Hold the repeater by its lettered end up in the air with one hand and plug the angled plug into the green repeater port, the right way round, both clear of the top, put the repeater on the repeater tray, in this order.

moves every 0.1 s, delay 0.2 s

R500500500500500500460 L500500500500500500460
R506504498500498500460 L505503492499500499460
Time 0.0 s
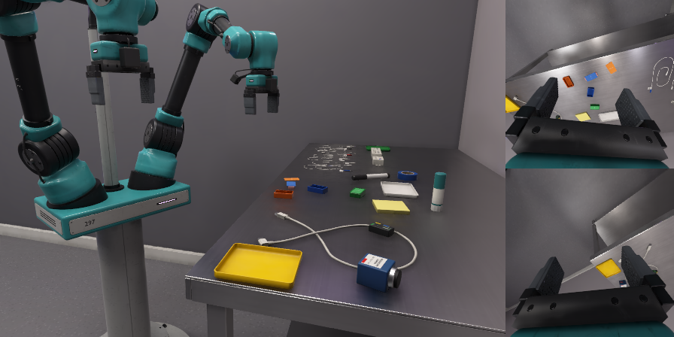C513 R435508428500600500568500573094 L505519521500600499568501573094

R515510496500494500460 L512508481497500497460
R526517492500490499460 L521513468495500494460
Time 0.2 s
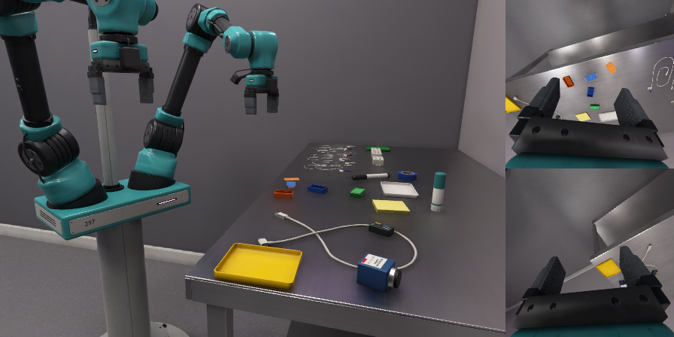C513 R435508427500600500568499574080 L506519520500600499568501573080

R532521490500488499460 L526514460493500493463
R537524488500487499460 L530516453493500493500
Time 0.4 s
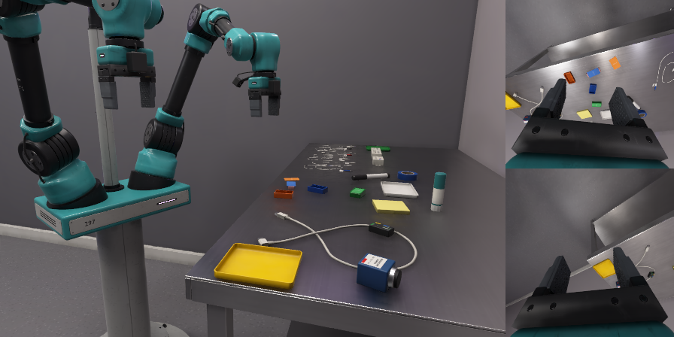C513 R441512426501600500562499579062 L510521513504600495568501573062

R539524488499487499465 L532516451493500492500
R537523488499488499500 L530515452493500492500
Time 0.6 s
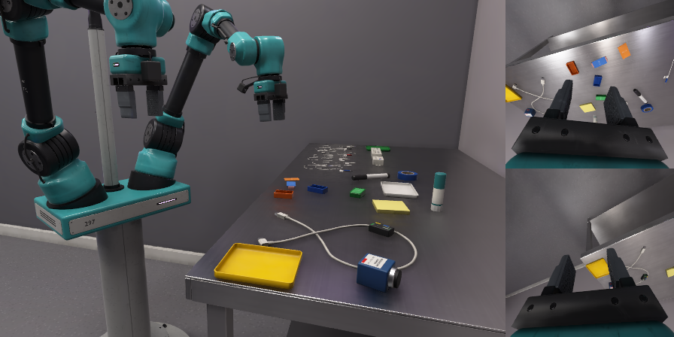C513 R449517423501600501554499584044 L517525503509599490568501573044

R539523488500487499500 L531515451492500492500
R538523487500487499500 L531515451492500492500
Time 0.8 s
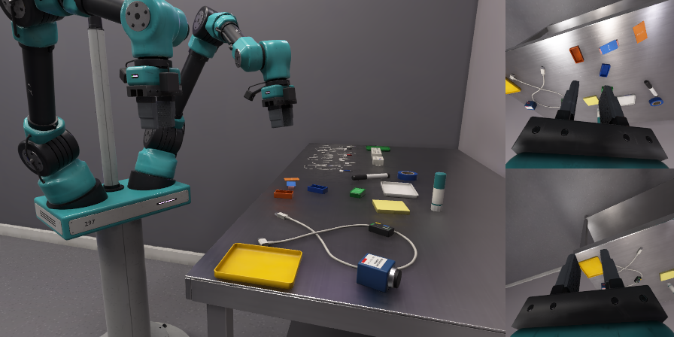C513 R457522421502600500546499589026 L523528493514598485568501573034

R539523488499487499500 L531514451493501492500
R538523488499488499500 L530514451493501492500
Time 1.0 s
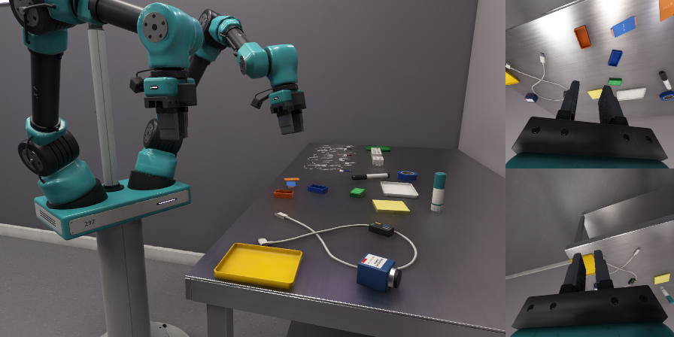C513 R465527418502600501537499593018 L530531482520596480568501573034

R539523488500488499500 L531515451493501492500
R538524488500487498500 L531515451493501492500
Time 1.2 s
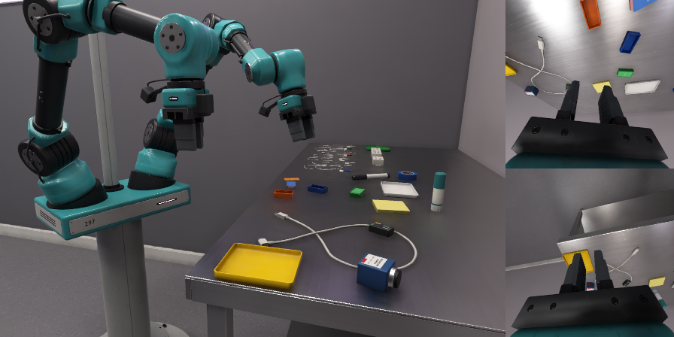C513 R473532415503600500528499596018 L536534471525594475569501573034

R537524488499486498500 L531514452493501493500
R538525488499485499500 L531516451492501492500
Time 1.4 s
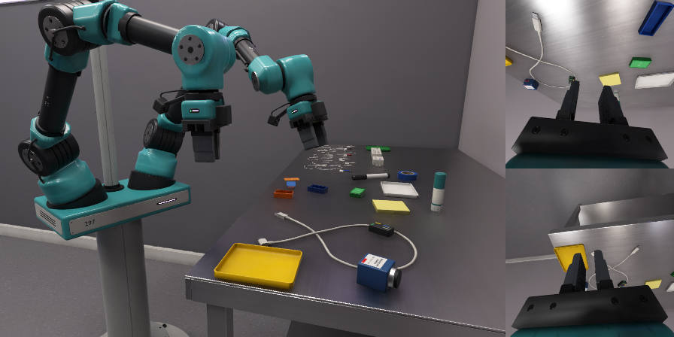C513 R482537412504600501519499598018 L542537461529591471569501572034

R537525490500485499500 L531517452492501491500
R537527491500483498500 L531518452492502491500
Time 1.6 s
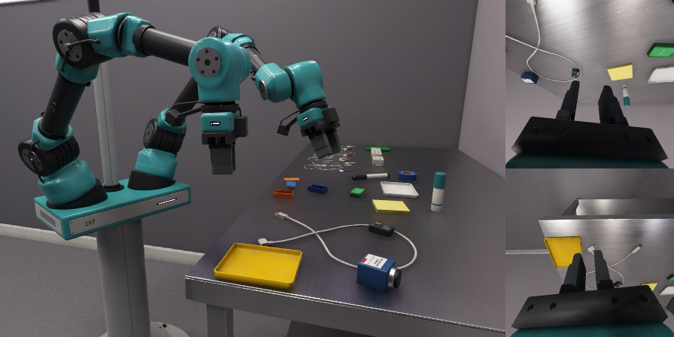C513 R490542410504600501507499600018 L549541450534588466570501572034

R535529492499482498500 L530519454492502491500
R529526496499482499500 L530522455490502490500
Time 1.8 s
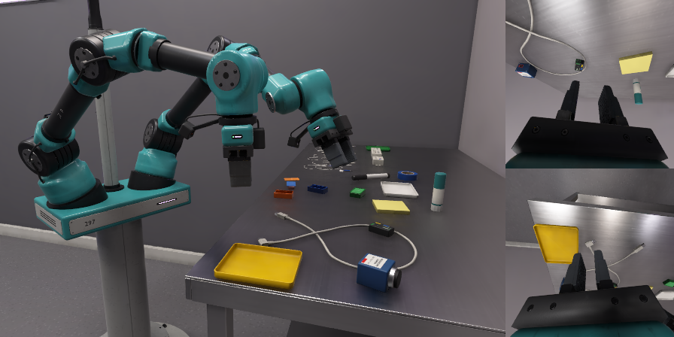C513 R498548407505600501495499600018 L555545440539583460571501571034

R520522499500484499500 L529526456490503489500
R512513500500489499500 L525527464492503491500
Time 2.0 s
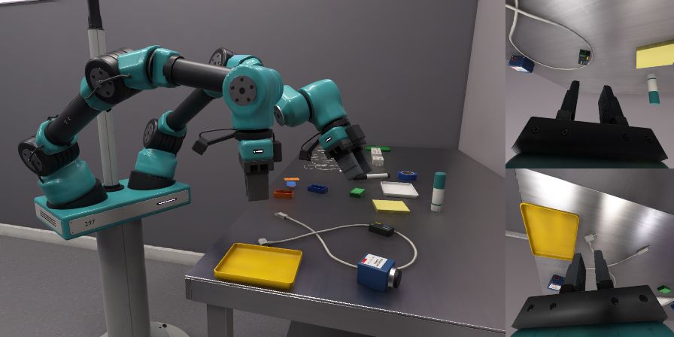C513 R504554406506600502481499598018 L561549430543578455572501570034

R504506500 L517525476
L510517487
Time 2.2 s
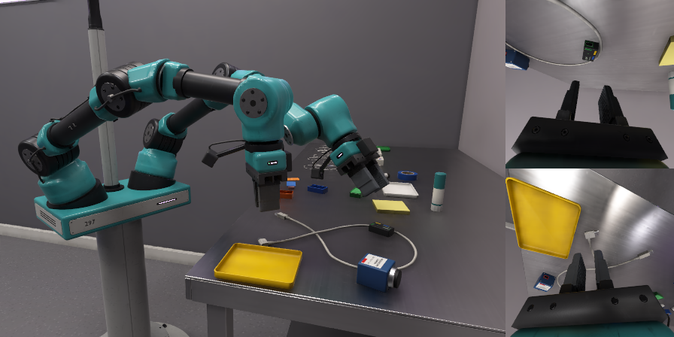C513 R507558406506600502472499596018 L566555422547572449574500568034

L504508495
R500499500
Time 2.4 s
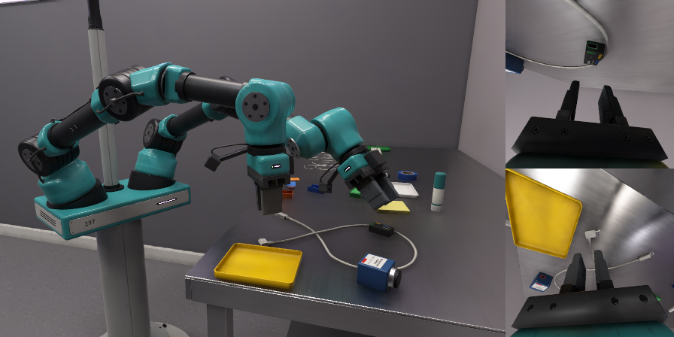C513 R507558406506600502472500596018 L569559419547571448574500568034

hold
L500500499
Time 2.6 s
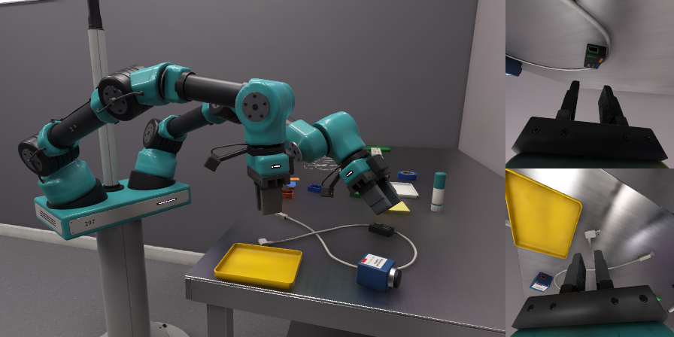C513 R507558406506600502472500596018 L569560419548571448574500568034

L501505497
L502513495
L503519494500501500500
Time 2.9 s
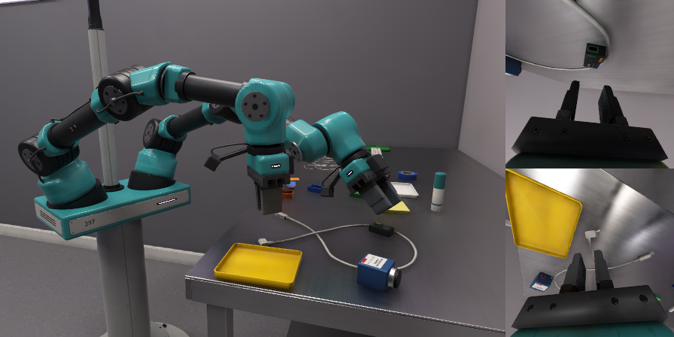C513 R507558406506600502472500596018 L569560418548571448574500568034

L504519493
L504517494
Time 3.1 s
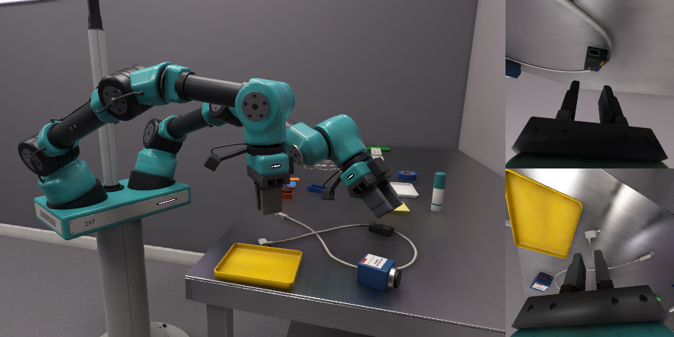C513 R507558406506600502472500596018 L570563417548571448574500567034

L503511496
L501505498
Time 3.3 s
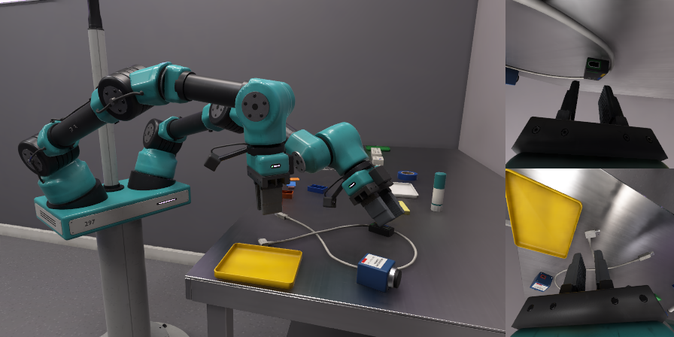C513 R507558406506600502472500596018 L570567415547571448574500567034

L500502499
hold
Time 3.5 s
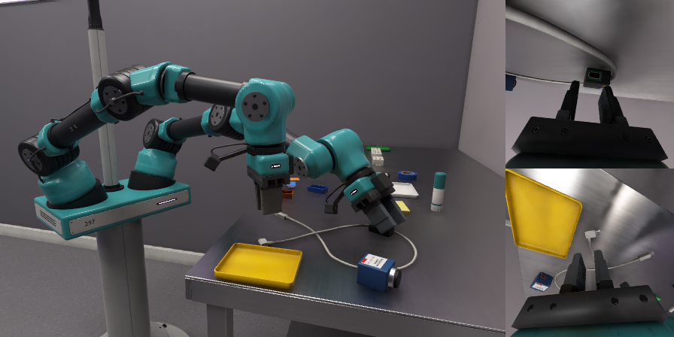C513 R507558406506600502472500596018 L571569415547571448574500567034

L500500500500500500466
hold
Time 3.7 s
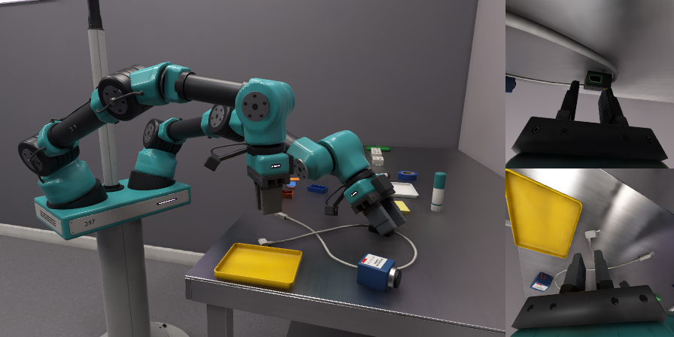C513 R507558406506600502472500596018 L571570415547571448574500567034

hold
hold
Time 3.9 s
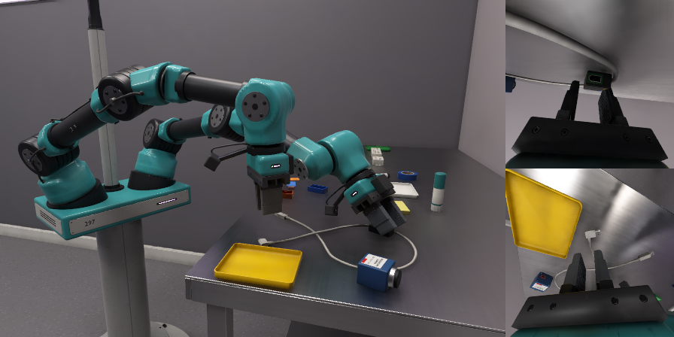C513 R507558406506600502472500596018 L571570415547571448574500567027

hold
hold
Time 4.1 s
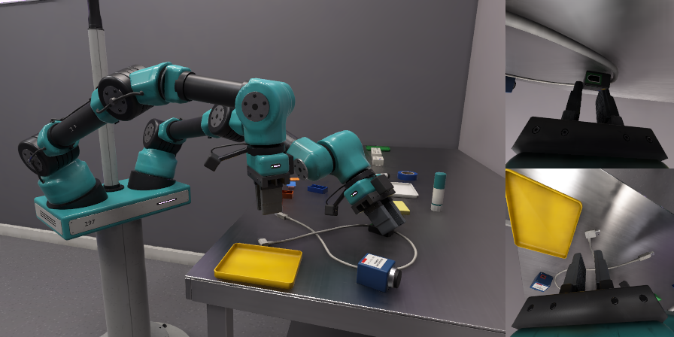C513 R507558406506600502472500596018 L571570415547571448574500567024

R500500500500500500497 L498492502
L493484506499500501500
L481475513498499506500
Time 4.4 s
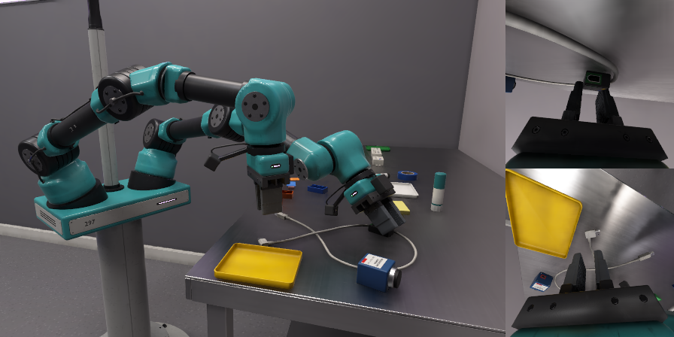C513 R507558406506600502472500596018 L571570415547571448574500567024

L469473520497499512500
L461475524496499514500
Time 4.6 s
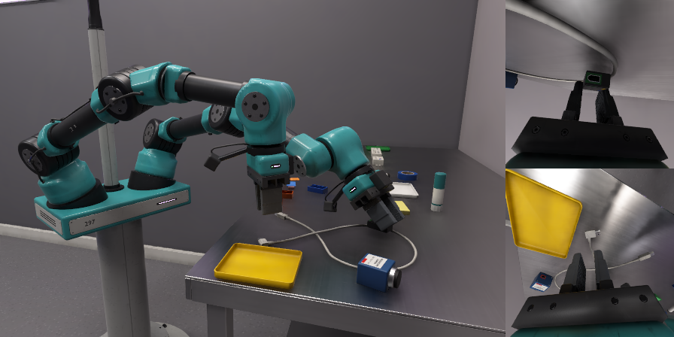C513 R507558406506600502472500596018 L569565417546571447574502567024

R501501500 L456480527497498514500
R504506501 L454484528497498514500
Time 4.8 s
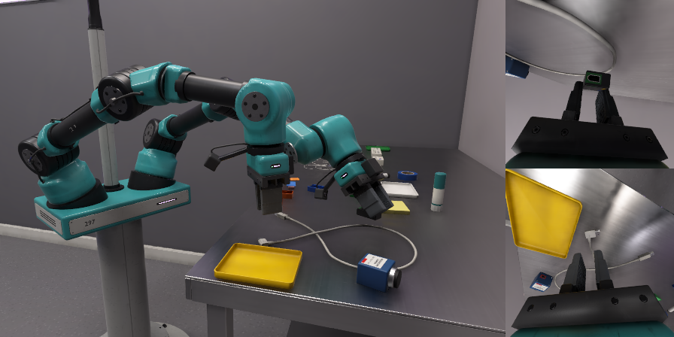C513 R507558406506600502472500596016 L562559421540574446573510568024

R507513502500501500500 L454486527497498513500
R508521502 L454487527497499513500
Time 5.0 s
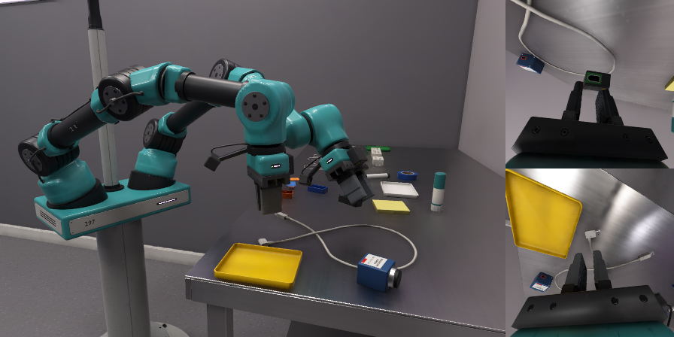C513 R508558406507600502472500596015 L552555427534576444570519569024

R508525502499502500500 L454486527498499513500
R505522501 L458486525498499512500
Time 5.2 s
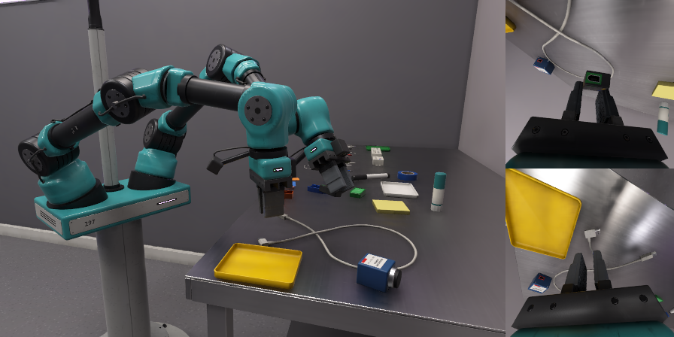C513 R509561407506600502473500596015 L542552433528577443567527569024

R502515501 L463486521498499511500
R501506500500500499500 L479492512499499507500
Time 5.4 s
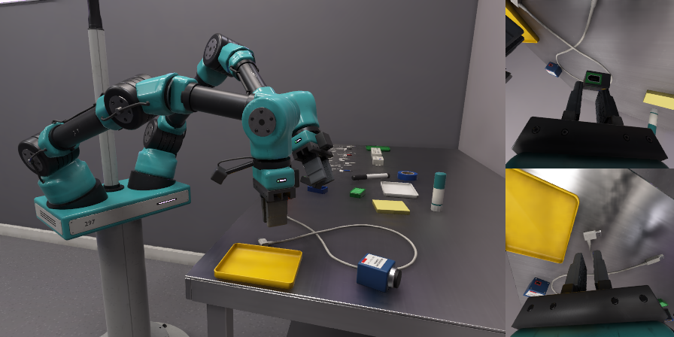C513 R511567407506600501474500597015 L533549439521578442564534569024

L492497504
R500500500 L499501500
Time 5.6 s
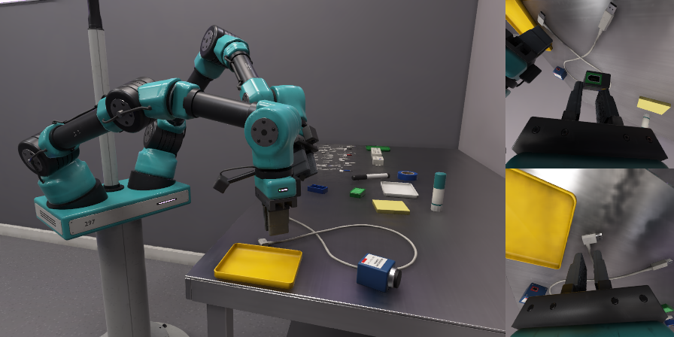C513 R511569407506600501474500597015 L526546443516579441561540569024

hold
hold
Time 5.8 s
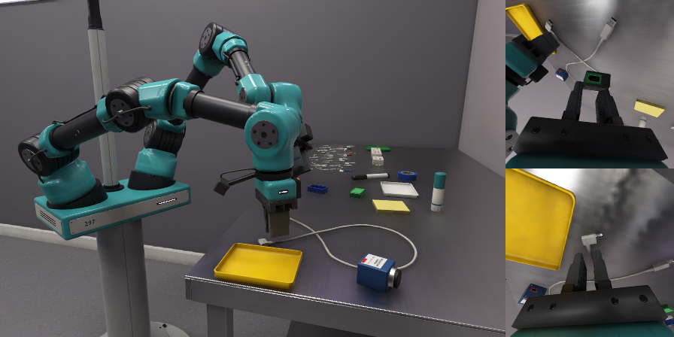C513 R511570407507600501474500597015 L525546444516579441560540569024

hold
R500505500
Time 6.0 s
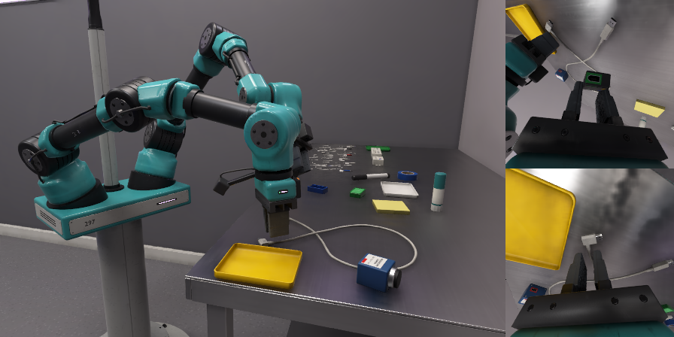C513 R511570407507600501474500597015 L525546444515579441560540569024

R500510500
R500512500
R500510500
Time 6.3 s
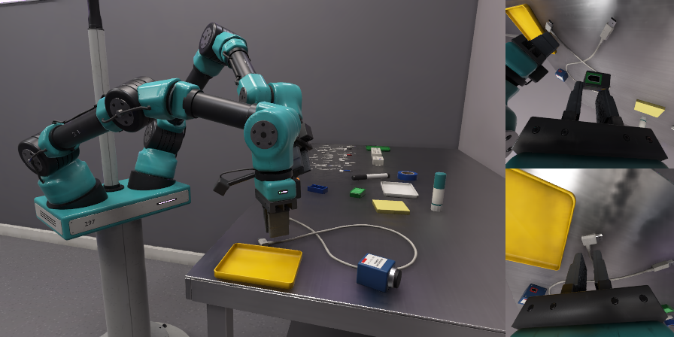C513 R511571407507600501474500597015 L525546444515579441560540569024

R500507500
R500504500
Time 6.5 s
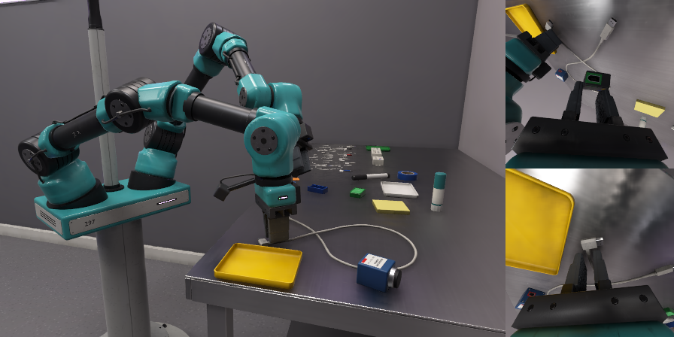C513 R511573407507600501474500597015 L525546444515579441560540569024

R500502500
hold
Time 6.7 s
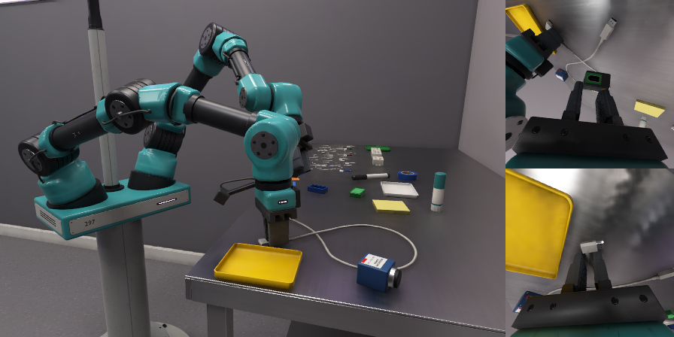C513 R511575407507600501474500597015 L525546444515579441560540569024

hold
hold
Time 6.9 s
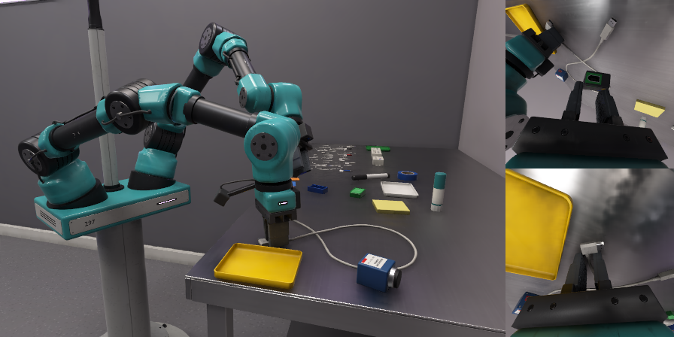C513 R511575407507600501474500597015 L525546444515579441560540569024

hold
R500500500500500500485
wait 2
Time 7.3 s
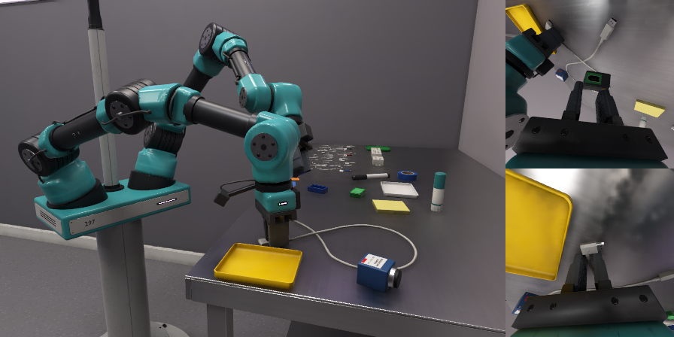C513 R511575407507600501474500597014 L525546444515579441560540569024

hold
hold
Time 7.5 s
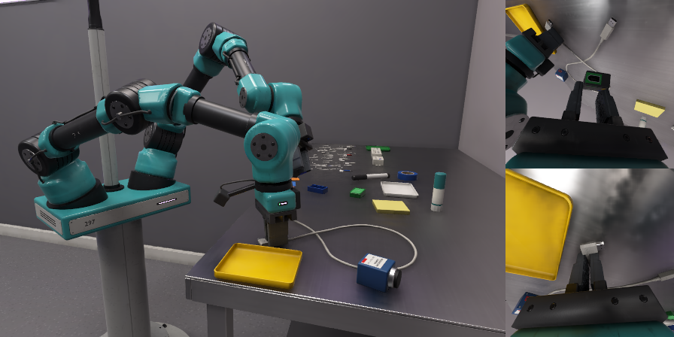C513 R511575407507600501474500597006 L525546444515579441560540569024

hold
R499491501 L500499499501500503500
R498481502501501500500 L499497496502500506500
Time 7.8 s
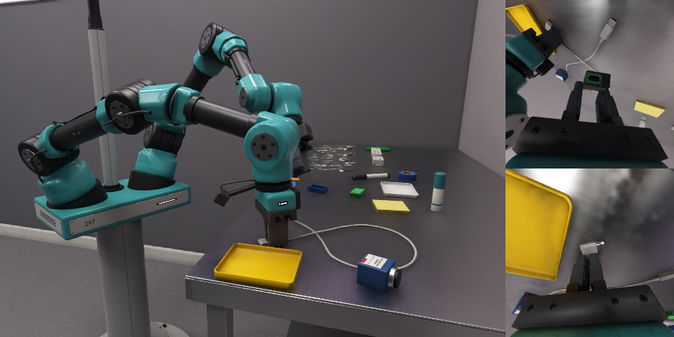C513 R511575407507600501474500597006 L525546444515579441560540569024

R498476505507507498500 L498496494502501510500
R498479509515514496500 L498495492502502513500
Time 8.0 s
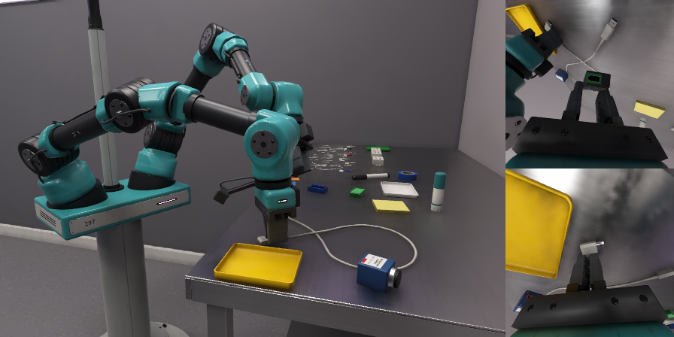C513 R511571408507600502474500597006 L525546443512580442558542570024

R497482511519518496500 L498493490500504515500
R497484511520519497500 L498492489497505515500
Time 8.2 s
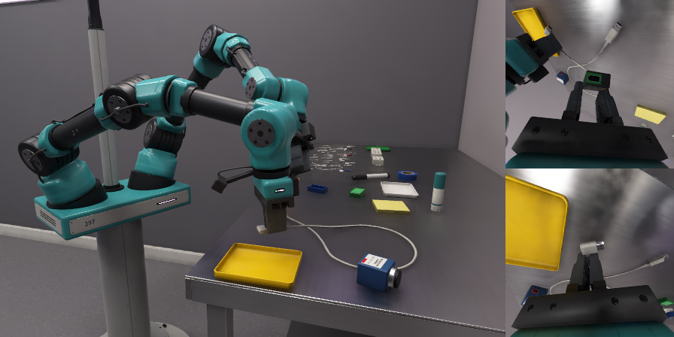C513 R510566410511599511484491598006 L525544441504582443555546570024

R497485512521520497500 L499491489494506516500
R496487513521520497500 L499490488492506516500
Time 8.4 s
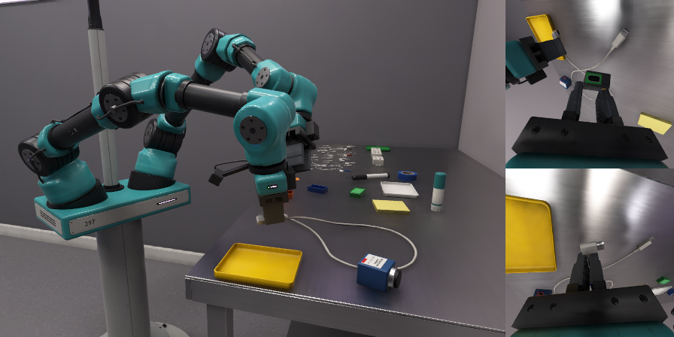C513 R510563412516596523498477597006 L524543439492581442552553567024

R496487514521520498500 L499489488489506515500
R496488514522520499500 L499489488487506514500
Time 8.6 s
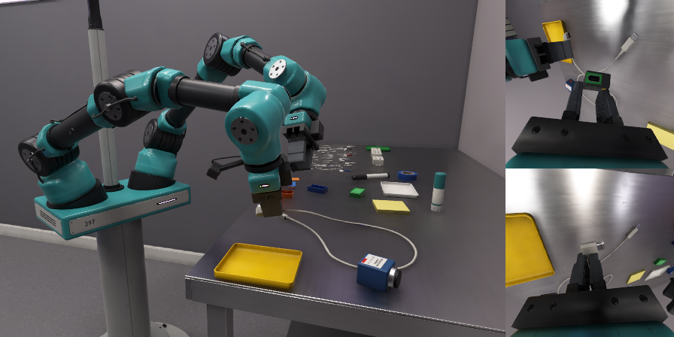C513 R509560415522591535512462592006 L524540436480576438548563561024

R496489514522519500500 L499490489485506513500
R496489514522519501500 L499490489483505512500
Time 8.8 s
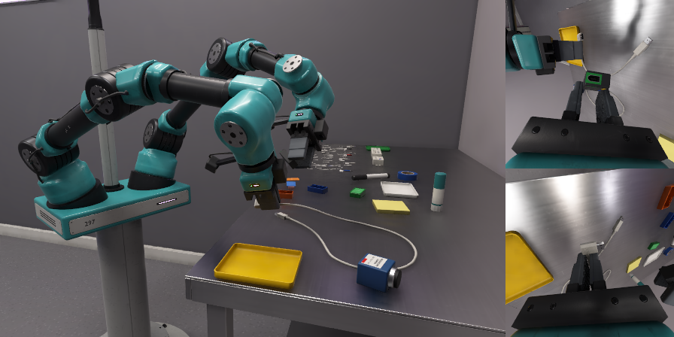C513 R508557418529585545524448582006 L523538433470567432543573553024

R497490514522519501500 L500491490482503510500
R496491513523519501500 L500491490481502509500
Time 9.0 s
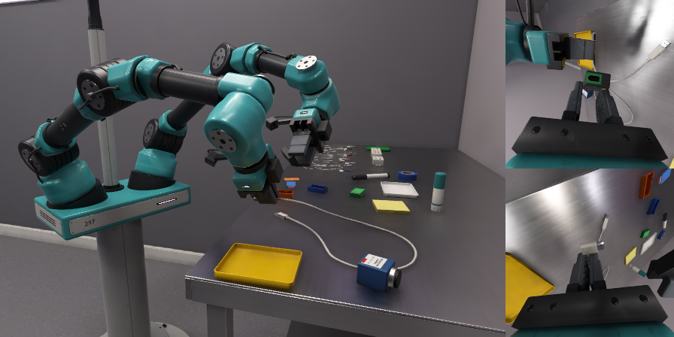C513 R508555421536577553535436569006 L523536431461556426538582542024

R497491514523518502500 L500491491480501507500
R497492513522518503500 L499493492481500506500
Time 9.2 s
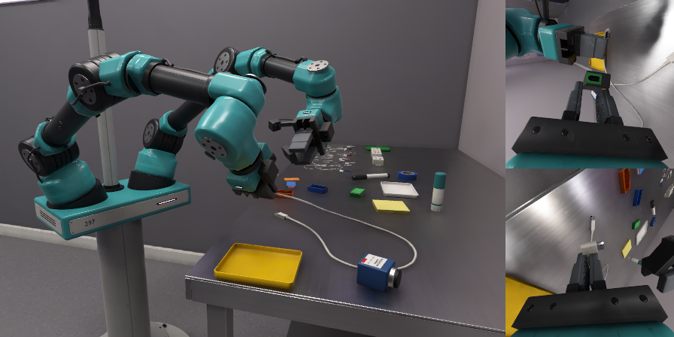C513 R507553424544568559544426551006 L523533429457542420533590530024

R498493512523518503500 L499493493480499505500
R498493511524517503500 L499493493480498504500
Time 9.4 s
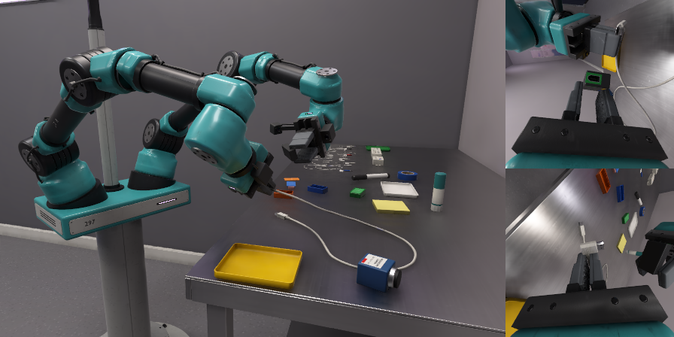C513 R507551427550559563551421533006 L523532427455529415529594517024

R499494511524517503500 L499494494480497503500
R500494510523516503500 L498494494480496502500
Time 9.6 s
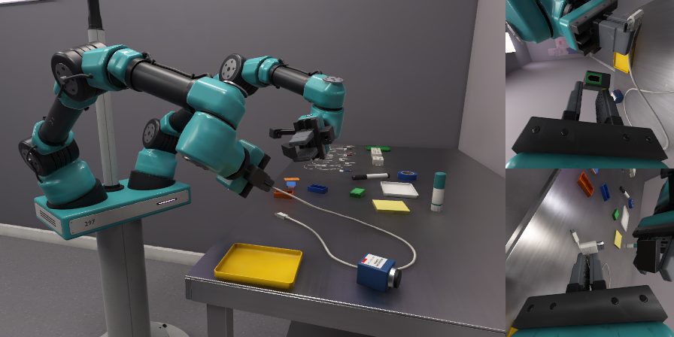C513 R506550430558548566556418511006 L522530425456514411526597503024

R501494509524516503500 L499495495481495502500
R502494508524515503500 L498495496481494501500
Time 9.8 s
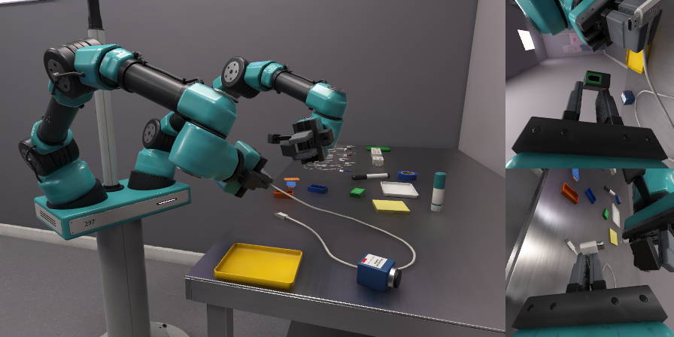C513 R506548432565538566557419490006 L522529424458500409524596489024

R502494506524515503500 L497495496481493501500
R503494504524514503500 L497497496482493501500
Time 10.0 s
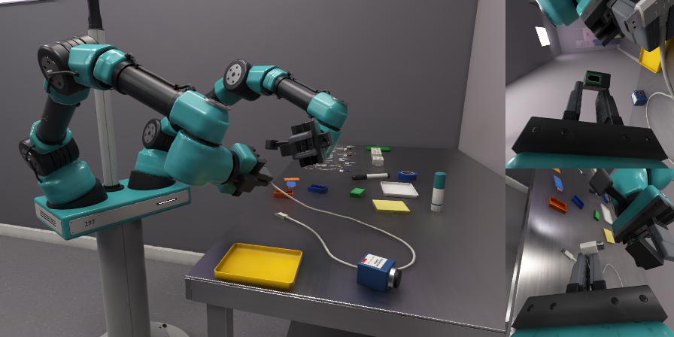C513 R507547434572528564557424469006 L521527423463487408524594476024

R505495503524513503500 L497498498486494500500
R506495502524513503500 L498499499490495500500
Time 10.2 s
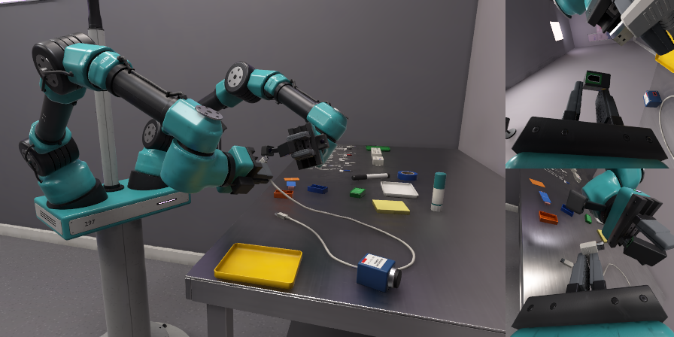C513 R508546435578518560554432450006 L521526422468474409525591466024

R507495501518509502500 L499499500495498500500
R507496500511505501500
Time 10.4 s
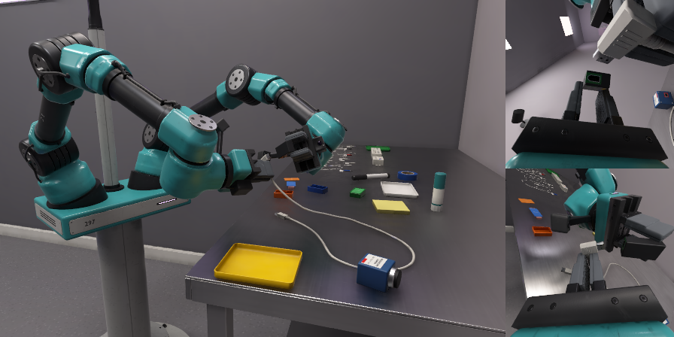C513 R509544435583510554550444434006 L521526422472467410526588460024

hold
R501499500501501500500
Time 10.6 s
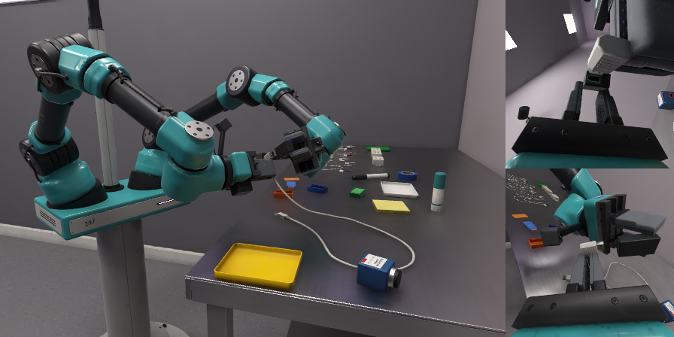C513 R511544435586506551547451427006 L520526422472466410527587458024

R500500500
hold
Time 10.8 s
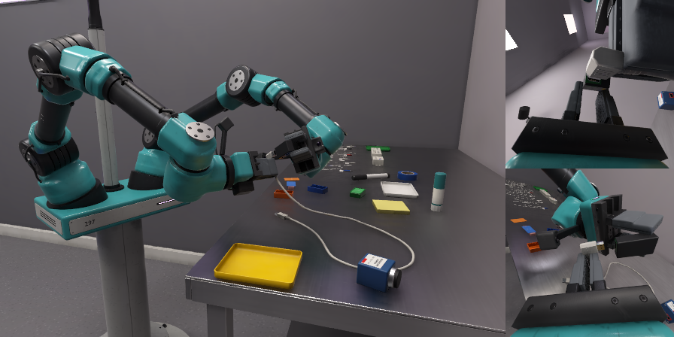C513 R511543435586505551547451426006 L520526422472466410527587458024

hold
hold
hold
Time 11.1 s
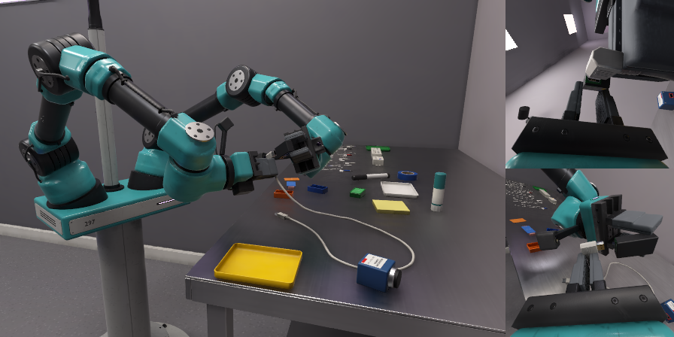C513 R511543435586505551547451426006 L520526422471466410527587458024

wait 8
R502499496501502502500
R503497492502503504500
R503497493501502503500
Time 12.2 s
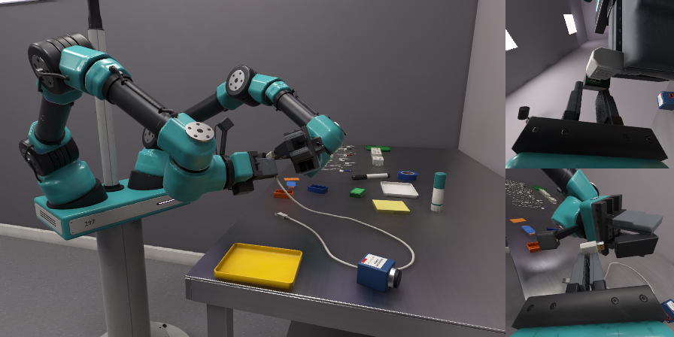C513 R511543435586506550546452425006 L520526422471466410527587458024

R502498496
hold
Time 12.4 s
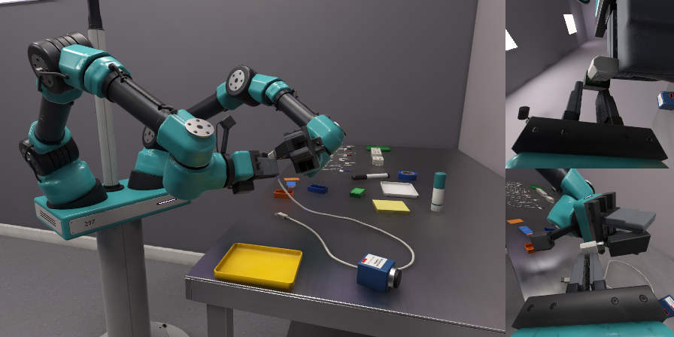C513 R512543433587508549546454424006 L520526422471466410527587458024

hold
hold
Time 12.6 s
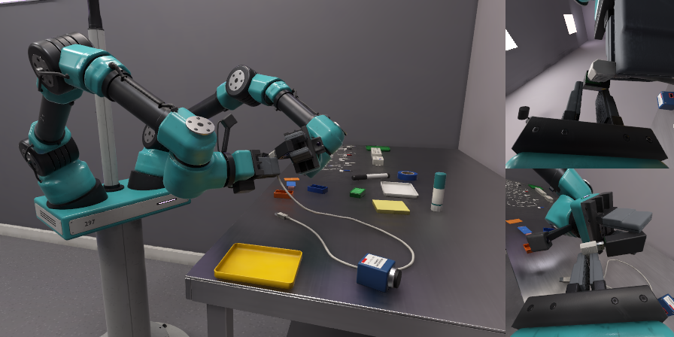C513 R512542433587508548546454424006 L520526422471466410527587458024

R500499499500500501500
R500499498500500502500
R501498498
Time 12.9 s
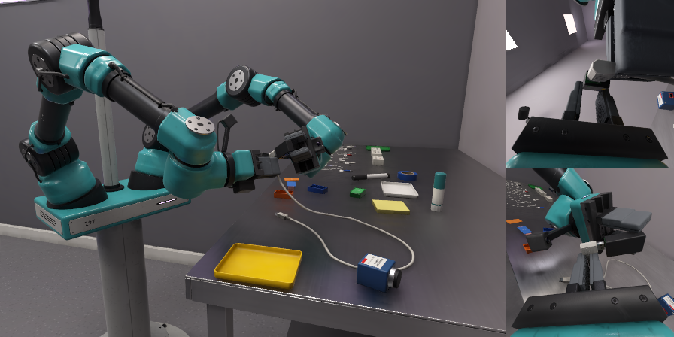C513 R512542432587508548547455424006 L520526422471466410527587458024

R501498498501500501500
R501497497
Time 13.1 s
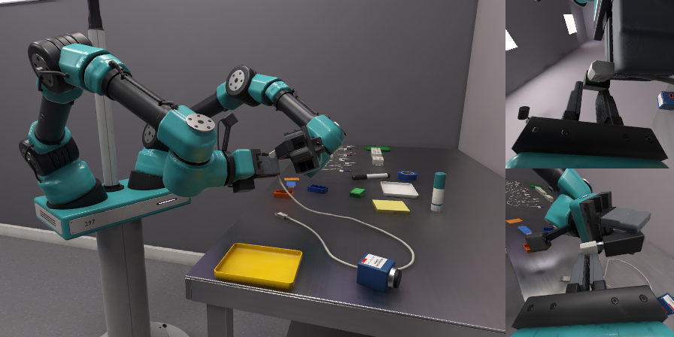C513 R512542432587509549547455424006 L520526422472466410527587458024

R502496495502500501500
R502495494
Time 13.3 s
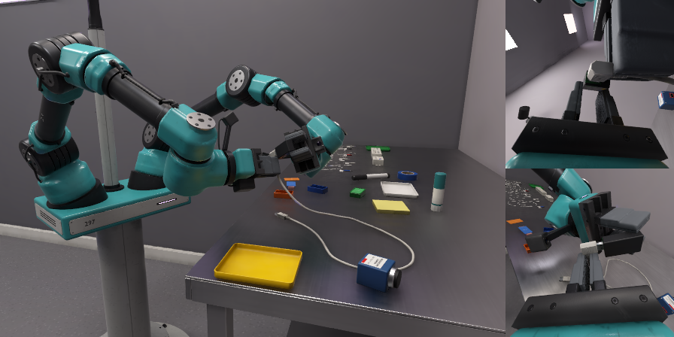C513 R512542432587509549548456424006 L521526421472466410527587458024

R502495493502501501500
R502495494
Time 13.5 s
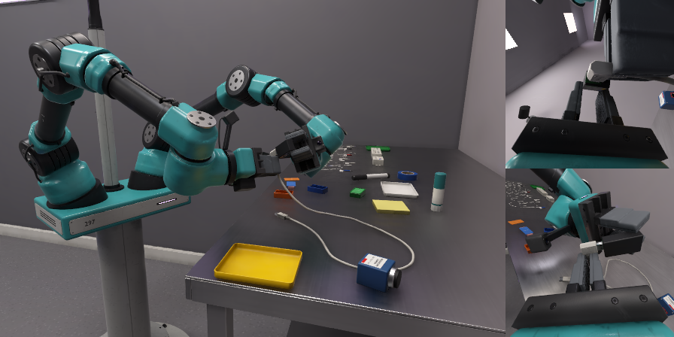C513 R512541431586510550549457424006 L521525421473465410527587458024

hold
L498505504
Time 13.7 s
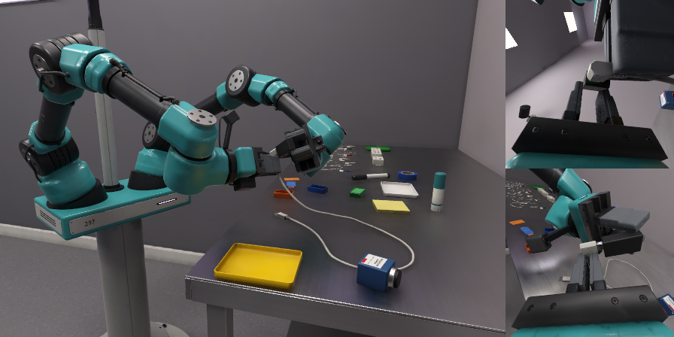C513 R512541431586510550549457424006 L521525421473465410527587458024

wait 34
R501500499500502499500
R500503501499502498500
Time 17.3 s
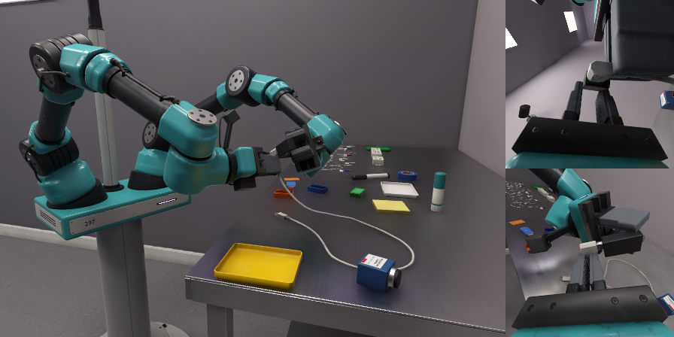C513 R512541431586510550549457424006 L521525421473465410527587458024

R500503501
hold
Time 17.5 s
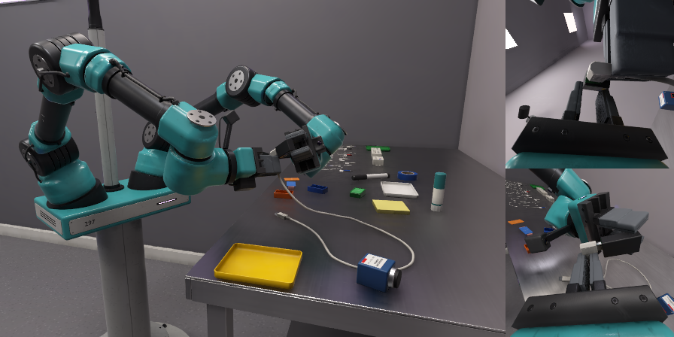C513 R512542431587509549548456424006 L521526421472466410526587458024

R501499498
R501498498
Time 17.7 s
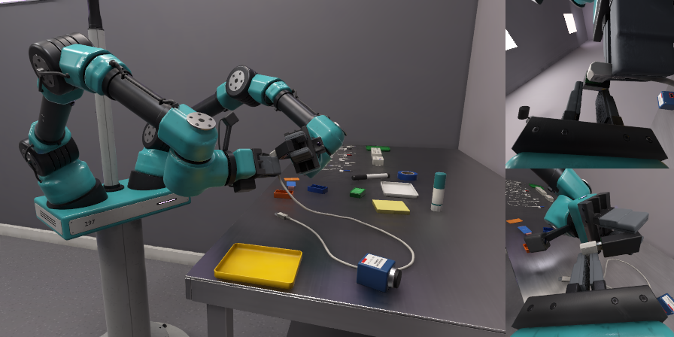C513 R512542431587509549548455424006 L521526421472466410527587458024

R501498498501501501500
hold
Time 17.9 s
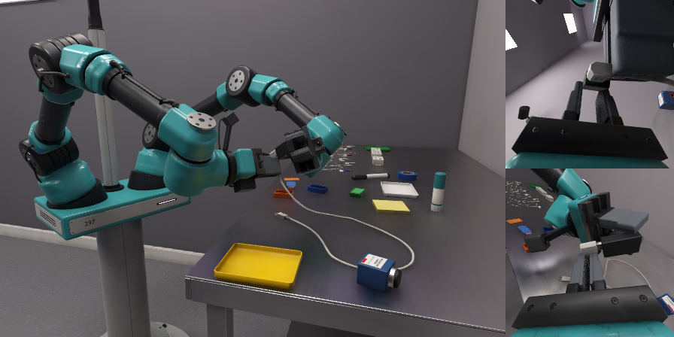C513 R513542431587509549548455424006 L521526421472466410527587458024

hold
hold
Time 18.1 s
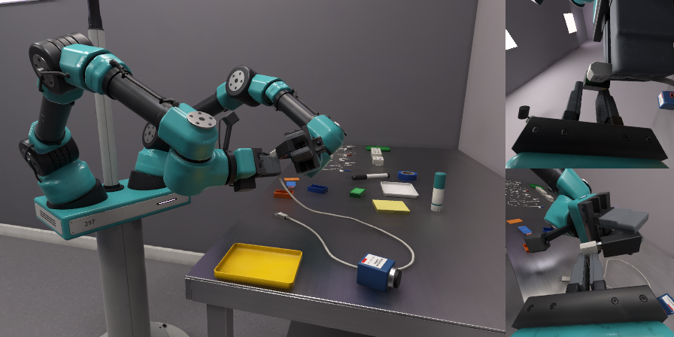C513 R513542431587510549548456424006 L521526421472466410527587458024

R502497497502501501500
R503494495
R503494494502500501500
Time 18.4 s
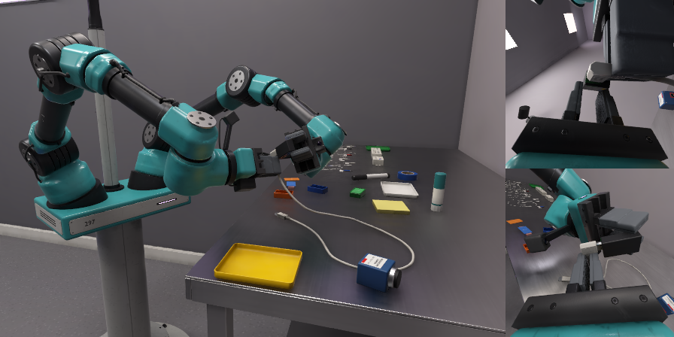C513 R513541431587510549548457424006 L521526421472465410527587458024

R503494494503501501500
R503494494
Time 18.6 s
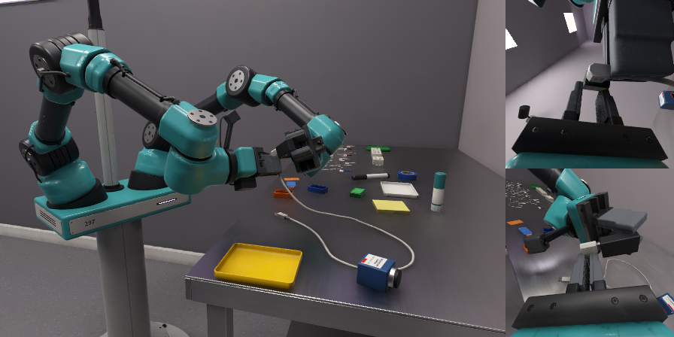C513 R513541431586510550549457424006 L521525421473465410527587458024

R503494495503501501500
R502495496503501501500
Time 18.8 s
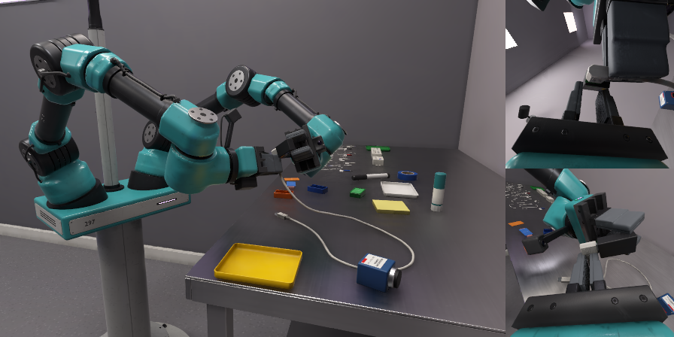C513 R513540430586510550549459423006 L521525421473465410526587458024

R502495496503502501500
R502495495502502500500
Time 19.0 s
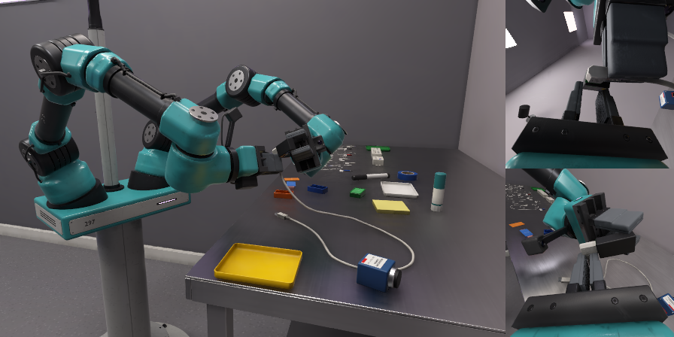C513 R513540430586510551550460423006 L521525421473465410526587458024

R503496495500502499500
hold
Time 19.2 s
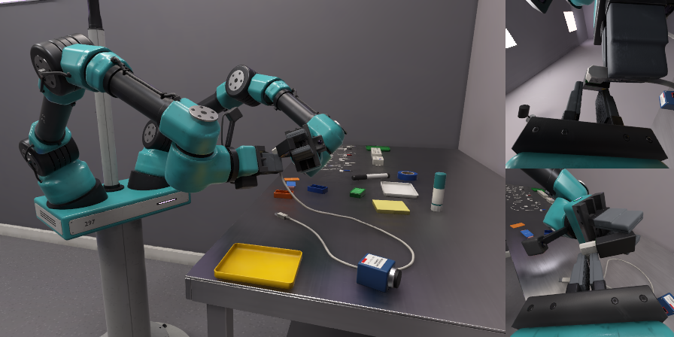C513 R513540430586510550550460423006 L521525421473465410526587458024

hold
hold
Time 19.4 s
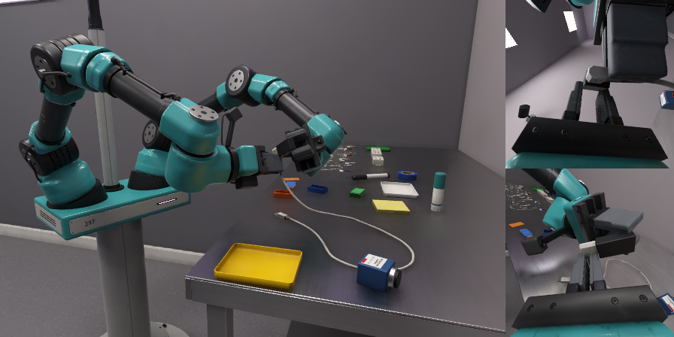C513 R514540430586510550550459424006 L521525421473465410526587458024

R501499499500502498500
R499502502499502497500
R498503504499502497500
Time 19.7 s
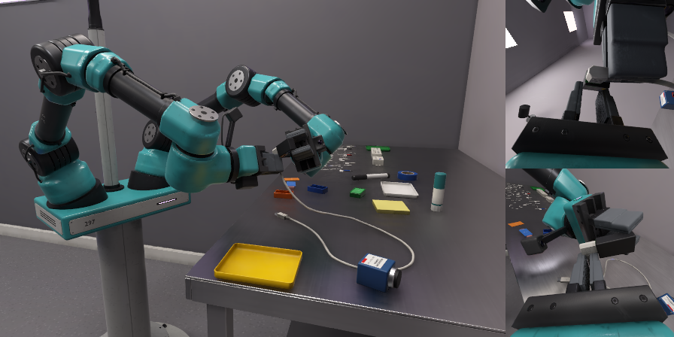C513 R514540430586510550549458424006 L521525421473465410526587458024

R498503504499501497500
R499503503
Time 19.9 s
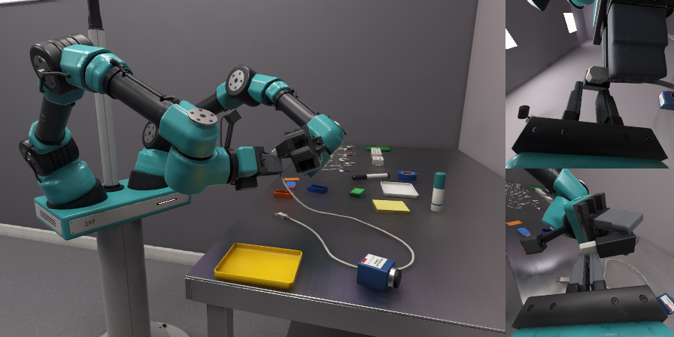C513 R513541430587509549547456423006 L520526421472466410526587458024

R499502502
hold
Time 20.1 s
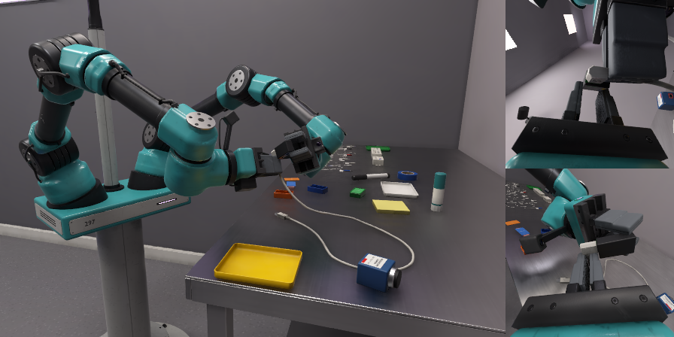C513 R513541431588507548546455423006 L520526422471466410526587459024

hold
R499501501499500500510
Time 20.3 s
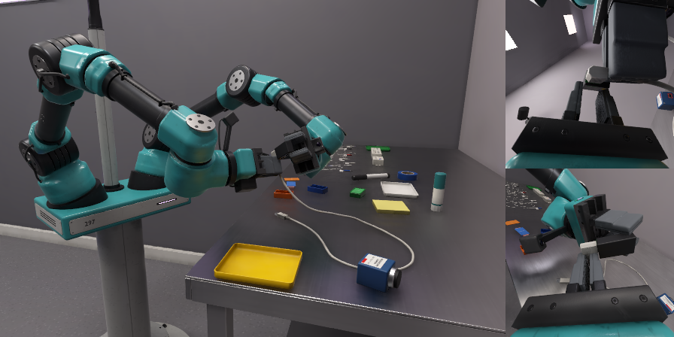C513 R513541431588507548545455423006 L520526422471466410526587458024

R499501501499500500509
R499501501500499500500
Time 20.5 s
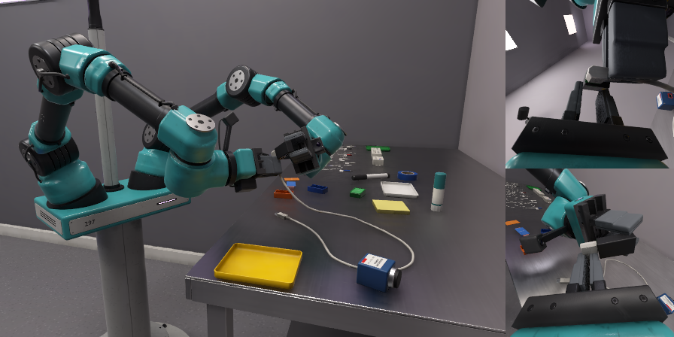C513 R513541431588507548545455423006 L520526422471466410526587458024

hold
R497500498
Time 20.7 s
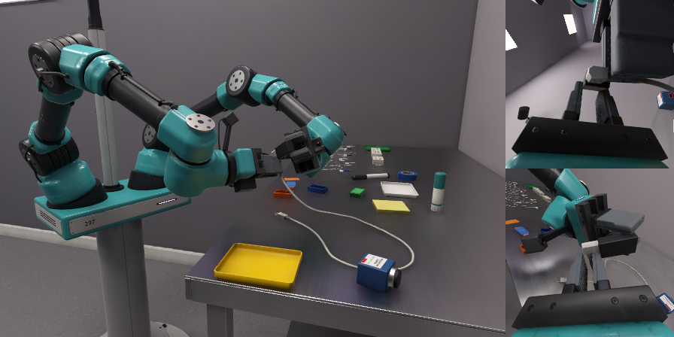C513 R513541431588508548546454424015 L520526422471466410527587458024

R492500495
R486500492
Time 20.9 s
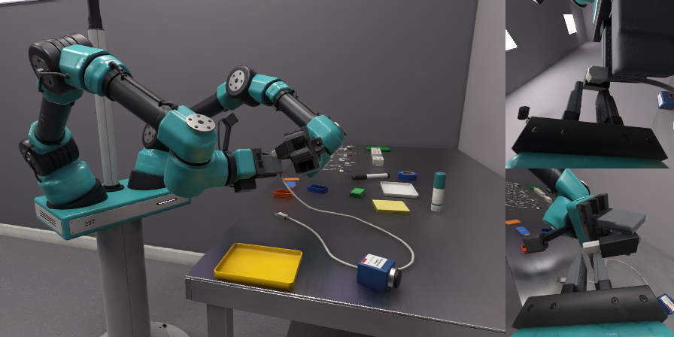C513 R513542431587507548546455424015 L520526422472466410527587458024

R481499491
R472496490 L500500500502501499500
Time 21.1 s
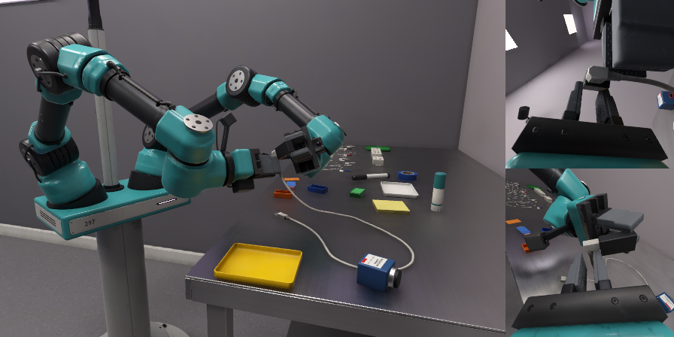C513 R510542430587508548546455424015 L520526422471466410527587458024

R460495490 L500499500506504496500
R452492493500500500525 L498500498511508493500
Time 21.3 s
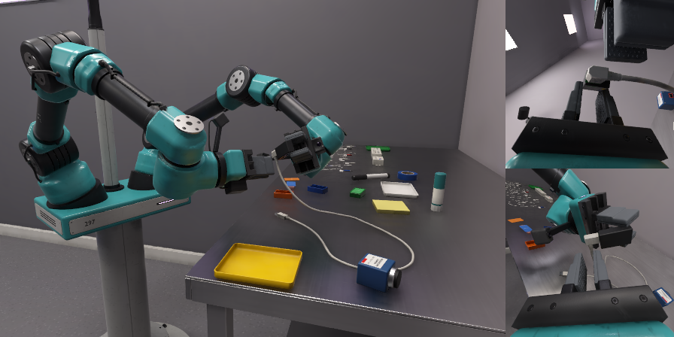C513 R506541428587507548546455424015 L520526422471466410527587459024

R449490500 L497501495515510490500
R450488507 L495504491518510487500
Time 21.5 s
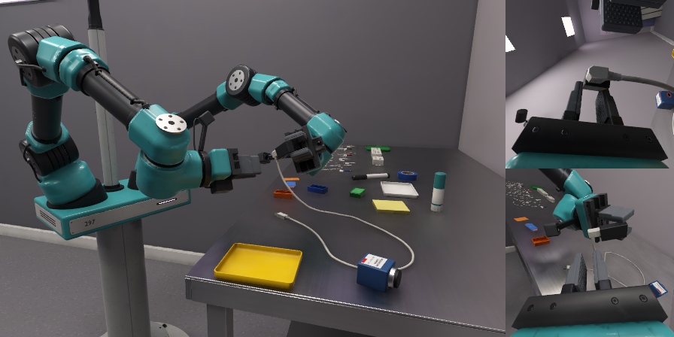C513 R496540426587507548546454424015 L520526422466472410528588462024

R450487513 L492506486520510485500
R450486516 L490509481520509484500
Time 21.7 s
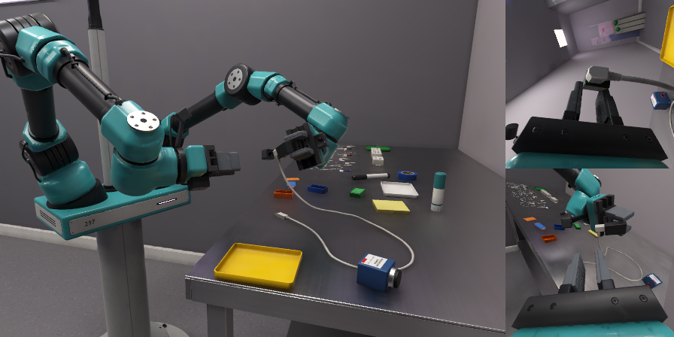C513 R485538427588507548545454423029 L520526420457486411533590470024

R451486517 L488511477519507482500
R451486518 L486513473518505480500
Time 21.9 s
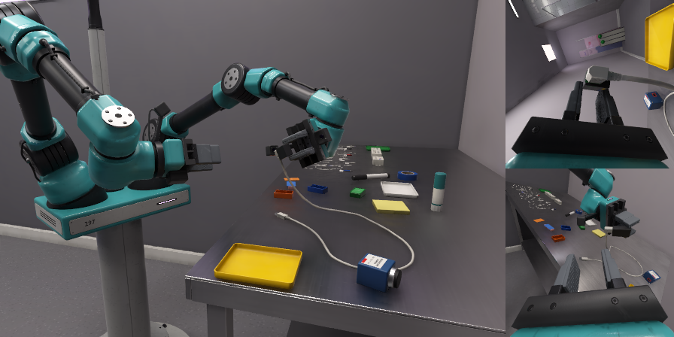C513 R474535430588507548545454423040 L517528417450504414542589480024

R452487516 L484516469517503479500
R456488514 L483519466516502477500
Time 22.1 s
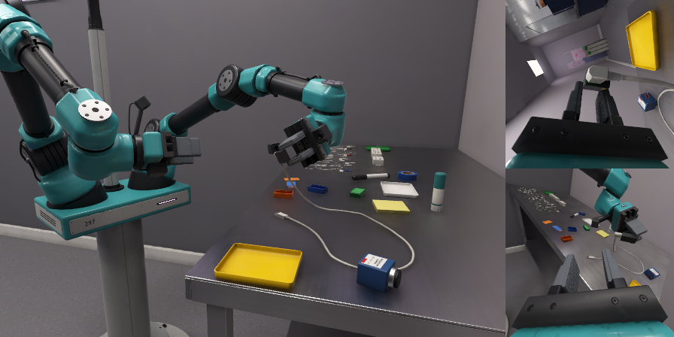C513 R464532433588507547545454423040 L515531412447523418553584490024

R463491510 L481521464514502475500
R477494506 L482522464511501475500
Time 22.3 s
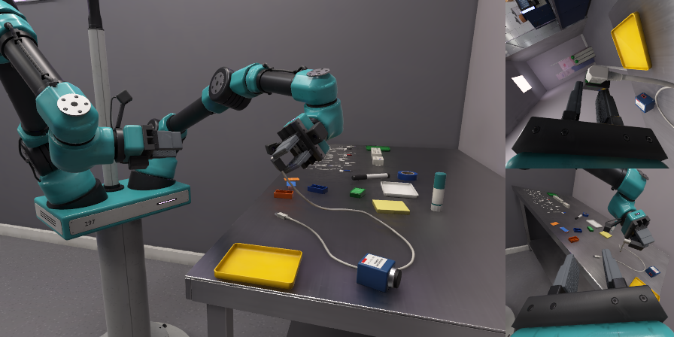C513 R453529437588507548545454423040 L511534405451541423566575498024

L482524462509500473500
L484527464506499472500
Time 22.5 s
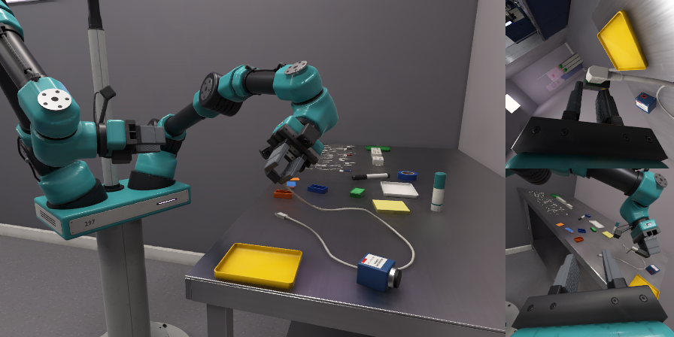C513 R446527439588508548546454424040 L508539398459556429579562503024

L485527467504499472500
L488527470501499472500
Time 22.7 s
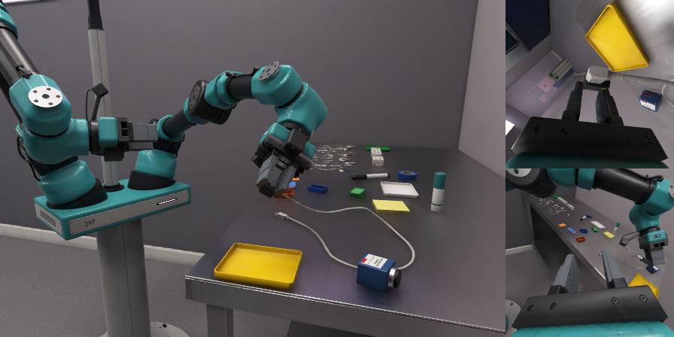C513 R445527439587508548546454424040 L504544390471568432589544506024

R500500500 L491527475499500473500
L492525482498501478500
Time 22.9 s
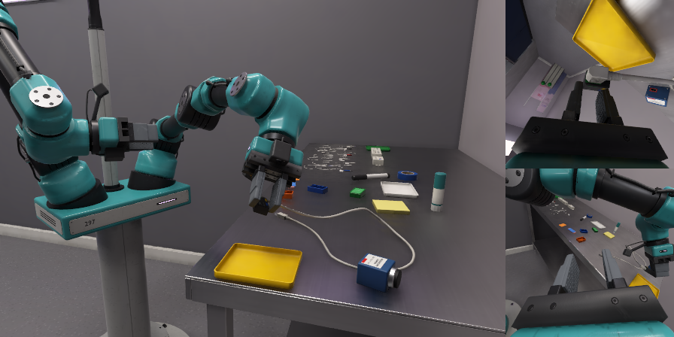C513 R445527439587508548546455424040 L501550384486573433597525508024

L493524489498501488500
L496518495499500495500
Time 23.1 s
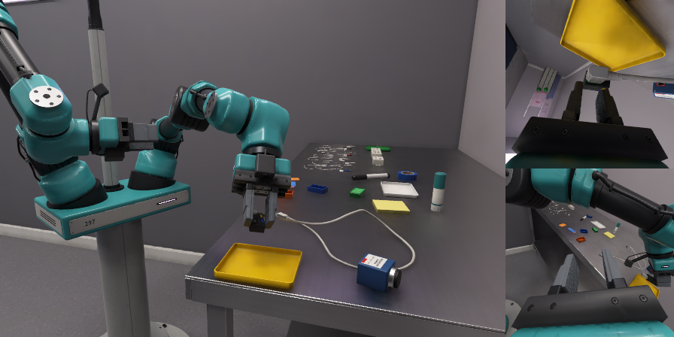C513 R445527439587508548546455424040 L499556379500574432600506507024

L499510498
hold
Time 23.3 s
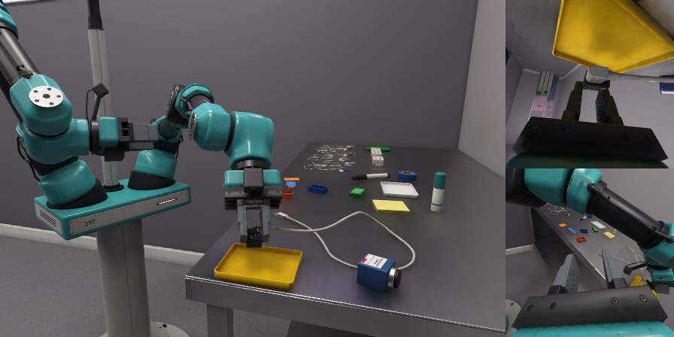C513 R445527439587508548546455424040 L498560377505572431600500507024

L500501500
hold
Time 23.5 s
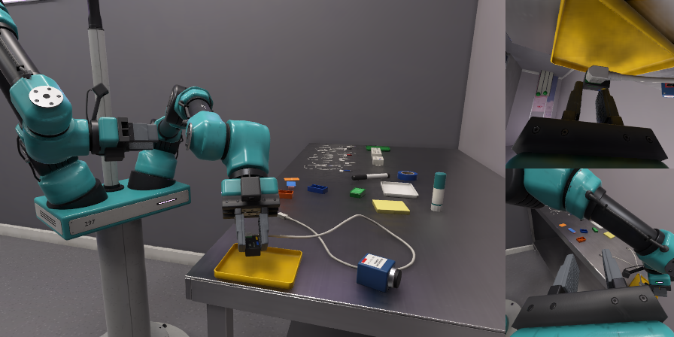C513 R445527439587508548546454424040 L498561377506572431600499507024

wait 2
L500510501500497500500
L501519501500495500500
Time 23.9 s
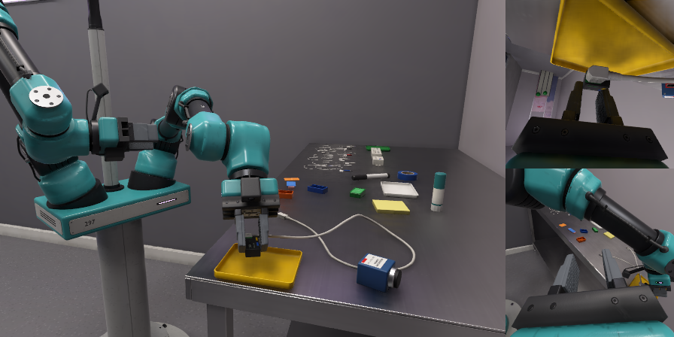C513 R445527439587508548546454424040 L498561377506572431600499507024

L501517501500496500500
L500510501
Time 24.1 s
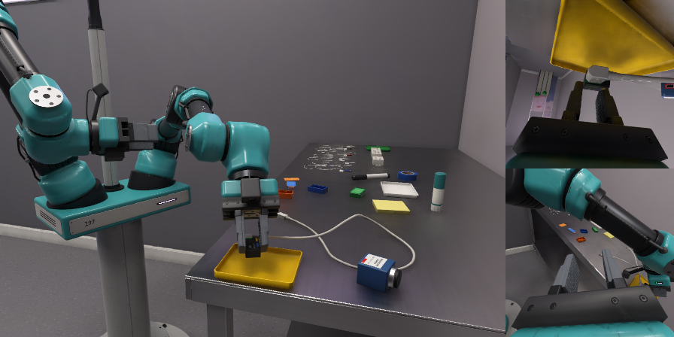C513 R445527439587508548546454424040 L498564377508573432599499510024

L500506500
L500505500
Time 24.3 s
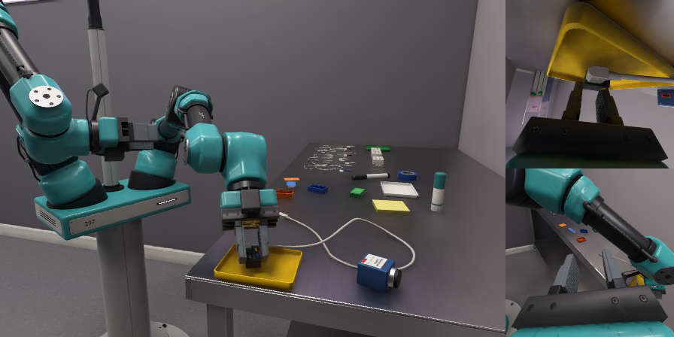C513 R445527439587508548546454424040 L498567377509572432599499512024

hold
hold
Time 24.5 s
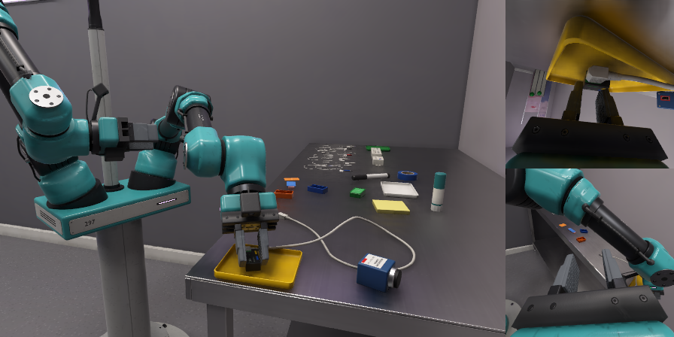C513 R445527439587508548546454424040 L498569377509572432599499512024

hold
hold
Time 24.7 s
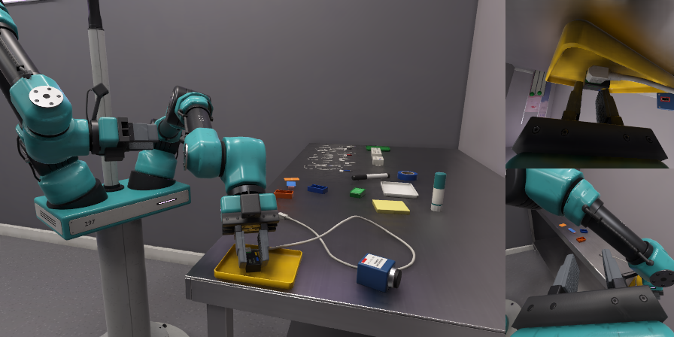C513 R445527439587508548546454424040 L498569377509572432599499512024

L500502500500500500512
hold
hold
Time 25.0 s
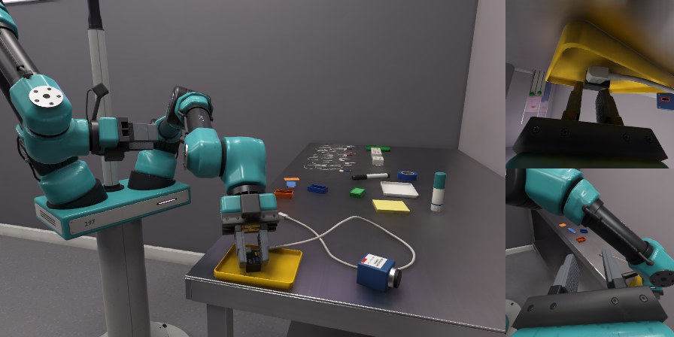C513 R445527439587508548546454424040 L498569377509572432599499512026

hold
L499497501
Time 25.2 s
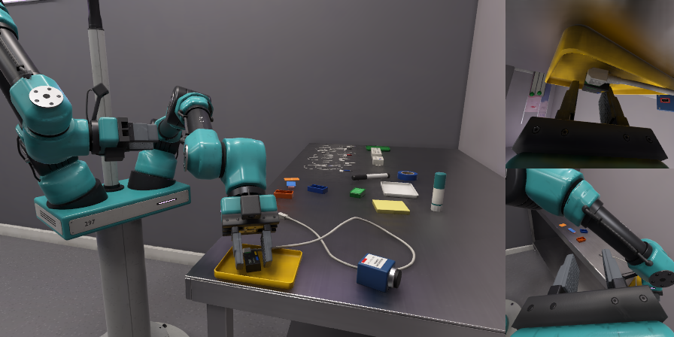C513 R445527439587508548546454424040 L498569377509572432599499513036

L499492502
L499485505500500500509
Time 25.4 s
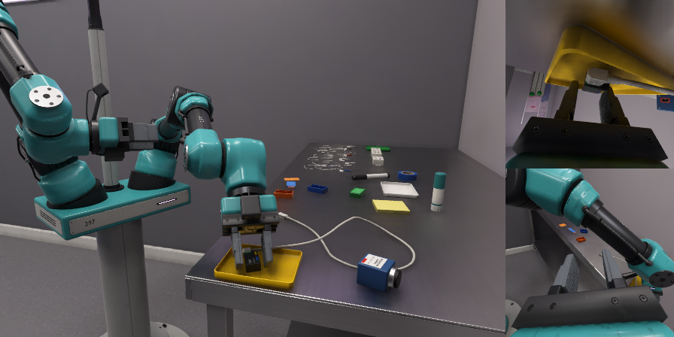C513 R445527439587508548546454424040 L498569377509572432599499512036

L499477508
L499470510500500500510
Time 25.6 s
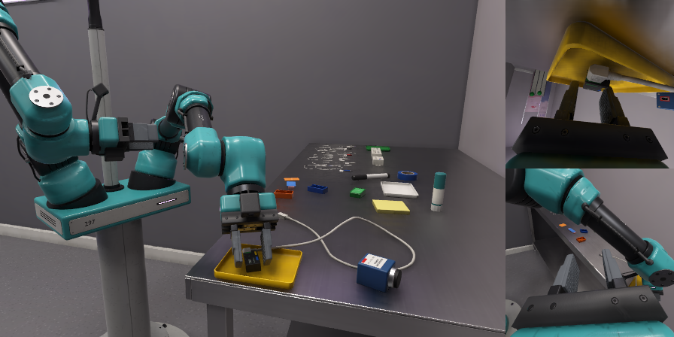C513 R445527439587508548546455424040 L498567378509572432599499512036

L499469511
L499470510
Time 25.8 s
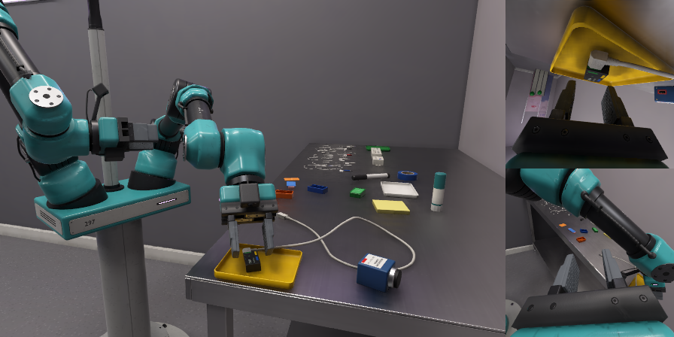C513 R445527439587508548546454424040 L498561380510572431599499513049

L499476508
L498485505
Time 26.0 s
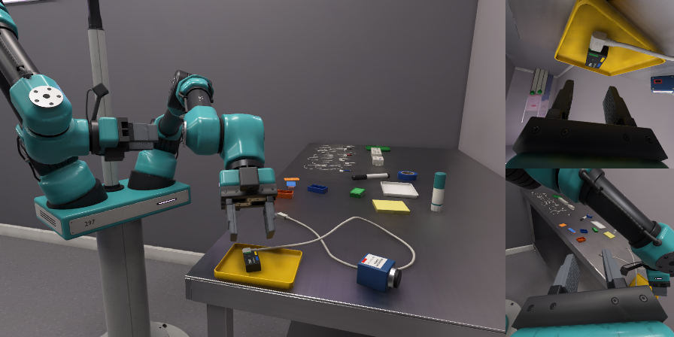C513 R445527439587508548546454424040 L498554382510572431599499513050

L499493502
hold
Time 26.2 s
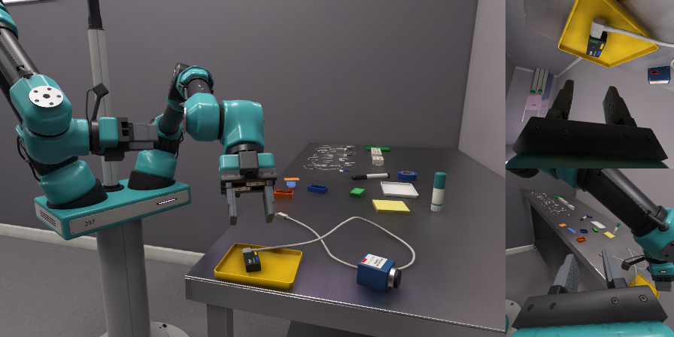C513 R445527439587508548546454424040 L497550384510572431599499513050

hold
hold
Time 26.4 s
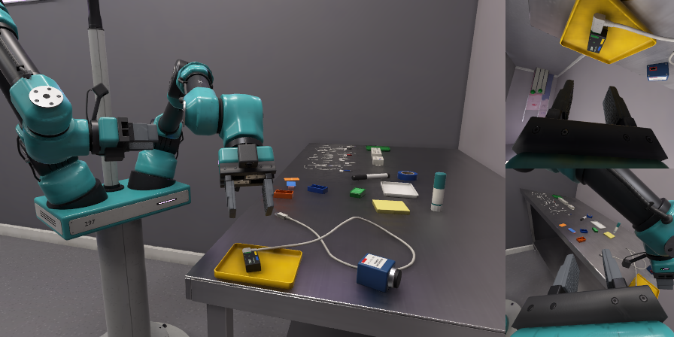C513 R445527439587508548546454424040 L497549384509572432599499512050

hold
hold
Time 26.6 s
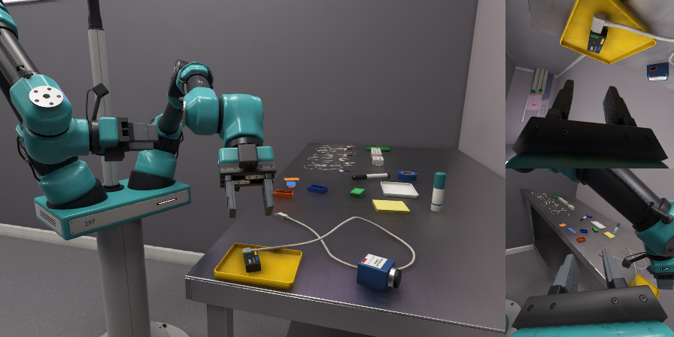C513 R445527439587508548546454424040 L497549384509572432599499512050

hold
hold
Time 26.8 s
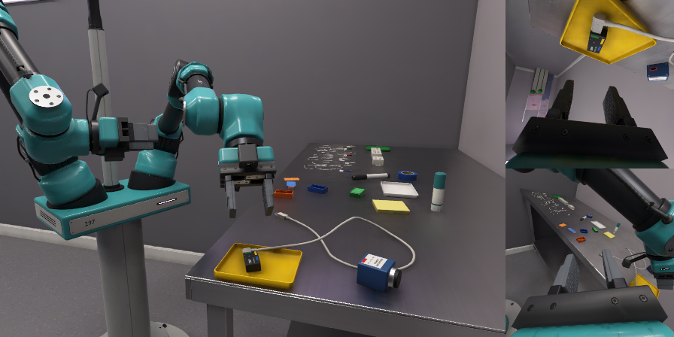C513 R445527439587508548546454424040 L497549384509572432599499512050

hold
hold
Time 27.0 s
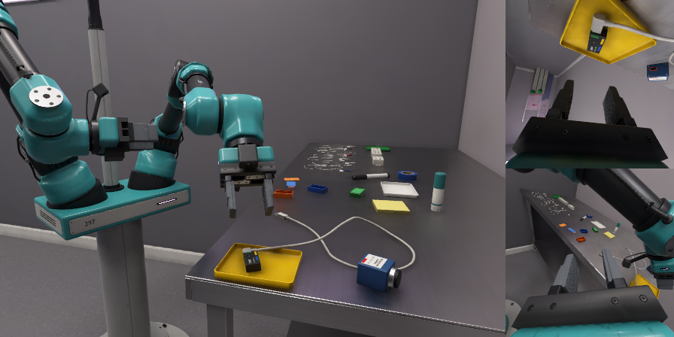C513 R445527439587508548546454424040 L497549384509572432599499512050

hold
hold
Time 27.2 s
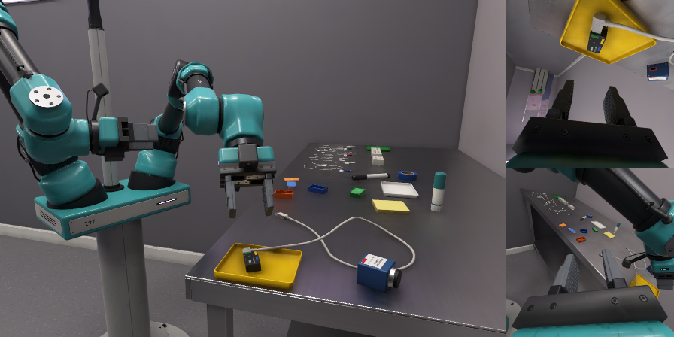C513 R445527439587508548546454424040 L497549384509572432599499512050

done
